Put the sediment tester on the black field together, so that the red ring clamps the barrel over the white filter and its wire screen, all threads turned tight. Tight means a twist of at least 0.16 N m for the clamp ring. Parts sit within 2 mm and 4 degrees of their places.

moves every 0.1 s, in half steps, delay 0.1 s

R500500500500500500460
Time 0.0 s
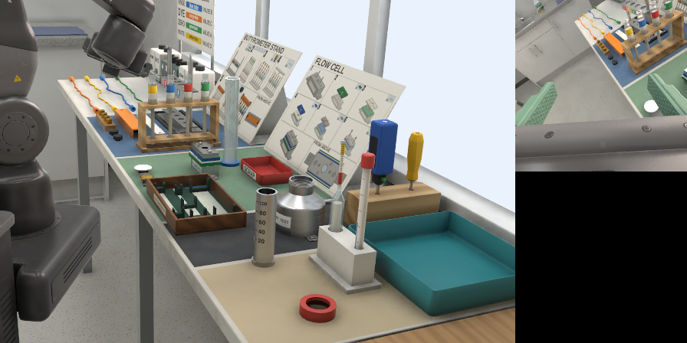C518 R427561612479532592593536509110e392466525

R502514505497500497460
R510538513490498492460
R520566521484498487460
R526586528479498483466
R529596531476498480500
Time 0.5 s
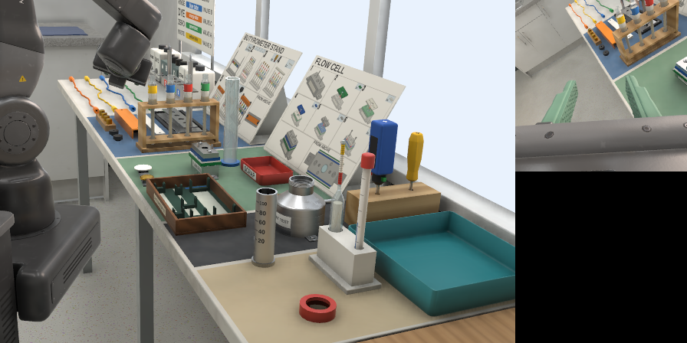C518 R430571615481541589595530507047e399466530

R529598529474498479500
R527598528474498479500
R527596528475498477500
R527596528475498477500
R527596528476498480500
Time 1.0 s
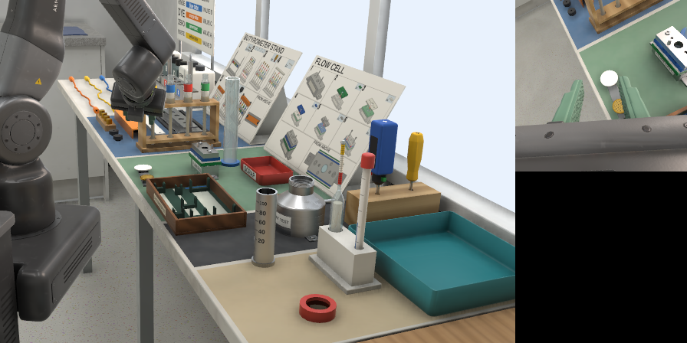C518 R437597623489563577599511505042e418471551

R523582524479498483500
R517562517486498488500
R509534510492498493500
R502514501
R499500497
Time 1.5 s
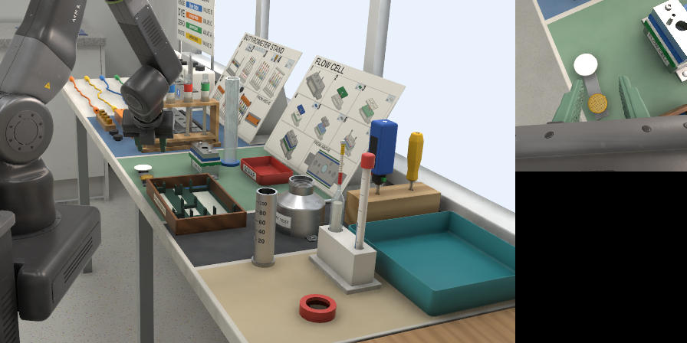C518 R442614628496574567600500506042e428480568

hold
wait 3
R496498499
hold
R498498499
hold
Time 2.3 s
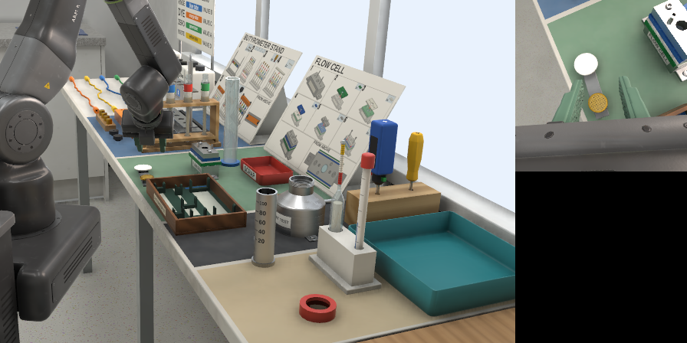C518 R442614628496574567600500506042e428479568

R498498499
R496502499
R491520494
R486540492
R488558493
R491566494
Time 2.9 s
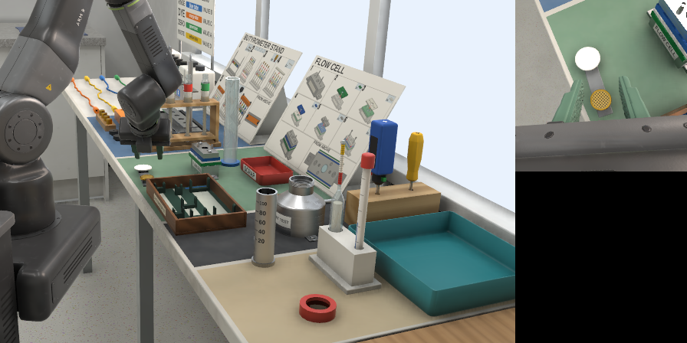C518 R440620627496574567600500506042e432482571

R495554496
R497534497
R497514497501500498500
hold
hold
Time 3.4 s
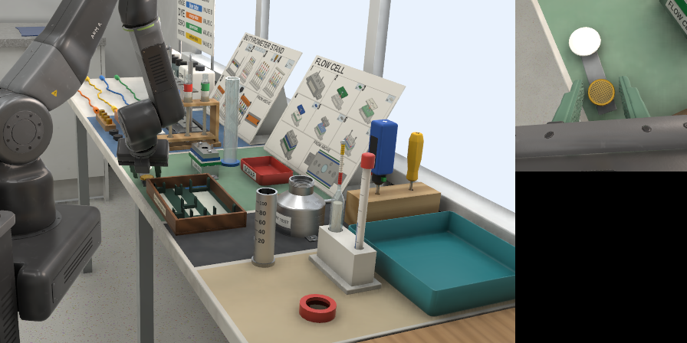C518 R440630627496574567600500506042e444492580

R498498499500500500497
R498500499500500500496
hold
hold
R498498499500500500497
hold
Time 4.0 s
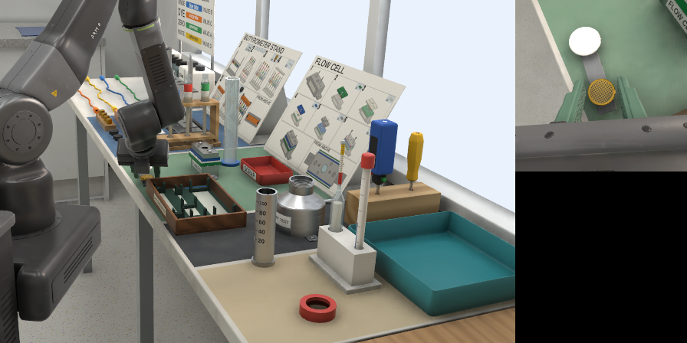C518 R440630627496574567600500506038e444493580

R498498499500500500497
hold
hold
R499488497
R501472496500502500500
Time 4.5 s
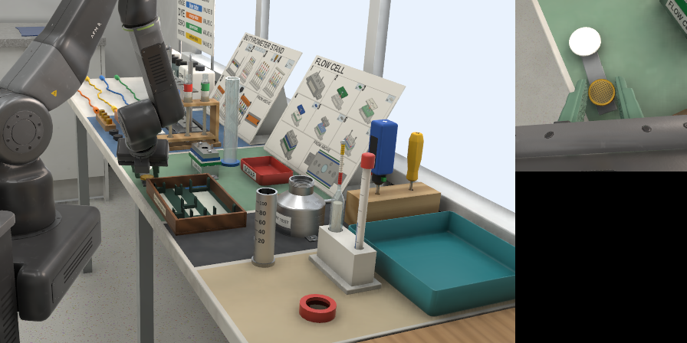C518 R440630627496574567600500506033e443492580

R517456485500508500500
R541446467500518500500
R562444452500526500500
R570448444500528500500
R576456440500528500500
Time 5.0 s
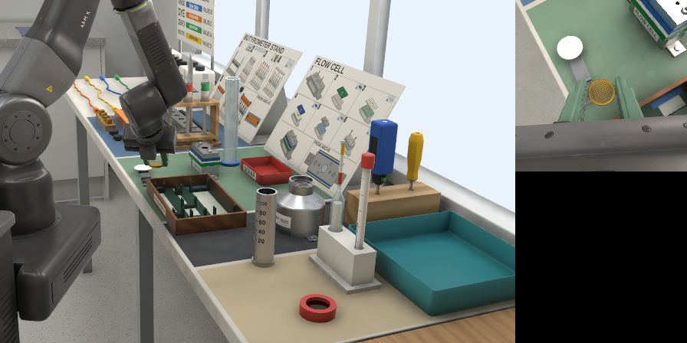C518 R448619621504574567600500494033e437482567

R578464439500530500500
R581472438498528499500
R582480436498526499500
R582484434498524499500
R584486435500524500500
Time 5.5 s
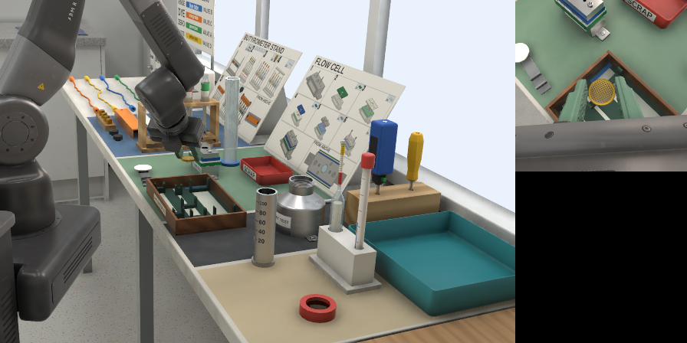C518 R469610604520574564595500469033e434476552

R584484437501524498500
R582484436499524497500
R581482433498524499500
R582480434498526499500
R580482435500526500500
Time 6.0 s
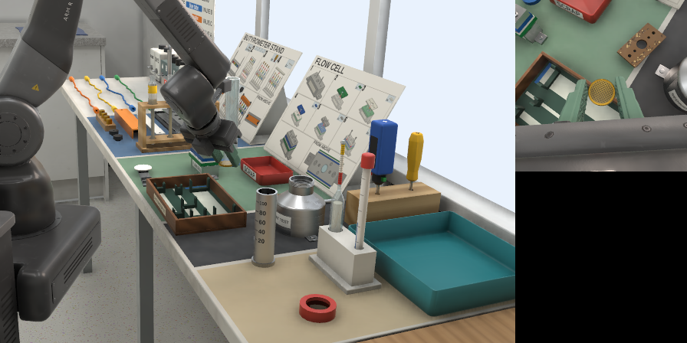C518 R492606587533574558586500449033e436475543

R580482435500524500500
R580484435498524499500
R579484437499524497500
R567484447501520498500
R551488460500514500500
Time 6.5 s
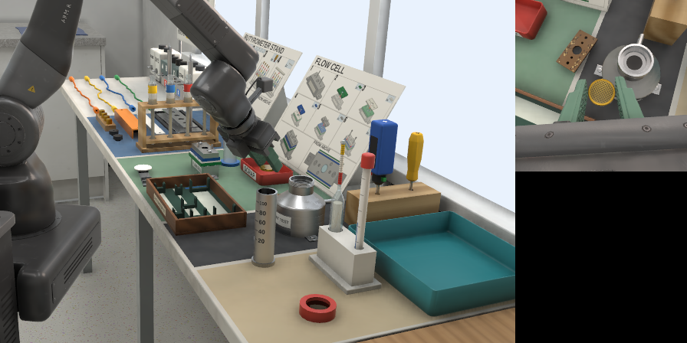C518 R514602569546574549573500431033e440476537

R529494475498510499500
hold
hold
R497498501
hold
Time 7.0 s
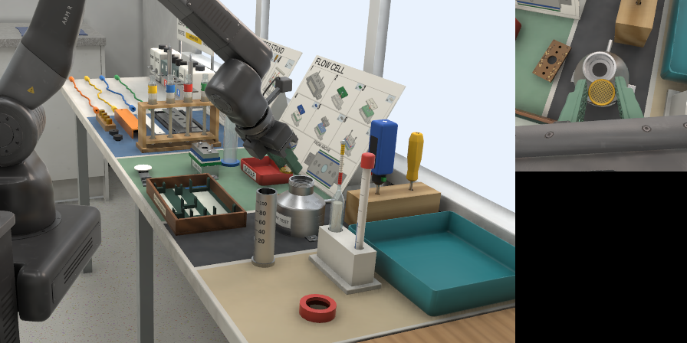C518 R522600563549575545567500426033e441477536

R502500505
R516506519
R529512531
R533518535
R529524531
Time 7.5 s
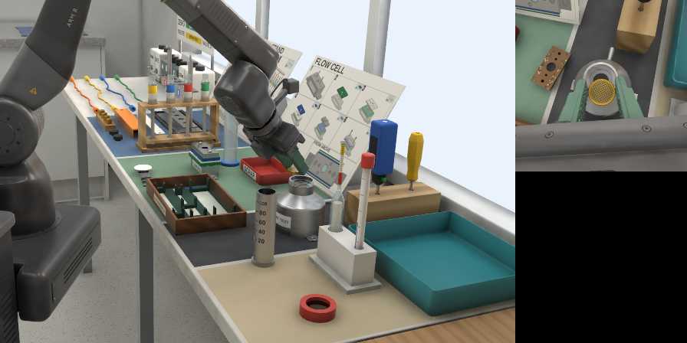C518 R526602568549575545567500426033e445478538

R516522519
R505516509
hold
R498502499
hold
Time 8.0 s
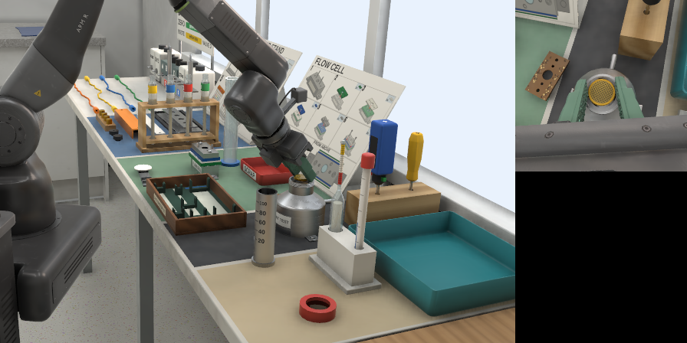C518 R529606571549575545567500426033e451482541

hold
R498498499500498500505
hold
hold
hold
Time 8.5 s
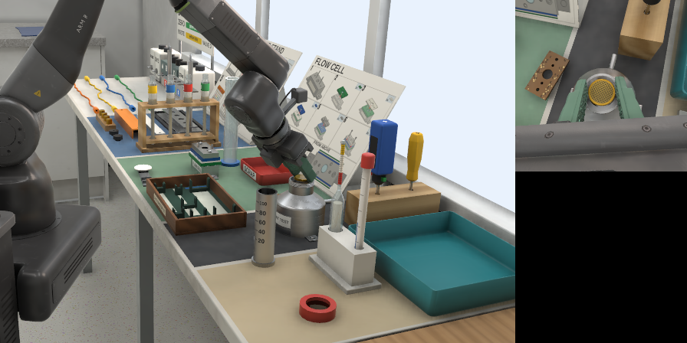C518 R529606571549575545568500427037e451482541

hold
hold
R493478506500498500525
R483460515500496500500
R457446537503486497500
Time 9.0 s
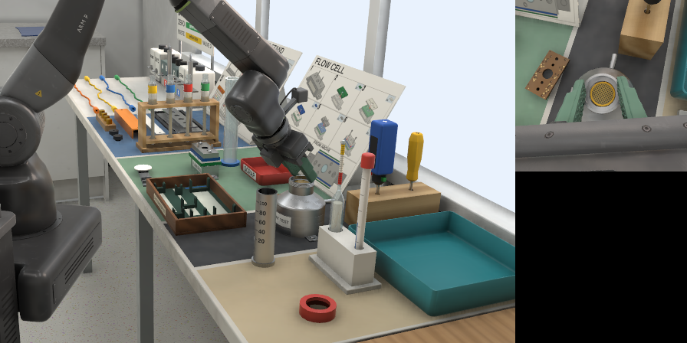C518 R529606571548576545568500427037e450482541

R423438562506476496500
R415474567503472499500
R419492569504472500500
R417502568504472500500
R413508566504472500500
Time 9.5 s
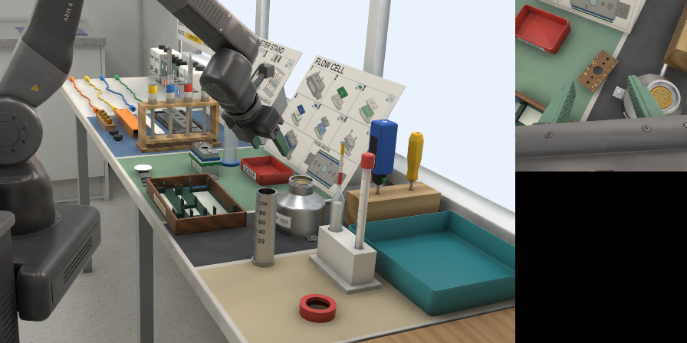C518 R510598587539573556582500443062e437476543

R413516566504474500500
R414524565504474500500
R415530563503476499500
R416534563503476499500
R416532563503476499500
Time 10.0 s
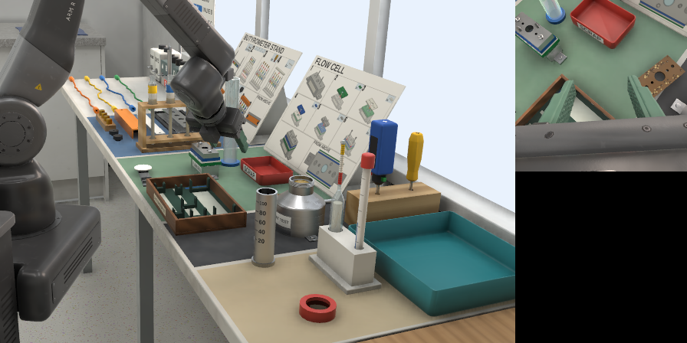C518 R487603604526571565593500463062e435476548

R415532563504476501500
R415528563504476501500
R415528563503476499500
R413528562503476499500
R413528562504476500500
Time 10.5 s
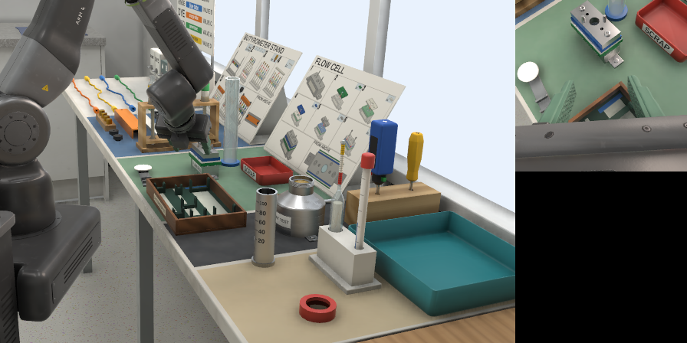C518 R465611621511569571599500484062e437480559

R415528563504476501500
R413530560502476501500
R413530560503478499500
R419528558504480500500
R435522545502484501500
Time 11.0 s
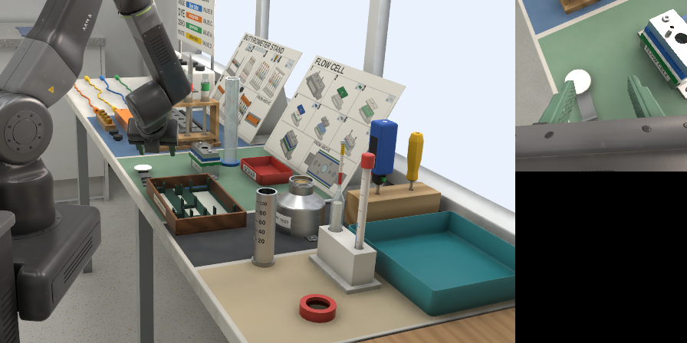C518 R442619638496568573600500505062e437486575

R453514531502488501500
R475506514
R492502503
hold
hold
R497518501500500500497
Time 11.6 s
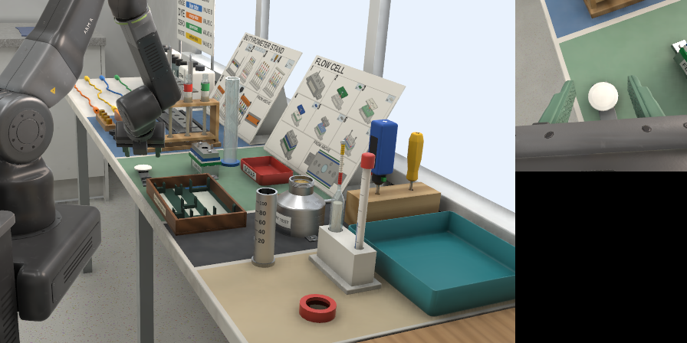C518 R434622643491567574599500512062e435490583

R499536504500500500496
R499538504
R500528500
R499514497
R499504497500500500497
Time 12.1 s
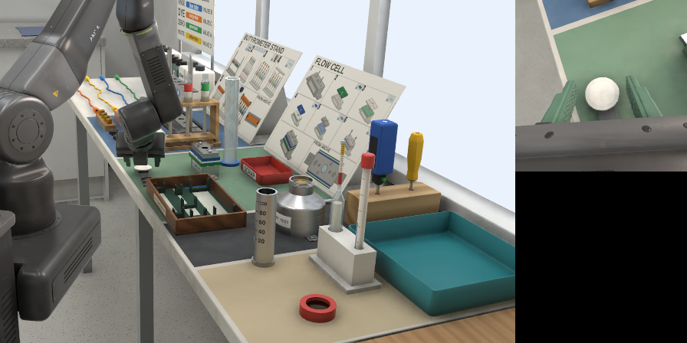C518 R434630644491567574599500512058e440496589

hold
R498498499500500500497
hold
R499498497501500498497
hold
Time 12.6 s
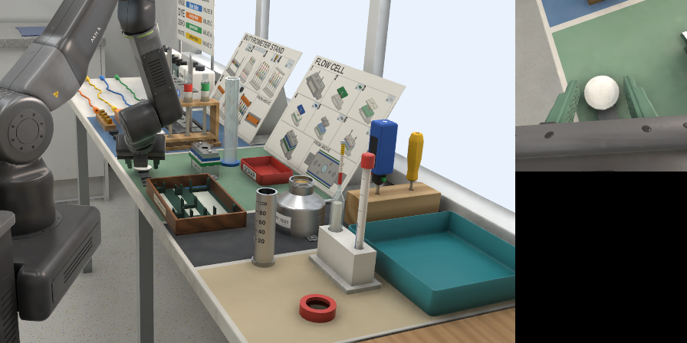C518 R434630644491567574599500512052e440497589

R499498497500500500500
hold
hold
R498498499500500500497
R498498499500500500496
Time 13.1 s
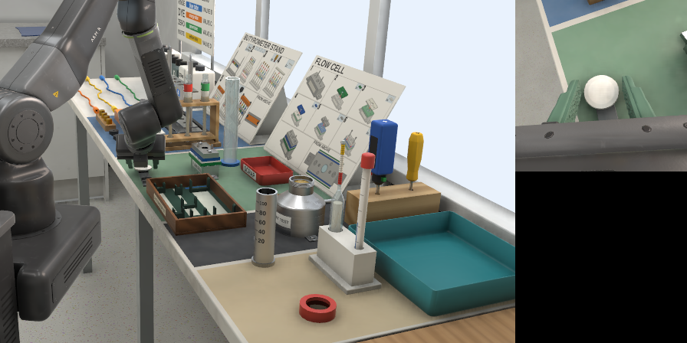C518 R434630644491567574599500512049e440497589

hold
R498500499500500500497
hold
R499500497500500500497
hold
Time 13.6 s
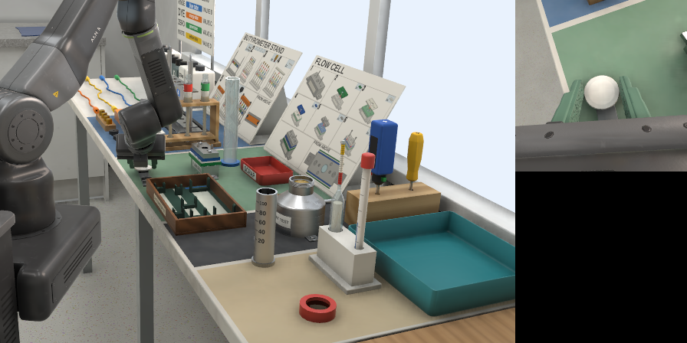C518 R434630644491567574599500512042e440497589

hold
R499496497500500500496
R501482496500500500509
R507464492500504500500
R531450476500512500500
R558446458500520500500
R572448445500524500500
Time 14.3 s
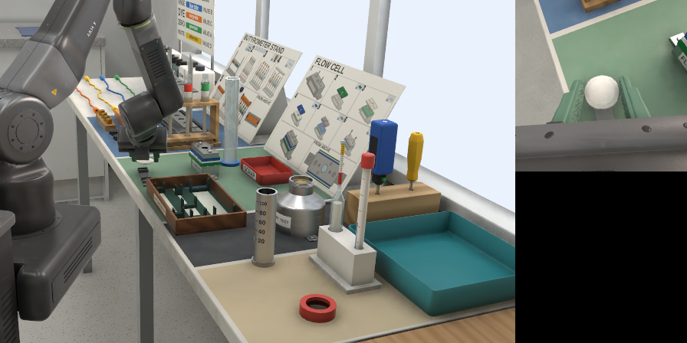C518 R437624642494567574600500508042e437491583

R577454438501526498500
R578460434501528498500
R579466432500528500500
R581472433500526500500
R583476432498524499500
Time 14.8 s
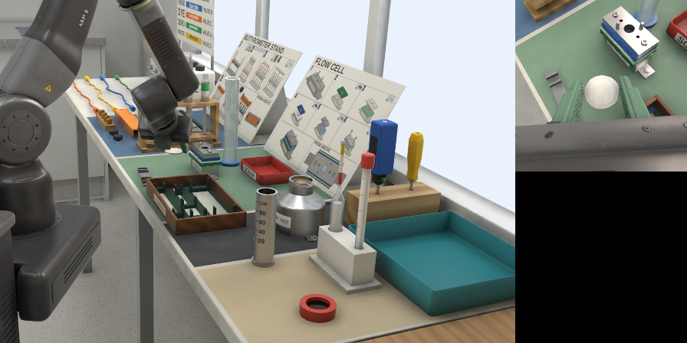C518 R458612626511567574599501484042e437481564

R585482433498524499500
R587484434499526497500
R586484435501526498500
R584482435500524500500
R582482434500524500500
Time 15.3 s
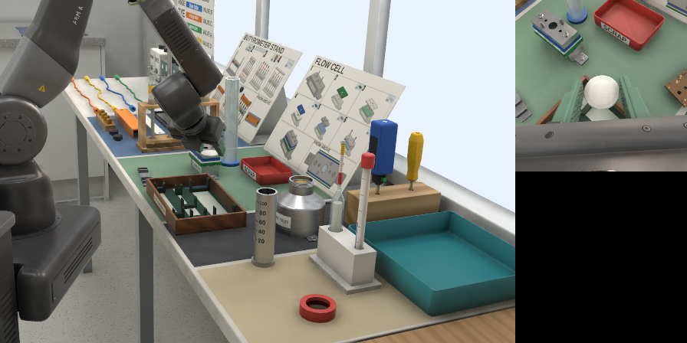C518 R481607608528567569593500463042e440478551

R583482432499526497500
R583482432499526497500
R585482433500526500500
R585488433500524500500
R585492433498522499500
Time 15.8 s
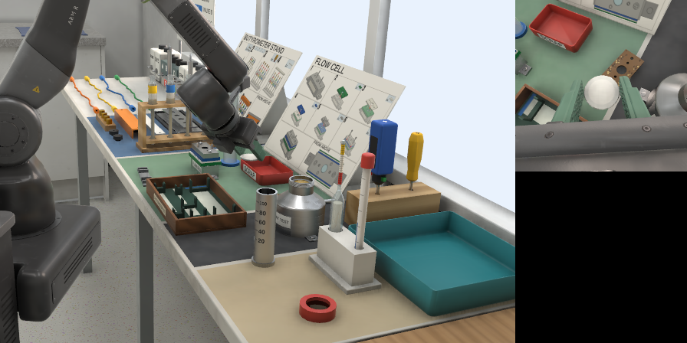C518 R504603590543567561582501442042e442477542

R582500434498522499500
R579504437500522500500
R566508449500516500500
R545508464498510499500
R522504483499506497500
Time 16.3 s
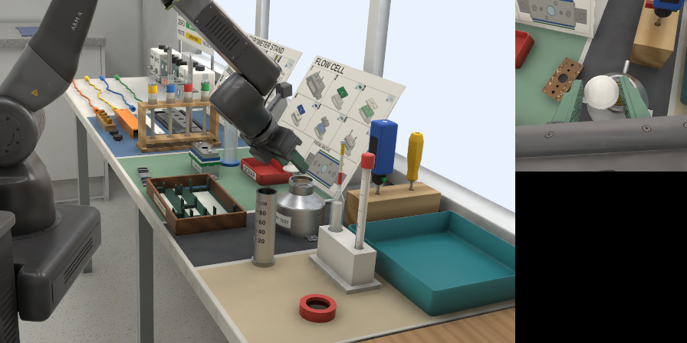C518 R526603573553567552570501428042e449481537

hold
R497500501
hold
hold
R497504501
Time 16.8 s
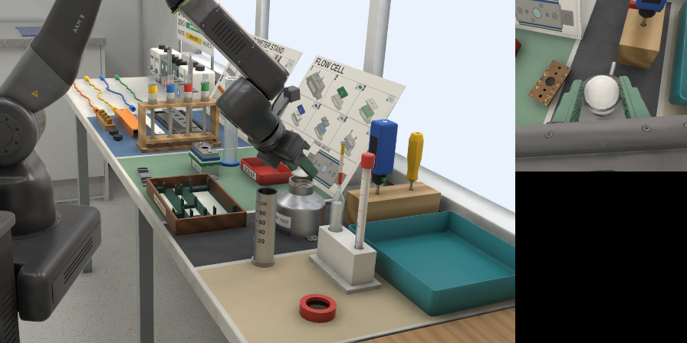C518 R529604571555567550568500427042e451482536

R497510501
R497512501
R497508501
R497504501
hold
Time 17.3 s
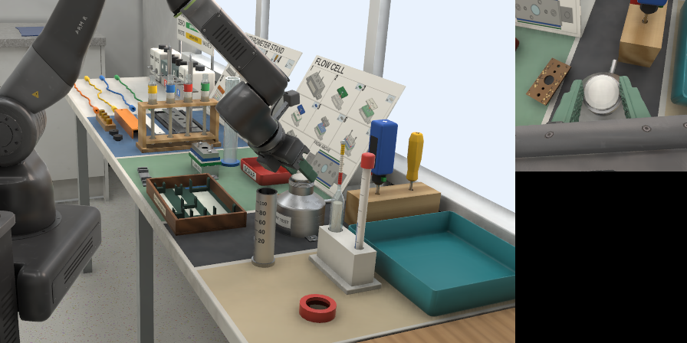C518 R529606571555567550568500427042e453483536

hold
R497500501500500500510
R497500501500500500505
hold
hold
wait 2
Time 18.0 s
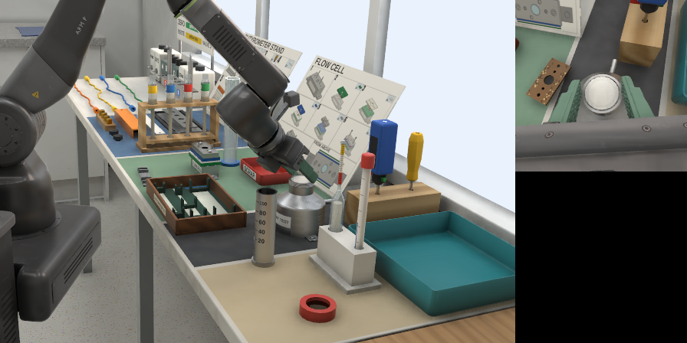C518 R529606571555567551568500427047e453483536

hold
hold
R497480497500500500515
R496460490499502502500
R486448466500508500500
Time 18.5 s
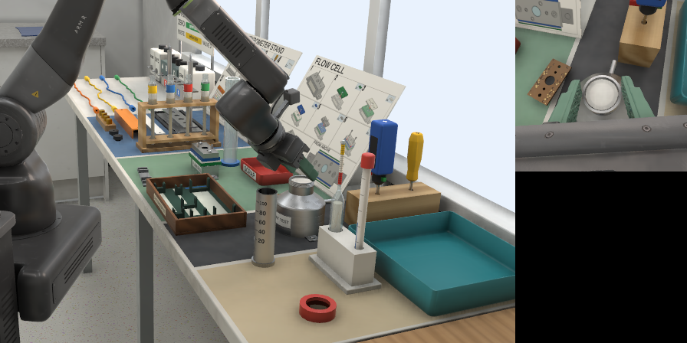C518 R529604571555567551568500426047e452482536

R474452440500514500500
R467462420500518500500
R464472412498518499500
R463484410497518501500
R461492409499518502500
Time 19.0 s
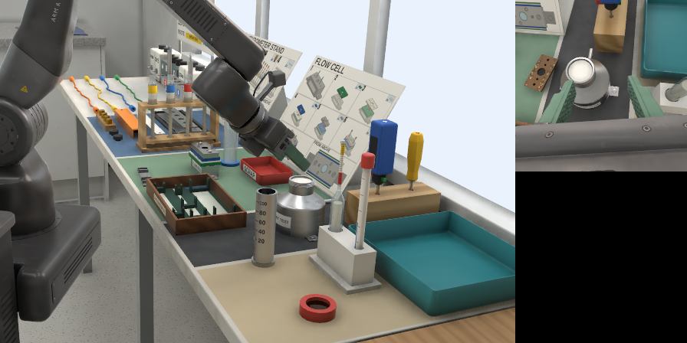C518 R522593552561567542557500418062e437474530

R460500411500518500500
R463502416500516500500
R468504433499512502500
R477504454497508501500
R487502480498506499500
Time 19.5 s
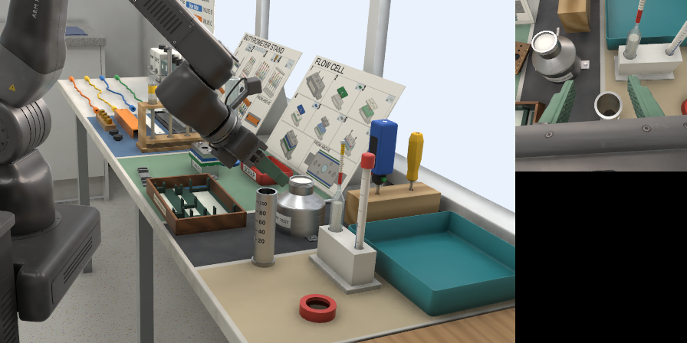C518 R513594531565568534545501411062e429472523

hold
R497500501500500500500
R499500502
hold
hold
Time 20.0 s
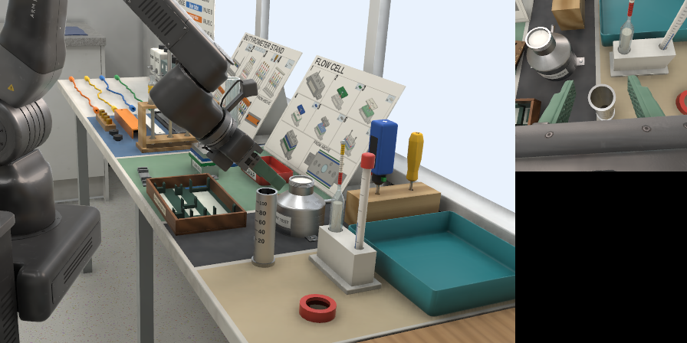C518 R512594529566568532544500410062e429471522

hold
hold
R497500503
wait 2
R499498502
hold
R499512502500500500497
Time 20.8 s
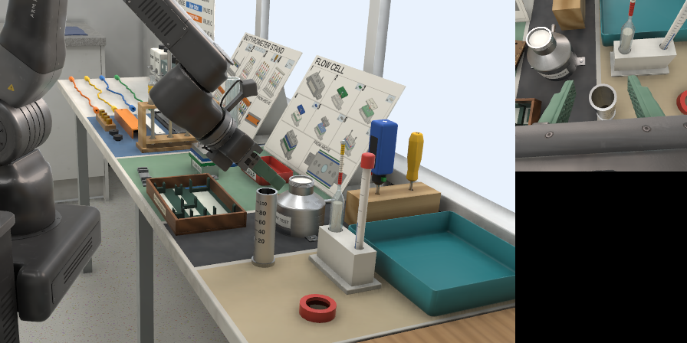C518 R512594529566568532544500410062e429471522

R500536504500500500496
R503560503
R501574503
R499568502
R497550501500500500497
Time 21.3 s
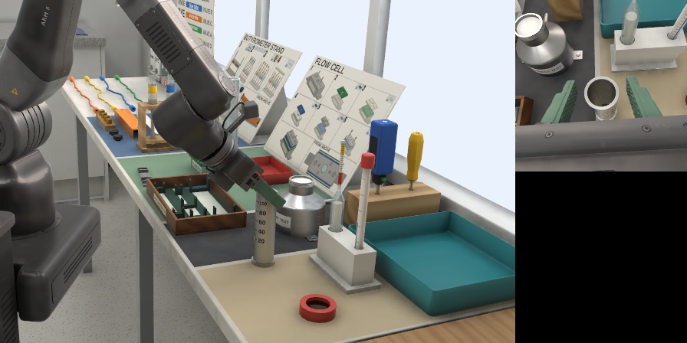C518 R513606530566568532544500410058e442477517

R496528500
R497510501500500500497
hold
hold
hold
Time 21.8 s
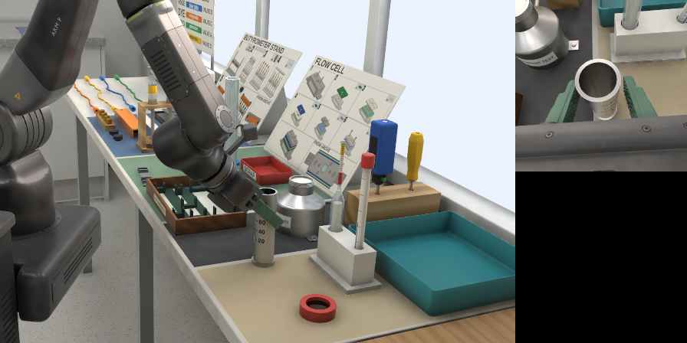C518 R513613530566568532544500410052e450482514

R497500501498500499479
hold
R497500501500500500500
hold
R499490504
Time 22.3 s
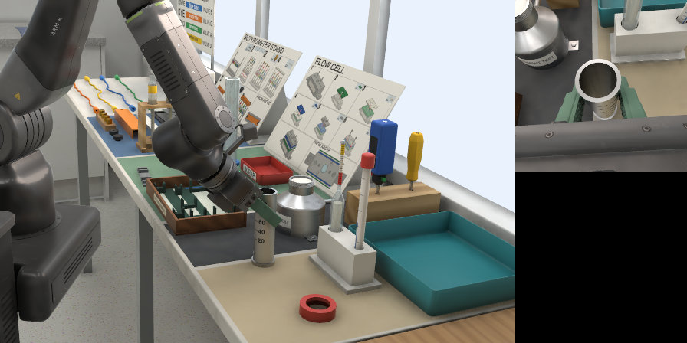C518 R513613530566568532544500410037e450482514

R500472506500498500490
R505448519501494498500
R514428545501486498500
R523422567498482499500
R531424579498480499500
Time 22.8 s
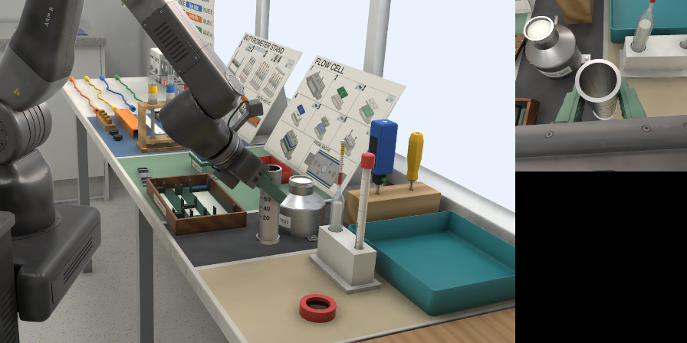C518 R515601536564567537550500413037e441476520

R535432585500480500500
R535438590500480500500
R537450595500482500500
R539462597501484498500
R536478588501488498500
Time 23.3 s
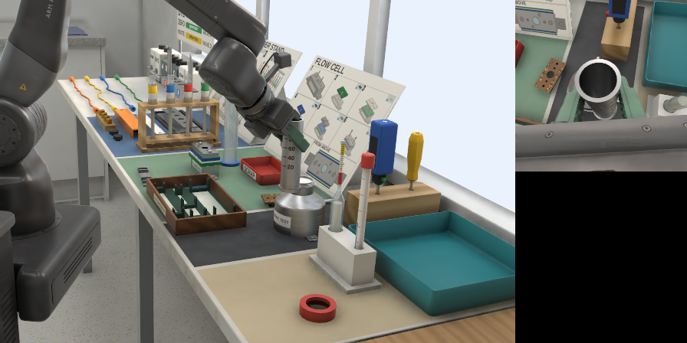C518 R525585560556568547565500424037e431472531

R526492569502492501500
R515498543
R504498517501498498500
hold
hold
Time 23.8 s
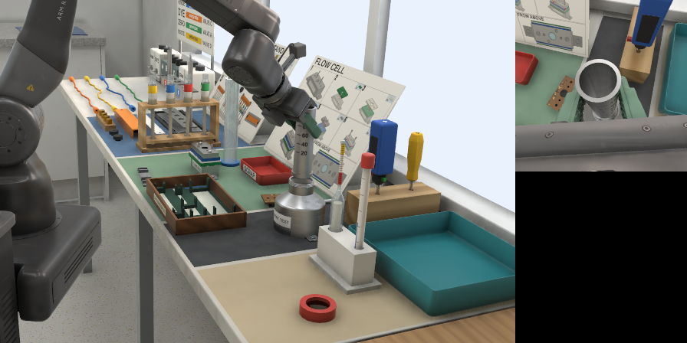C518 R530584573554568551569500428037e435474537

R498500499
R498502499
R499508497
R499510497
R498510499
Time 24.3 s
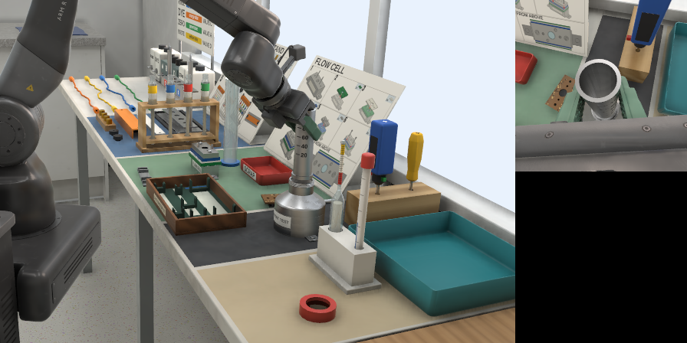C518 R530585572554567551569500428037e436474537

R496508500
R496508500
R498506499
hold
hold
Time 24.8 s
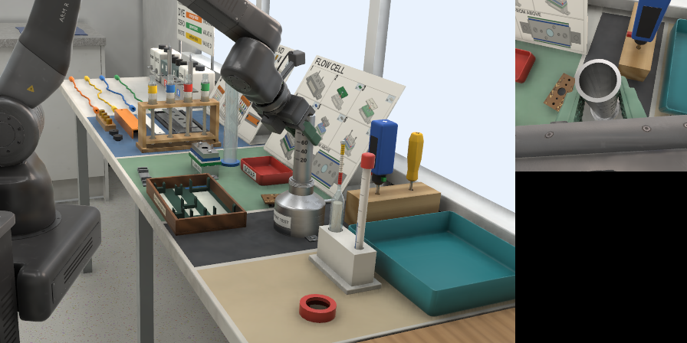C518 R530587572554567551569500427037e438475537

hold
R497502501500500500521
hold
hold
hold
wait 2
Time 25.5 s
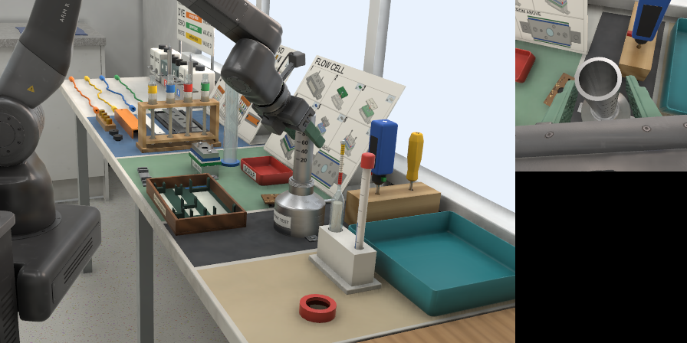C518 R530588572553568551569500427058e438475537

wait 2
R481494482500500500520
R463492459
R452498431500504500500
R455508413499508502500
R475522402499514502500
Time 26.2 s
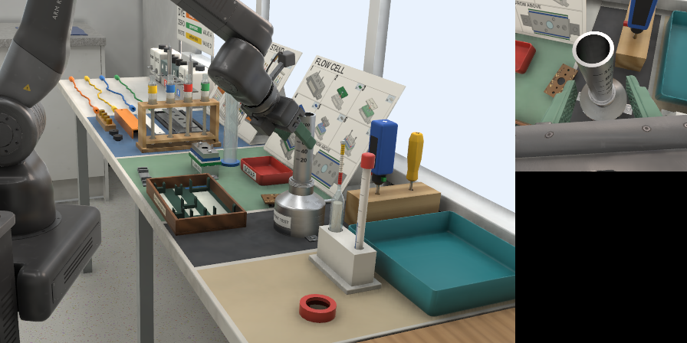C518 R524587564554567550568500427068e434473533

R495536399499518502500
R509546398497520501500
R512546399497522501500
R512546399499524502500
R514548400499526502500
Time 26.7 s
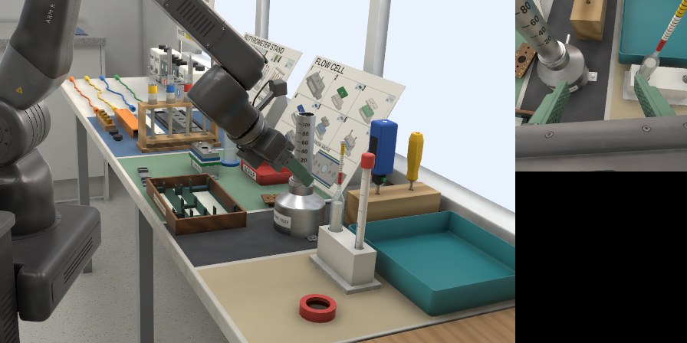C518 R523597537560569540555500417078e439475523

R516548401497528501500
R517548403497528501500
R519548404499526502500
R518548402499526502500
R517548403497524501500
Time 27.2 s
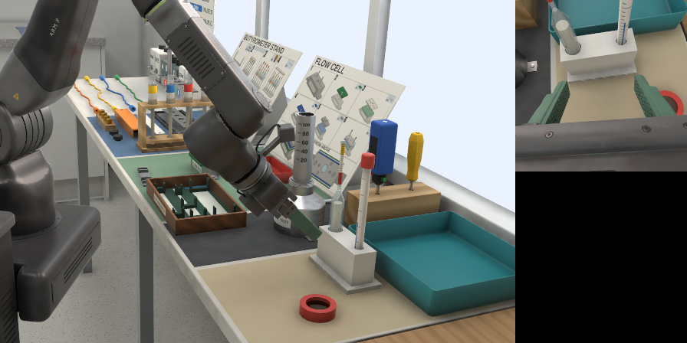C518 R528610510567570524533501406078e451483510

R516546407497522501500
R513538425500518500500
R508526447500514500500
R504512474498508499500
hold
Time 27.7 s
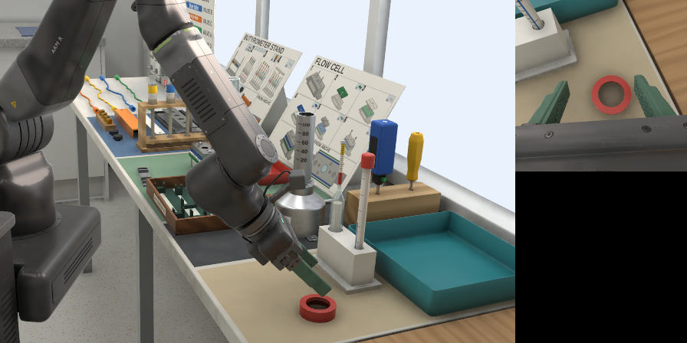C518 R532621488570571512516501401078e459492497

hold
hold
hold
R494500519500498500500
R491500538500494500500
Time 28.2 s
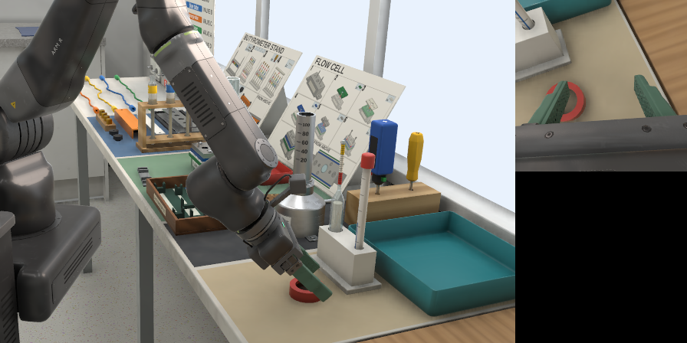C518 R532621487570571510515500401078e459492497

R487498555500490500500
R484498562500488500500
R485498554500490500500
R489500539500492500500
R494500521
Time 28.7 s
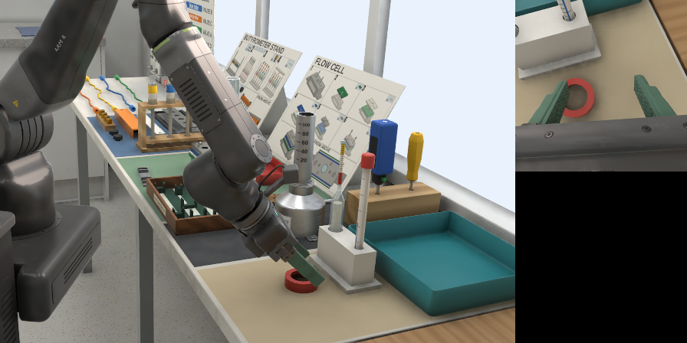C518 R530621499569571516522500402078e459491501

hold
hold
hold
R496498516500496500500
R493498529500494500500
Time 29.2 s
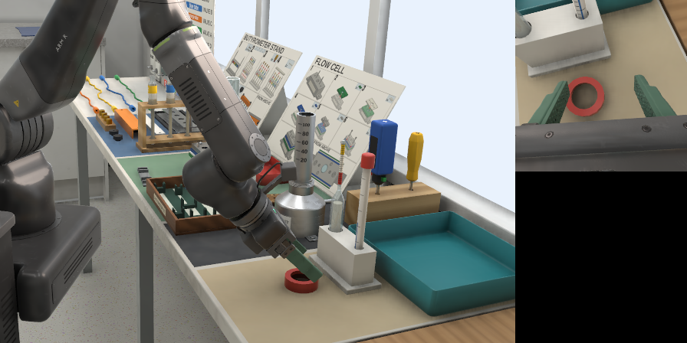C518 R529622502568571517524500403078e459490502

R492498536500494500500
R493498529500494500500
R495500517
R497500507
hold
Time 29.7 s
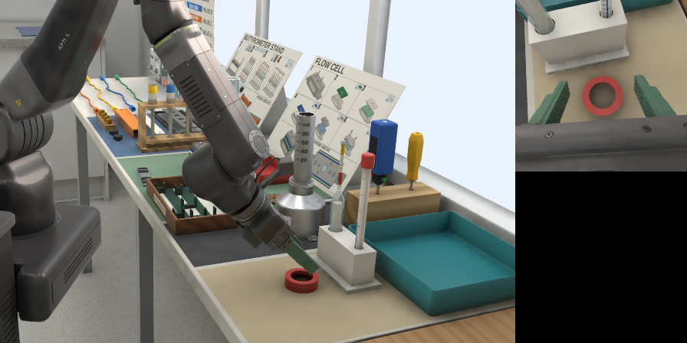C518 R528622508567571520529500404078e459490505

hold
R501514503500500500490
R503528503
R503538503
R501538503
R499532502
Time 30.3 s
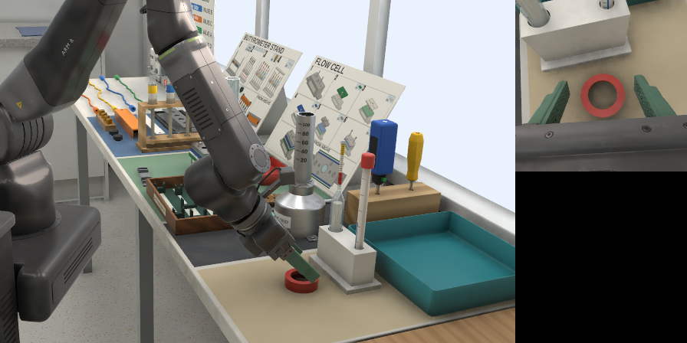C518 R528627509567571520529500404078e464494503

R499522502
hold
R497502501
hold
hold
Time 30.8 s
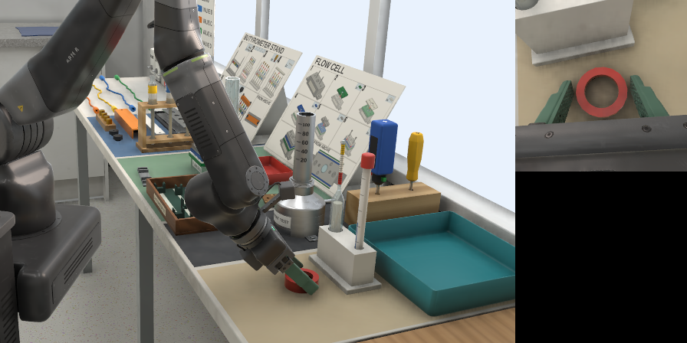C518 R528632509567571520529500404068e468498500

R499498502499500497486
hold
R497500501500500500500
hold
hold
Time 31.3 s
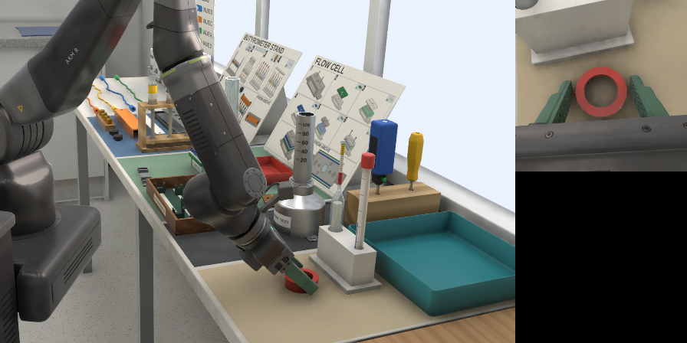C518 R528632509568571520529500404059e468498500

R499498504500500500494
R499496504
R499484504
R499466508500498500500
R497444525500492500500
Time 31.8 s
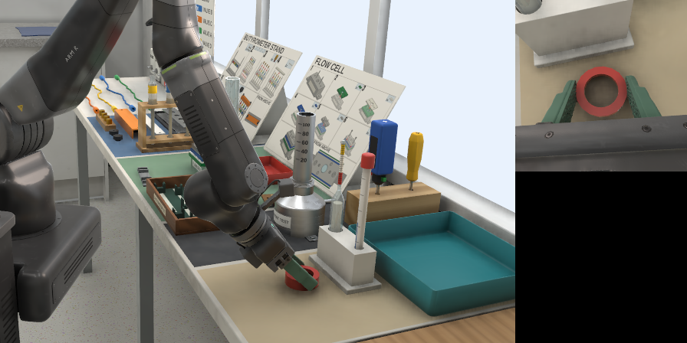C518 R528630509568571521529500404057e467497501

R496426543501486498500
R493418555500480500500
R491416559500478500500
R493416560498478499500
R493416562498478499500
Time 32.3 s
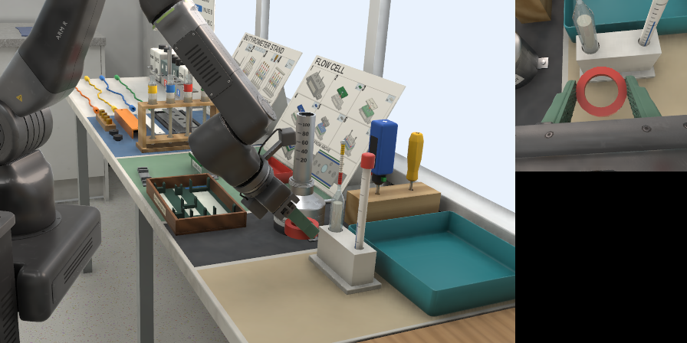C518 R527610521564570531543500410057e453484513

R496416563500478500500
R499418562499478502500
R503420564500478500500
R506420567500478500500
R507422569502476501500
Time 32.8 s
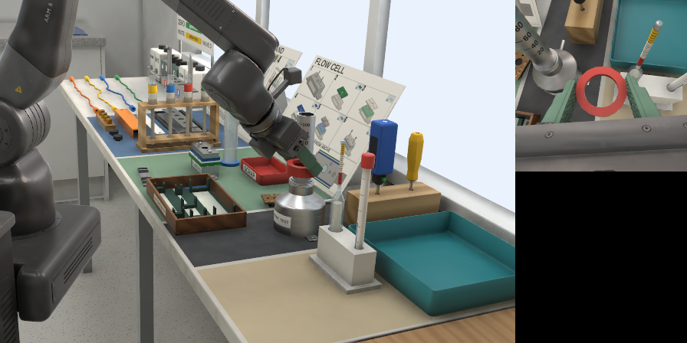C518 R527588538556571543561500421057e436474524

R506424571502474501500
R504430575501474498500
R505436579501472498500
R502456587500468500500
R499478588500468500500
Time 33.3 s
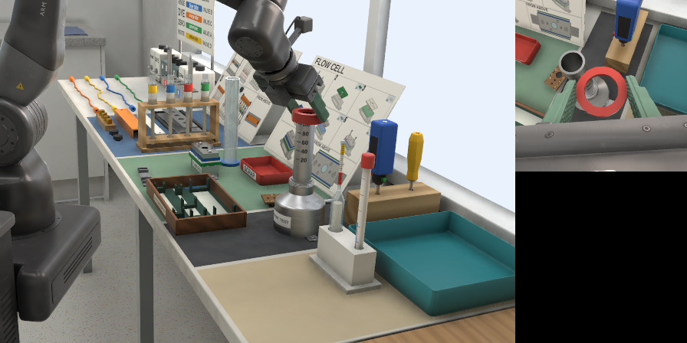C518 R529569558544571555578500438057e428471530

R499496573500474500500
R496504552500480500500
R498504527
hold
R498498499
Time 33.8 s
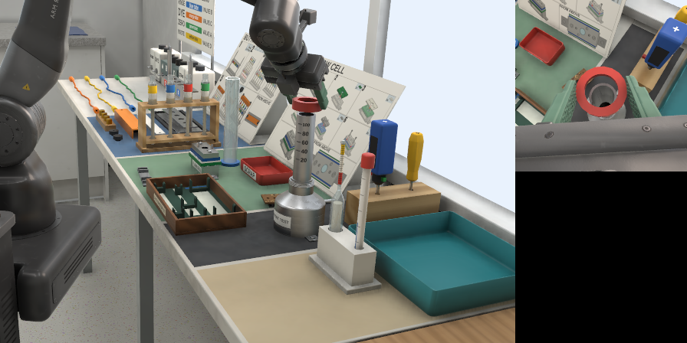C518 R529569572533571562588500453057e432473534

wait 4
R498500499
hold
hold
hold
R498516499
R496534499
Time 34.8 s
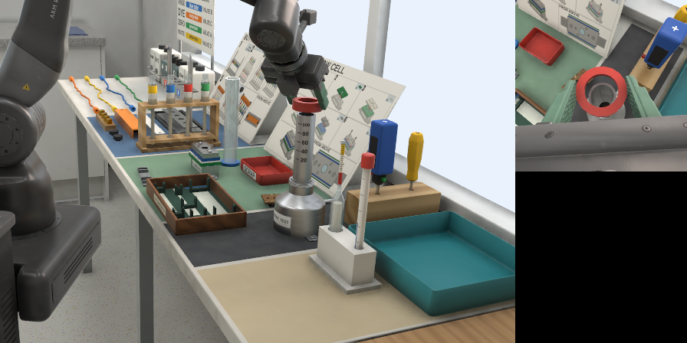C518 R529569572533571562588500453057e432473534

R498540499
R497540501
R497552501
R497564501
R498580499
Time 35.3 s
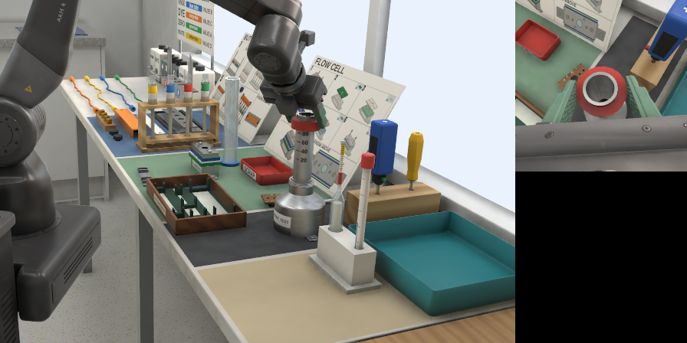C518 R529580572533571562588500453057e439475534

R498586499
R497584501
R497576501
R498556499
R498534499
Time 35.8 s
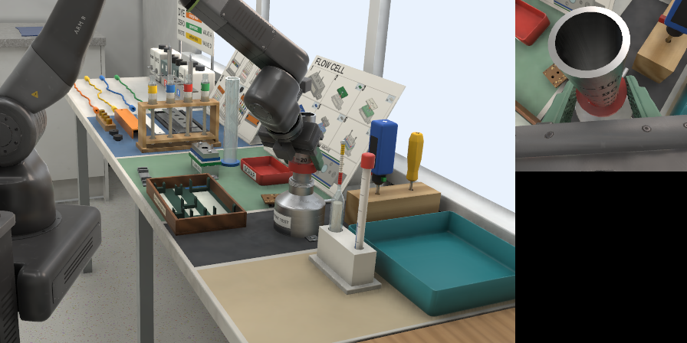C518 R529602572533571562588500453057e454483536

R496514500
R496508500500498500500
hold
hold
R500500500500518500500
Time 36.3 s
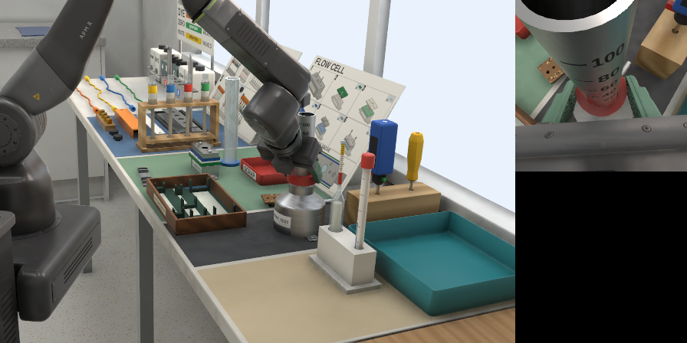C518 R529607572533571563588500453057e458486535

R503500499500538500500
R503498499500556500500
R503498499500568500500
R503498497500574500500
R503498497500574500500
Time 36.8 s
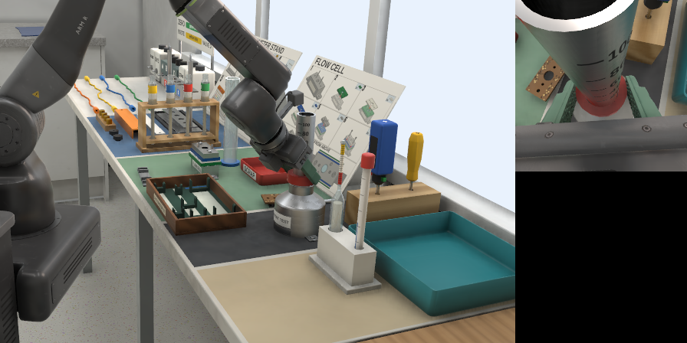C518 R529607571554571546564500424057e452483539

R501498496500572500500
R501498496500568500500
R500498496500568500500
R500498496500572500500
R500498496500574500500
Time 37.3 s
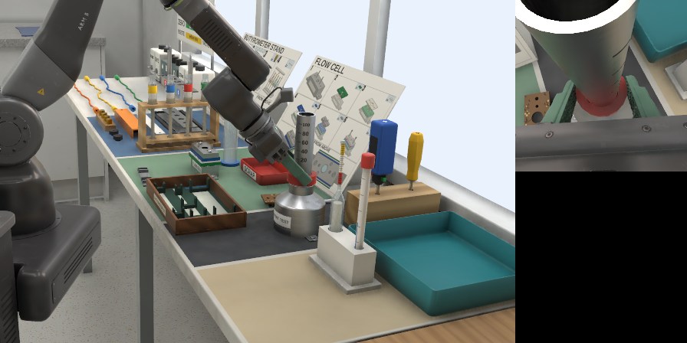C518 R530607570571571502503500400057e448482549

R498498495501576498500
R498498495501576498500
R497498497501574498500
R497498497501574498500
R495498496501576498500
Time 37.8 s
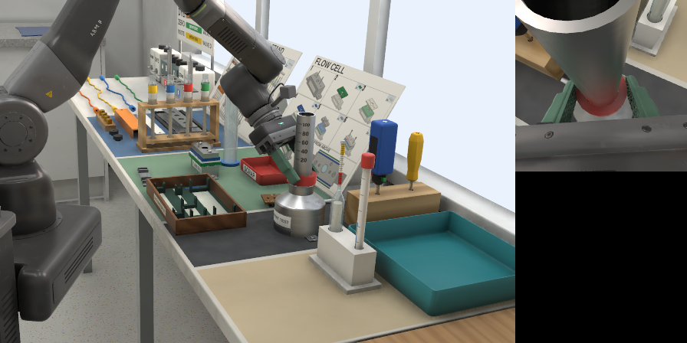C518 R529607569555571456438500422057e453488560

R495498496501576498500
R494498498501574498500
R494498498501574498500
R494498500501576498500
R494498500501576498500
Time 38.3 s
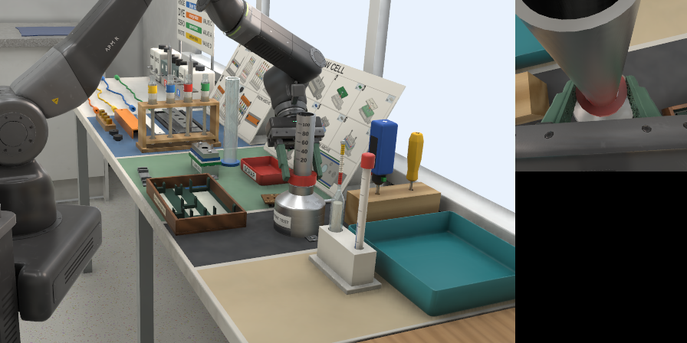C518 R528607568513571431402499481057e466501566

R494498500501574498500
R495498502501564498500
R495498502501550498511
R497498501501530498500
hold
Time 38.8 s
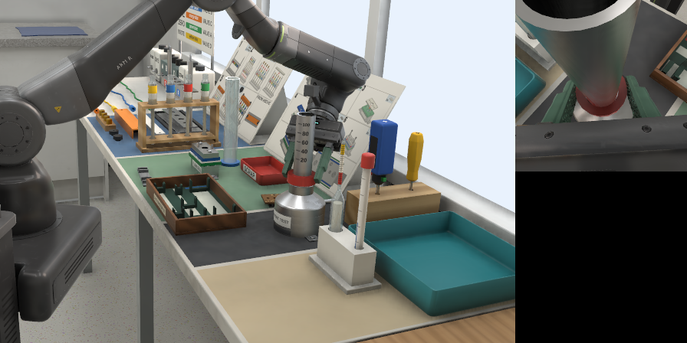C518 R527607568470571436409500542057e479514563

R499498502501502498500
hold
hold
hold
R497498497
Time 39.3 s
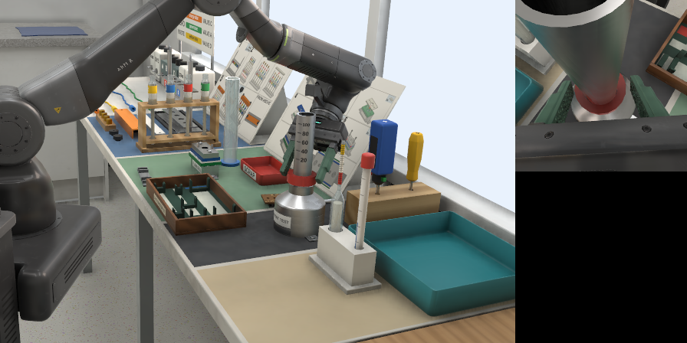C518 R527607569467571438412500547068e479515562

hold
hold
hold
R501498498498484499500
R501498496498464499500
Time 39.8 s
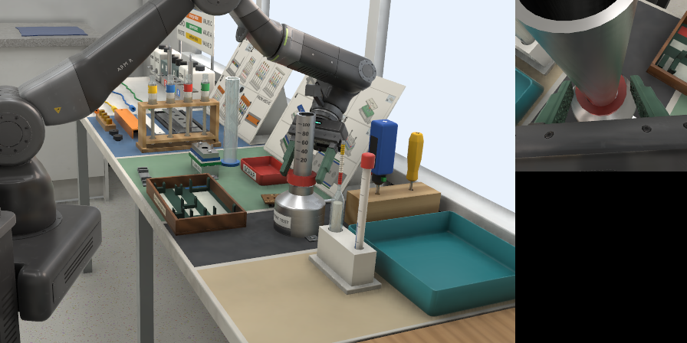C518 R527607568468571438411500546068e479514562

R501498498500442500500
R503498499500424500500
R504496500500412500500
R504496500500410500500
R504498501500410500500
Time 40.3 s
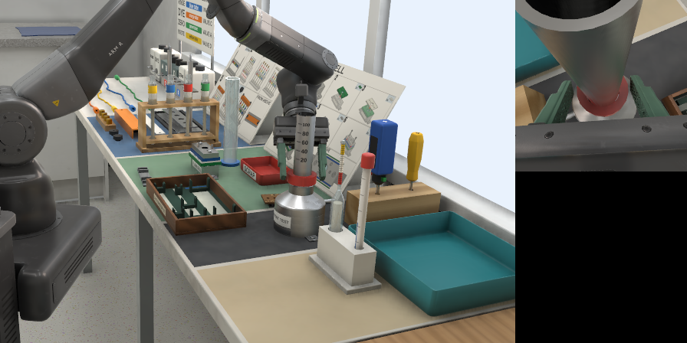C518 R528607568512571430401500483068e468503566

R503498503500408500500
R503498503500408500500
R503498503501408498500
R505498504503410499500
R502498505502410501500
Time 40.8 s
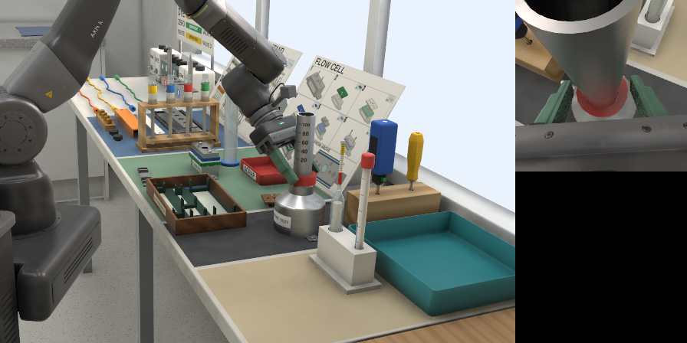C518 R530607569560570463448500415068e453488560

R500498506500408500500
R497500507500410500500
R497498507502418501500
R497498507503428499500
R497498507500428500500
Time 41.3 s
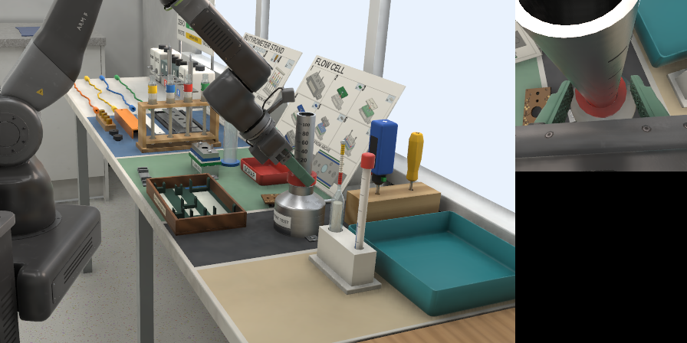C518 R530607570569571517525500403068e448481546

R494500509500420500500
R493500506499414502500
R495498502502412501500
R492498503500420500500
R495500502500438500500
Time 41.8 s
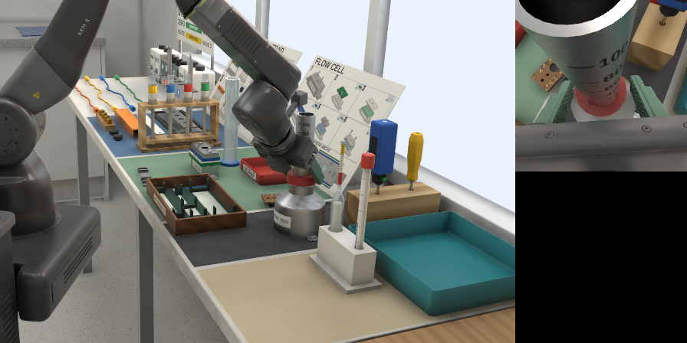C518 R529607571538571560585500447068e455484537

R495500502500460500485
R497498503502482501500
hold
R497498501500500500500
hold
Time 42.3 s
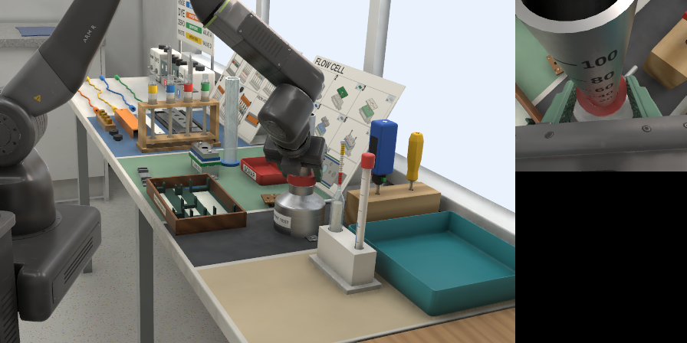C518 R528607572521571567595500470058e461488535

hold
R499500502500500500493
R500500500500500500504
R500500500500508500500
R500500500500522500500
R502500501500540500500
R504500500500558500500
R504500500500568500500
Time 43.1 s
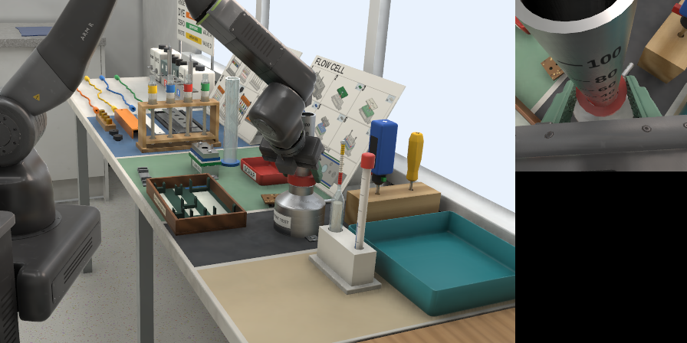C518 R529607572532571563589500455058e458486535

R503500499500572500500
R503500497500570500500
R501500496500562500500
R503498499501556498500
R501498496500558500500
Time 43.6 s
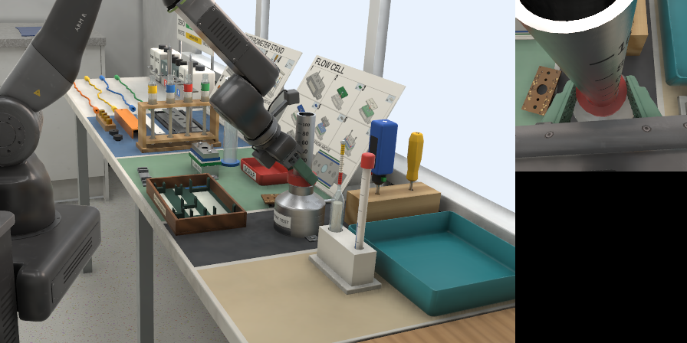C518 R530607571563571532545500411058e449481542

R501500496500566500500
R501500496500572500500
R501500496500572500500
R500500496500572500500
R500500496500572500500
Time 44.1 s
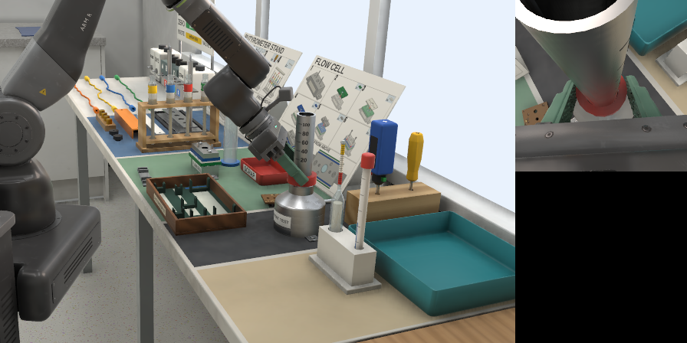C518 R530607570570571489485500401058e448483552

R500500496501572498500
R498500495501572498500
R497500497500574500500
R497500497500574500500
R497500497499572497500
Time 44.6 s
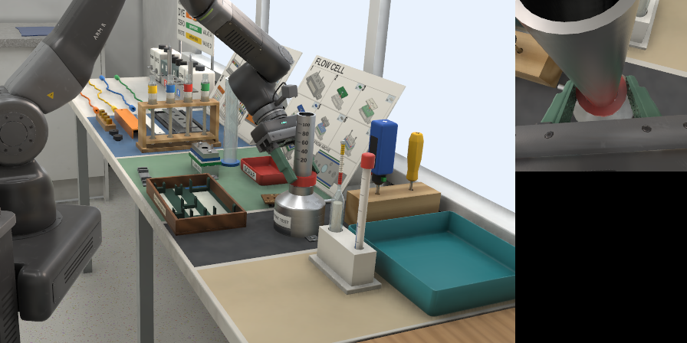C518 R529607568546571447425500434058e456491562

R497500497501572498500
R496500499501572498500
R496500499501574498500
R494500498501574498500
R496500500501572498500
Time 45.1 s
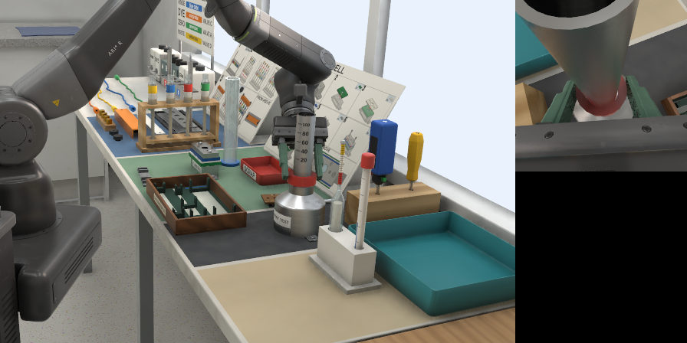C518 R528607568503571429400500496058e469504566

R496500500501564498500
R496500500501550498510
R498500499501532498500
R498500499
hold
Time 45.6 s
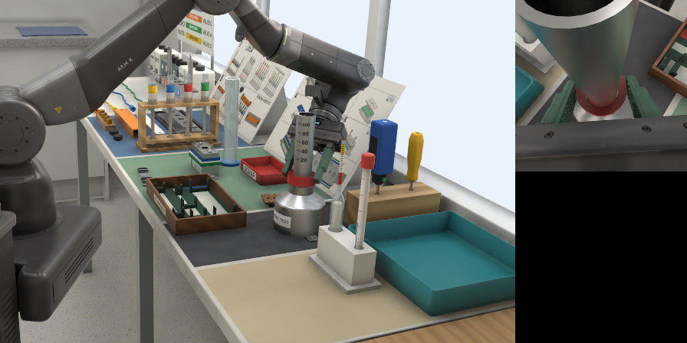C518 R527607568467570437411500546058e479515562

hold
hold
hold
hold
hold
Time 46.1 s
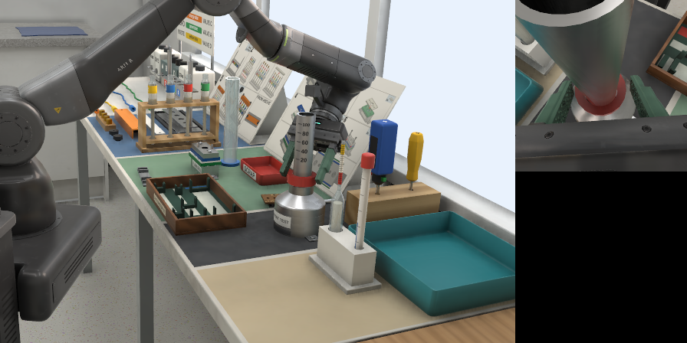C518 R527607568467571437412500547068e480515562

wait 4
R499498497
hold
hold
R498498499500498500500
R498498499500484500500
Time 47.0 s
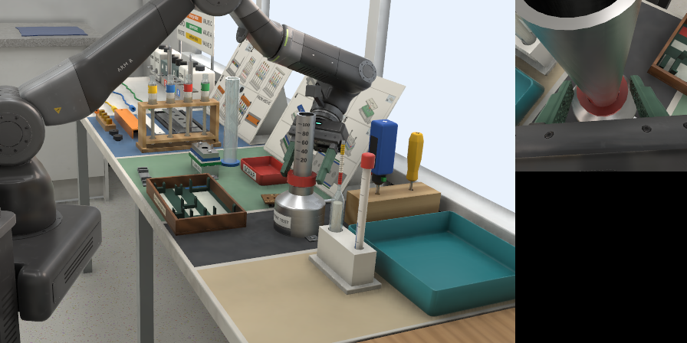C518 R527607568467571437411500547068e480515562

R499498497500466500500
R501496498500442500500
R503498499500424500500
R504498500500414500500
R504498500500410500500
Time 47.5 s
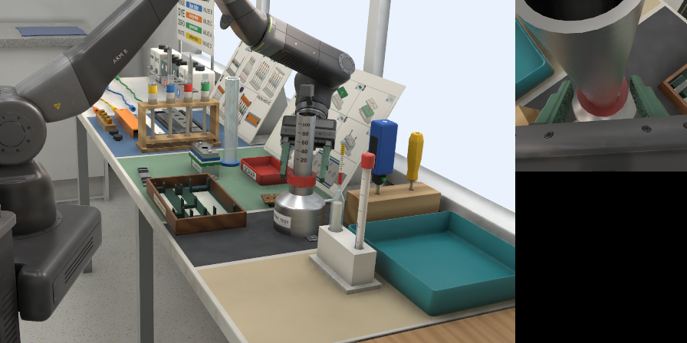C518 R528607568494571430400500508068e472507565

R504496501500408500500
R503496503501408498500
R503498503501408498500
R503500503500410500500
R504498506502410501500
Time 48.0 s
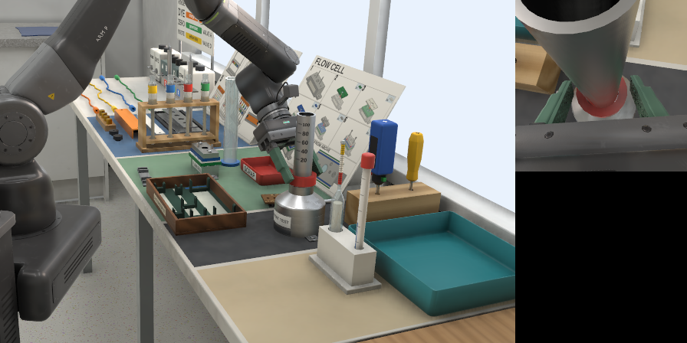C518 R529607568549570449428500431068e455491562

R501498507502410501500
R500498506500408500500
R499500508500410500500
R497498507503416499500
R497498507503422499500
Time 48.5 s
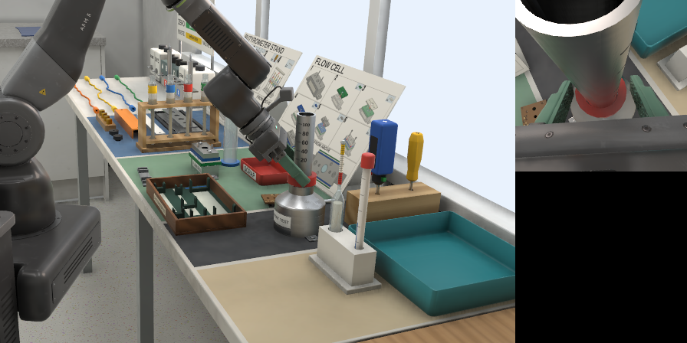C518 R530607570571571502504499400068e448482549

R495498507502422501500
R495500507500416500500
R493500506500412500500
R494498504500412500500
R492498503499424502500
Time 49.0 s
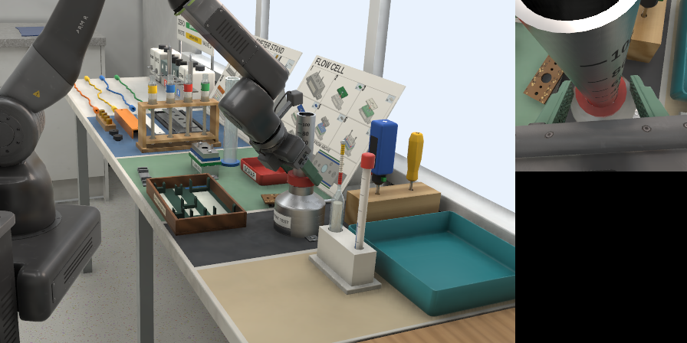C518 R529607571549571551572499431068e453483538

R492500503501444503500
R494498504502466501486
R497498503500484500500
R497498501
hold
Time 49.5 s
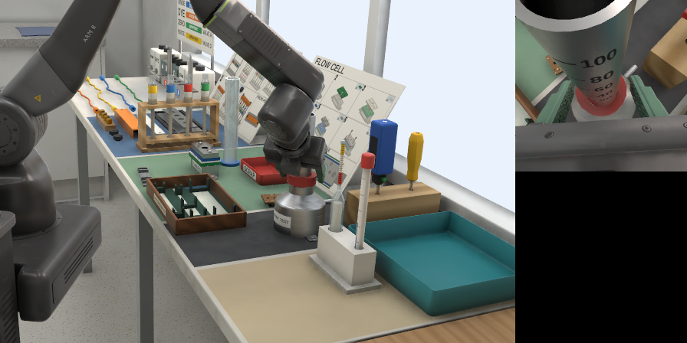C518 R528607572521571567595500470068e461488535

R497500501500502500494
hold
hold
hold
R500500500500508500500
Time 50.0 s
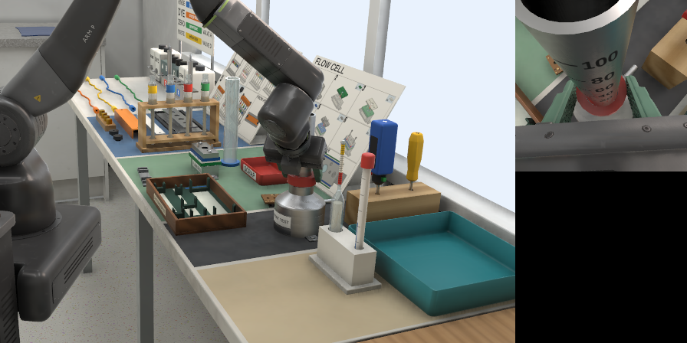C518 R528607572521571567595500470057e461488535

R500500500500524500500
R502500501501544498500
R504500500501560498500
R504500500500570500500
R503500497500574500500
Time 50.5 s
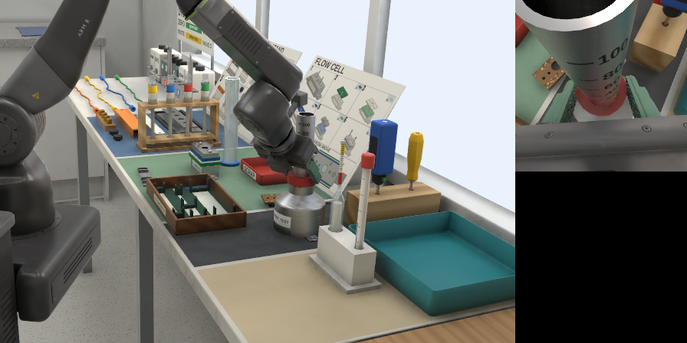C518 R529607571544571555578500438057e456485536

R503500497500574500500
R503500497500574500500
R503500497501572498500
R501500496500572500500
R502500494500574500500
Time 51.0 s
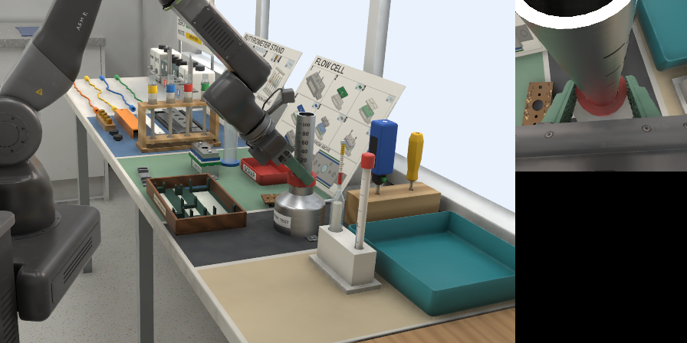C518 R530607570569570515521500402057e448481546

R502500494500574500500
R500500494500572500500
R500500496500572500500
R500500496500574500500
R498500495501574498500
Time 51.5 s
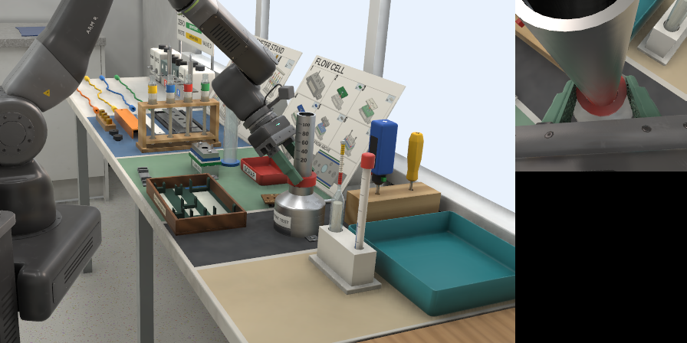C518 R529607569562571467453500412057e450485556

R498500495501572498500
R498500495500572500500
R498500495500574500500
R495500496501574498500
R495500496501572498500
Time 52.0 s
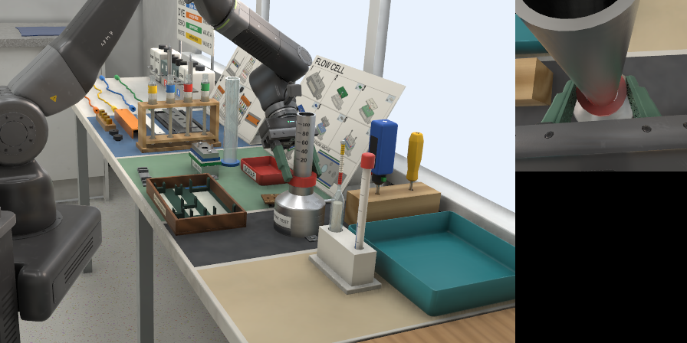C518 R528607568527571435408500461057e460496565

R495500496500574500500
R494500498500574500500
R494500498501572498500
R494500498499566497500
R496500499498554499500
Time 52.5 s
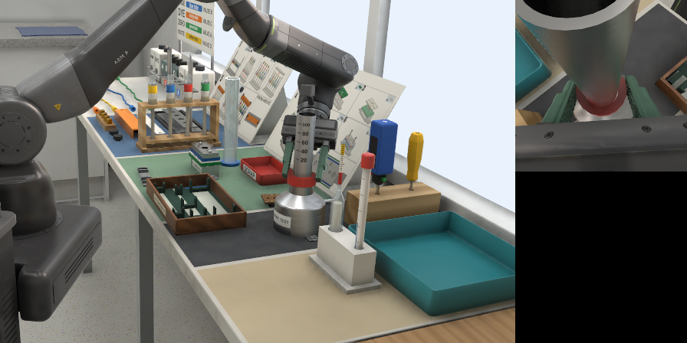C518 R527607568480571432404500527057e474509565

R496500499500534500511
R498500499501514498500
hold
hold
hold
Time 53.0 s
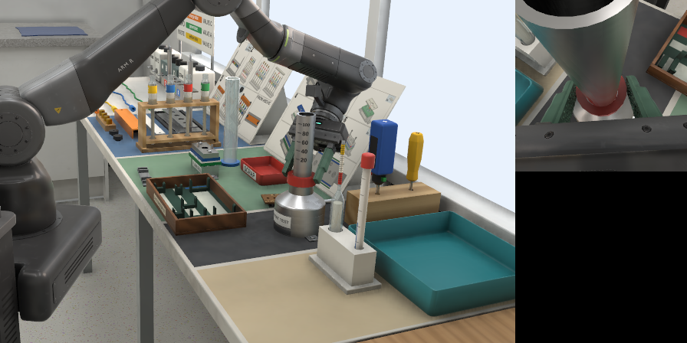C518 R527607568466571438412500547067e480515562

hold
hold
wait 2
R499498497500484500500
R501498496500464500500
R501498498500442500500
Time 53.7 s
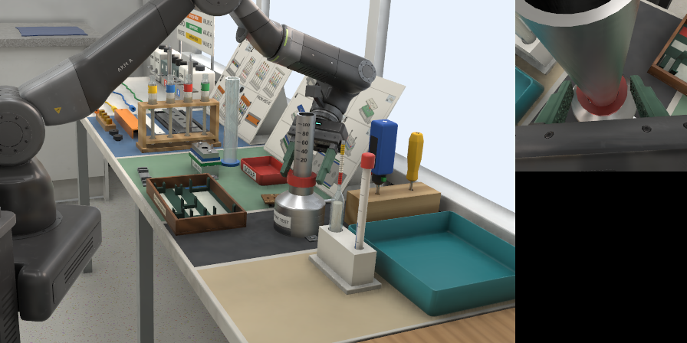C518 R527607568470571436410500543068e479514562

R503500499500424500500
R504498500500412500500
R504496500500410500500
R504496501501410498500
R504498501501408498500
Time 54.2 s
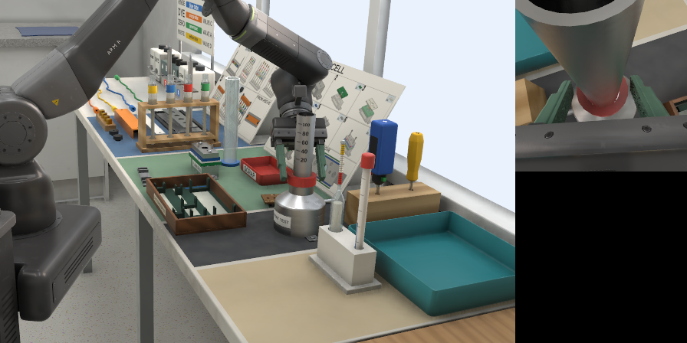C518 R528607568517571431403499475068e465500566

R503498503500408500500
R503498503500410500500
R502498505502410501500
R502498505502410501500
R501498507502408501500
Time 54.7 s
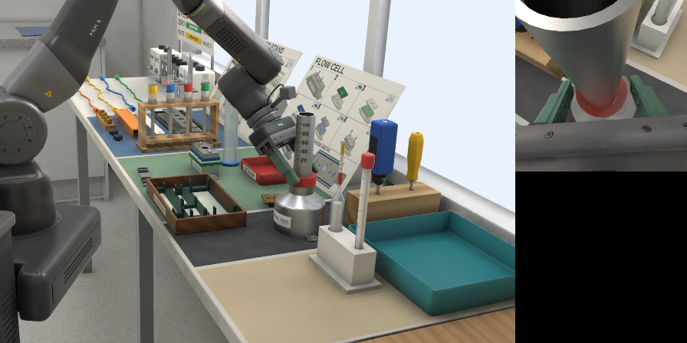C518 R530607569563571467454499411068e451486557

R499500508502410501500
R497498507501414498500
R497498507501418498500
R494498509502416501500
R495500507502412501500
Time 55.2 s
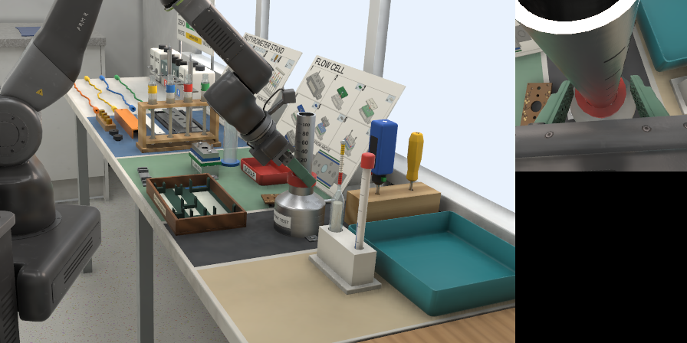C518 R530607570567571523534499406068e449481544

R493500506500412500500
R492498503500414500500
R492498503499428502500
R493500501502446501485
R494500504502468501500
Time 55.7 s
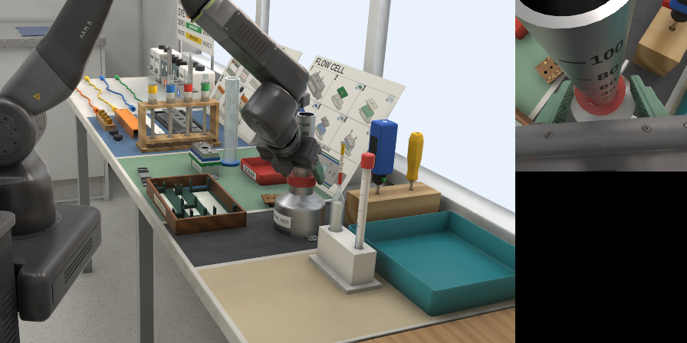C518 R529607571531571563590500456068e458486535

hold
hold
hold
hold
R499498502500502500493
R499498502500512500500
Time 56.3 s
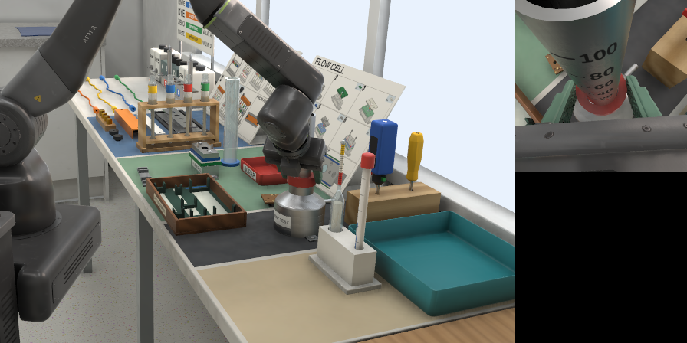C518 R528607571522571567595500469058e461488535

R502498501500528500504
R504498501500548500500
R504498501500562500500
R504498500500570500500
R504498500500574500500
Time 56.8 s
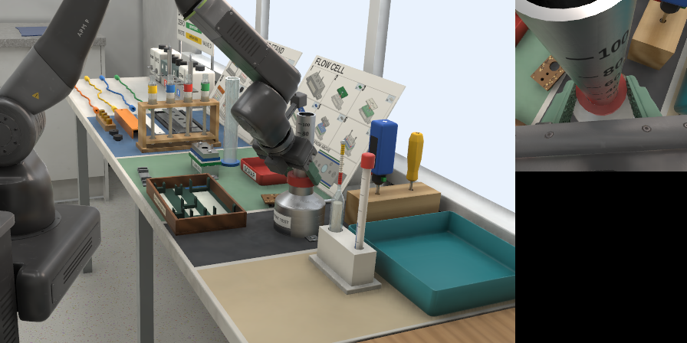C518 R529607571546571554576500435058e456485537

R505498498500574500500
R505496498501574498500
R503496497501574498500
R504498495500574500500
R504498495500574500500
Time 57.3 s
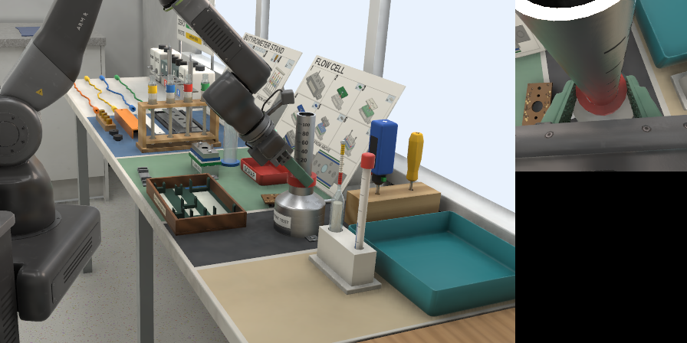C518 R529607570569571512517500402058e448481546

R504498495500574500500
R502498494499574497500
R502498494499572497500
R500498494499572497500
R500498494498574499500
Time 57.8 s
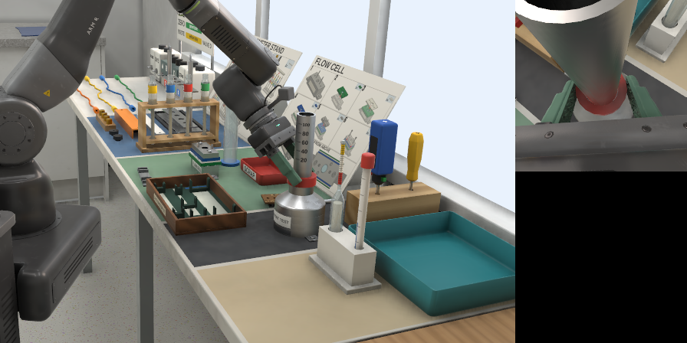C518 R529607569561571466451500413058e451486557

R499498493498574499500
R499498493499572497500
R497498492499572497500
R497498492498574499500
R496498494498574499500
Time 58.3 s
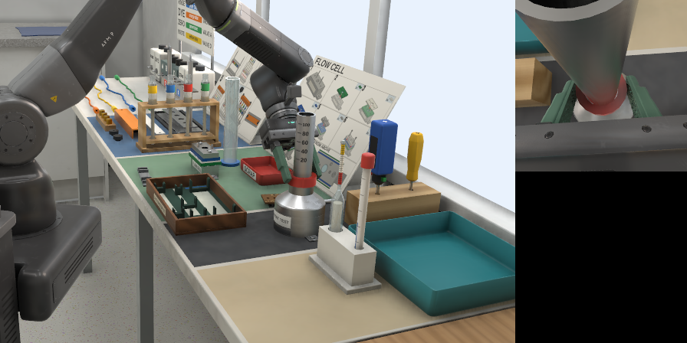C518 R528607568526571435407500463058e461496565

R496498494498574499500
R494498493501574498500
R493498495501574498500
R495498496498564499500
R495498496498550499510
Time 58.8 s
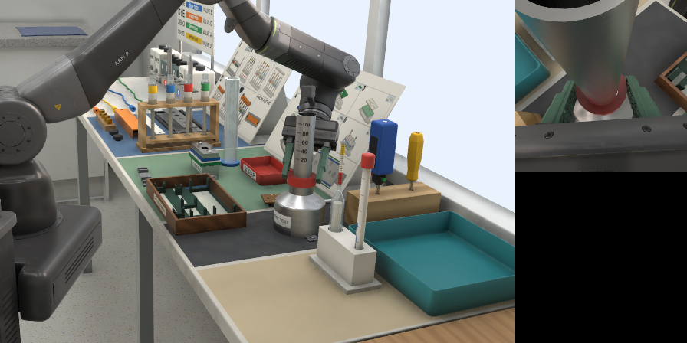C518 R527608568479571433405500530058e475510564

R495498496498530499500
hold
hold
hold
hold
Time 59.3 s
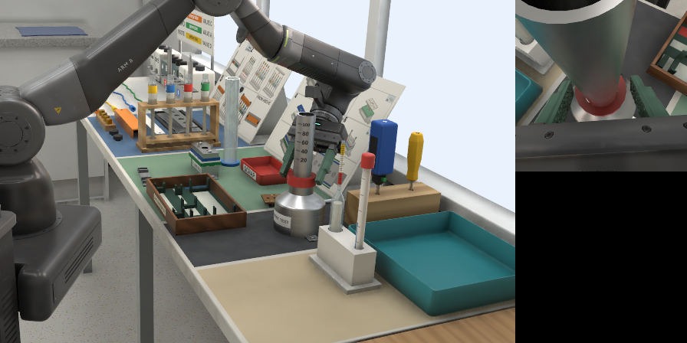C518 R527607568467571438412500547068e480515562

hold
hold
hold
R501498498500484500500
R501498498500462500500
R501496498500438500500
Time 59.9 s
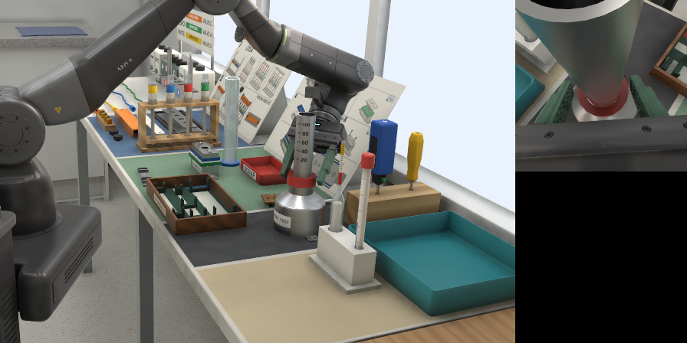C518 R527608568472571435408500539068e479514563

R503498499500420500500
R504498500500408500500
R506498500500406500500
R506496500501406498500
R506498502503404499500
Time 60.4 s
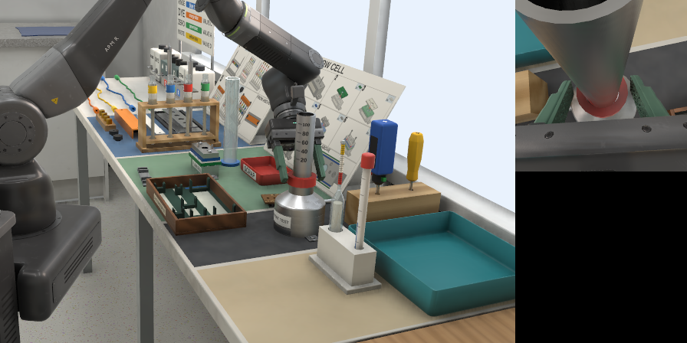C518 R529608568526570434407500463068e465500566

R503498503502404501500
R502498505500406500500
R501498507500406500500
R501498507502404501500
R500498506502404501500
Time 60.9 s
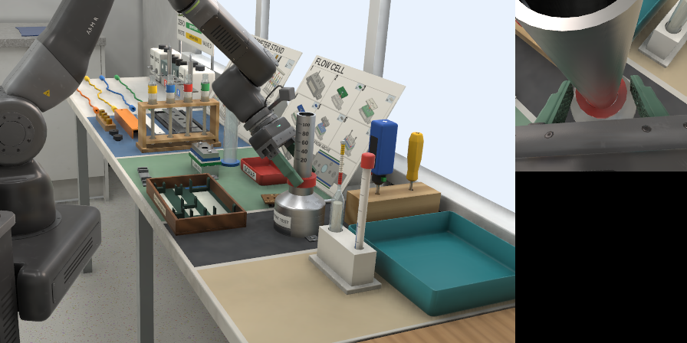C518 R530607569567571478470499405068e451486556

R497498507503406499500
R496498509503406499500
R496498509500404500500
R495500507500406500500
R493500506500412500500
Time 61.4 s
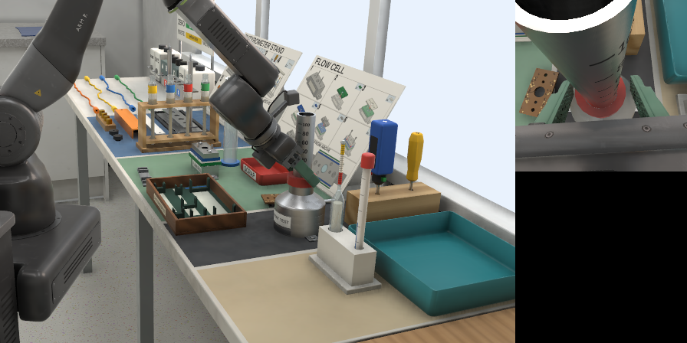C518 R530607571559571538555499416068e450482542

R494498504502430501500
R494498504502450501480
R494500504500474500500
R497500503500492500500
R499498502
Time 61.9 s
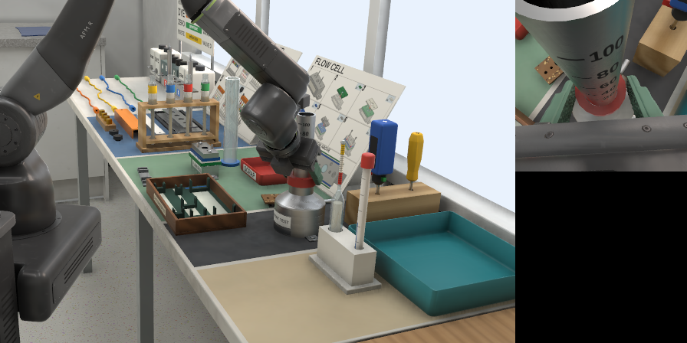C518 R529608571535571561587500451058e458486536

hold
hold
R500498500500504500500
R502498501500518500500
R503498499500536500500
R504498500500554500500
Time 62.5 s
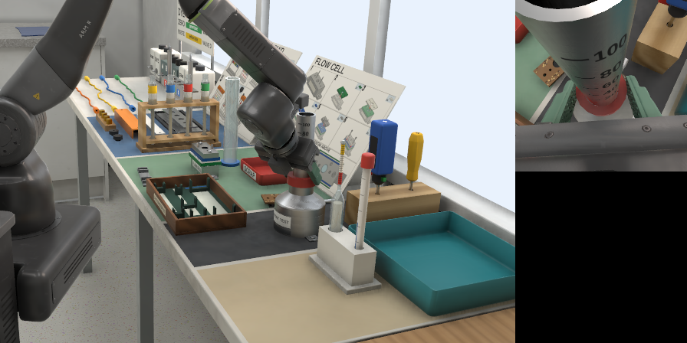C518 R529608571540571558583500444058e457485536

R505498498500568500500
R505498498500576500500
R504498495500576500500
R504498495501576498500
R504498495501576498500
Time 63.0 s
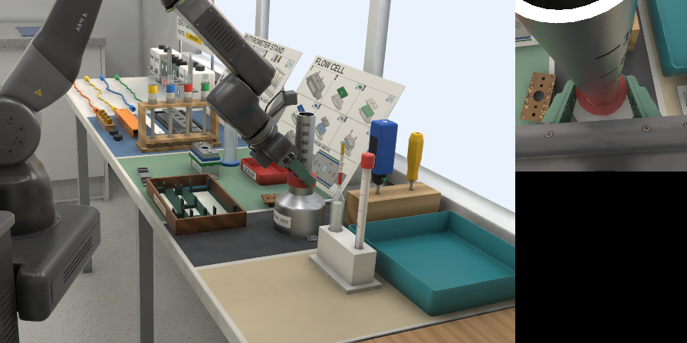C518 R529608570566571523533500406058e449482544

R502498494500576500500
R502498494500576500500
R502498494501576498500
R500498494499576497500
R500498494499576497500
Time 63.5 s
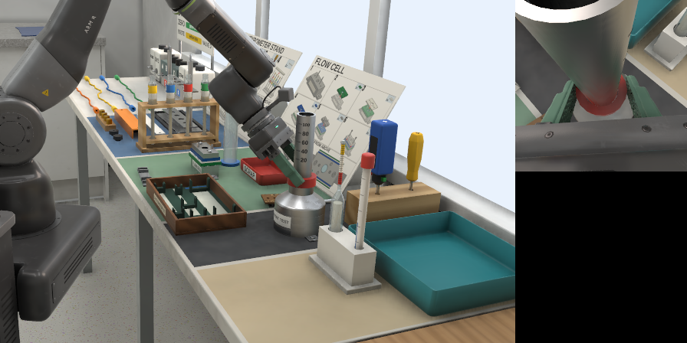C518 R529608569565571474463500407058e450484555

R499498493499574497500
R499498493501570498500
R498498495500564500500
R498498495498556499500
R498498495498548499500
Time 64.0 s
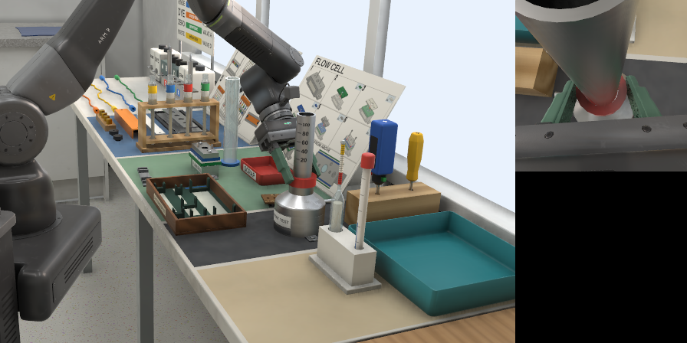C518 R529608568537571440415500448058e458493564

R498498495500544500500
R498498495500542500500
R498498495498542499500
R497498497498542499500
R497498497500540500500
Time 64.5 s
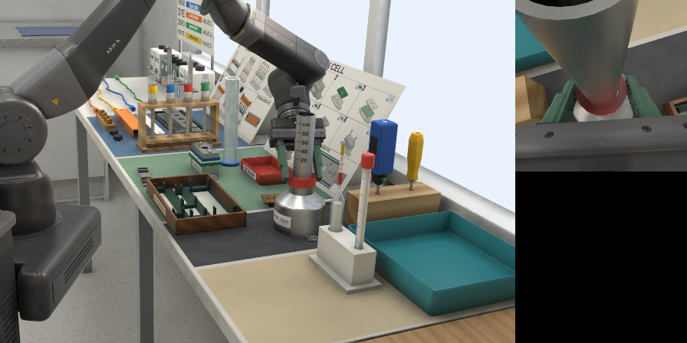C518 R528608568511571430401500485058e466501566

R497498497500540500500
R497498497500542500500
R497498497500542500500
R496498499501544498500
R497498503501544498500
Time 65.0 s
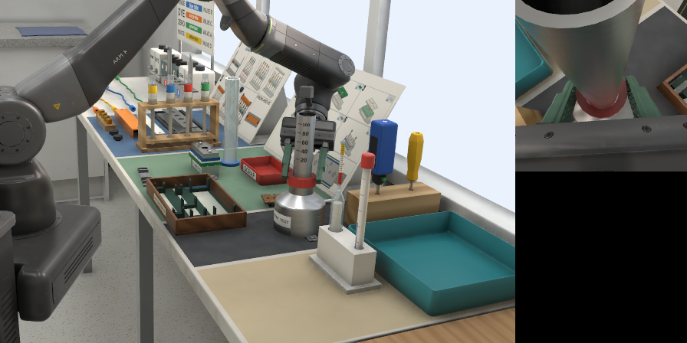C518 R527608567486571431402499519058e474509565

R499498504500546500500
R497498501500540500500
R498498499501526498500
hold
hold
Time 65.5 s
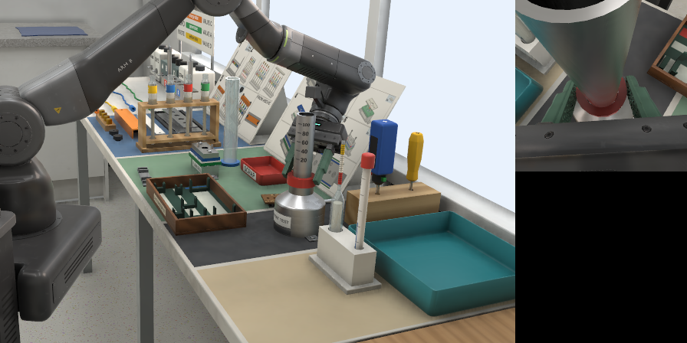C518 R527608568467571437411499546057e480515562

R501498498499502497519
hold
hold
hold
R496498499500502500500
hold
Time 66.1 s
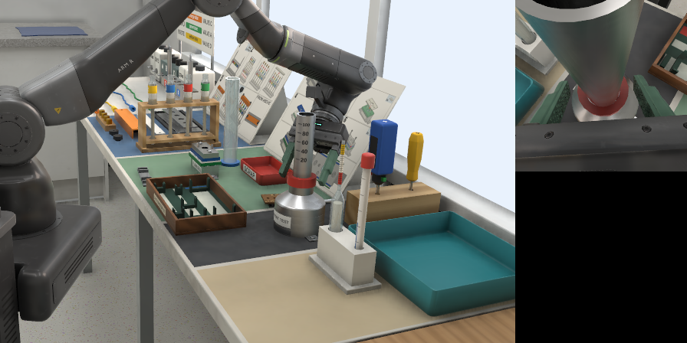C518 R527607568467571437412500547076e480515562

R498500499500498500500
R500498504500490500500
R503496510500482500500
R505492515501472498500
R503492519501464498500
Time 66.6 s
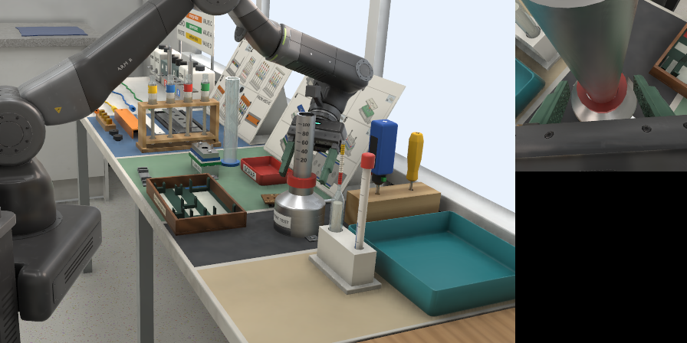C518 R528607569473571435408500538076e479514563

R500490522500462500500
R499488523500462500500
R498486521500462500500
R494486521500462500500
R487484521500462500500
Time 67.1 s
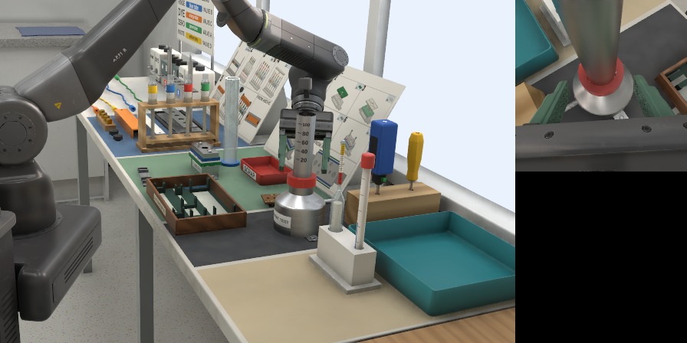C518 R528605575497571429400500504076e471508569

R486484520500462500500
R484484517501462498500
R481484516501462498500
R476482516500462500500
R475482514500462500500
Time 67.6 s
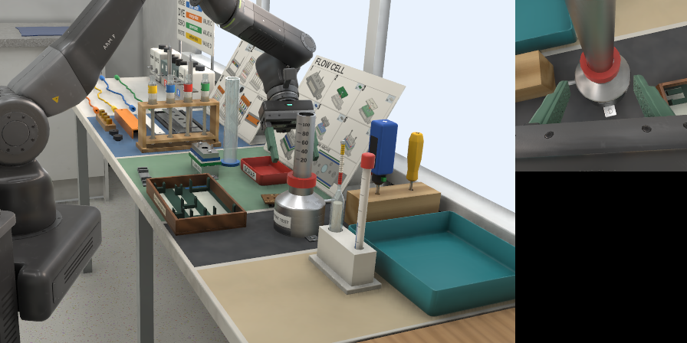C518 R524601581522571433405500469076e460499571

R474482511500464500500
R471482508500464500500
R467480506500462500500
R464480503500462500500
R464480498500462500500
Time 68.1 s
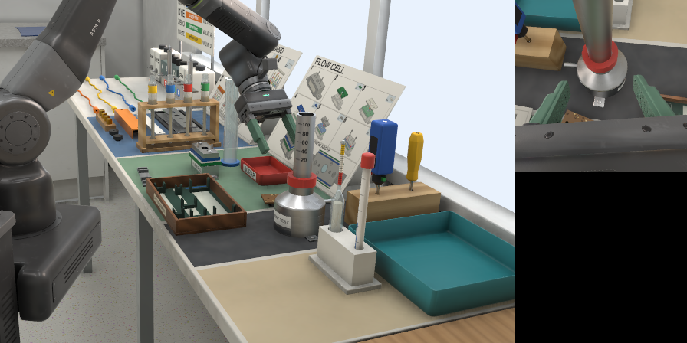C518 R517596583544571445422500438076e448488568

R465480495500462500500
R464478492502464501500
R465480490502466501500
R471484491500472500500
R480488492500478500500
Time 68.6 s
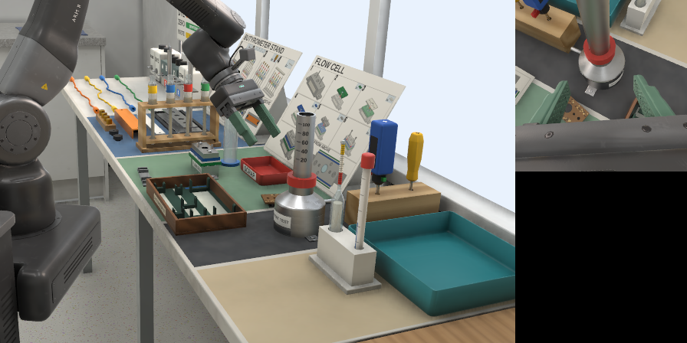C518 R508591582560571463447500415076e434478559

R489492496
R495496496
hold
hold
hold
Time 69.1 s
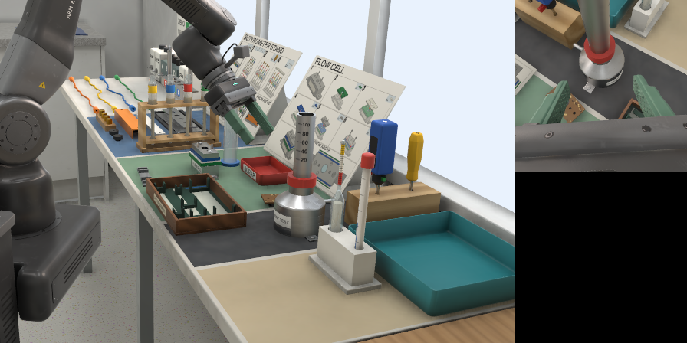C518 R506590581562571467453500412076e430476556

hold
hold
hold
hold
hold
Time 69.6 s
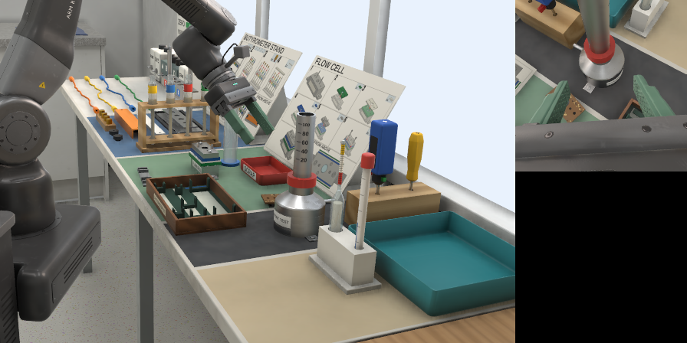C518 R506590581562571467453500412076e430476556

done
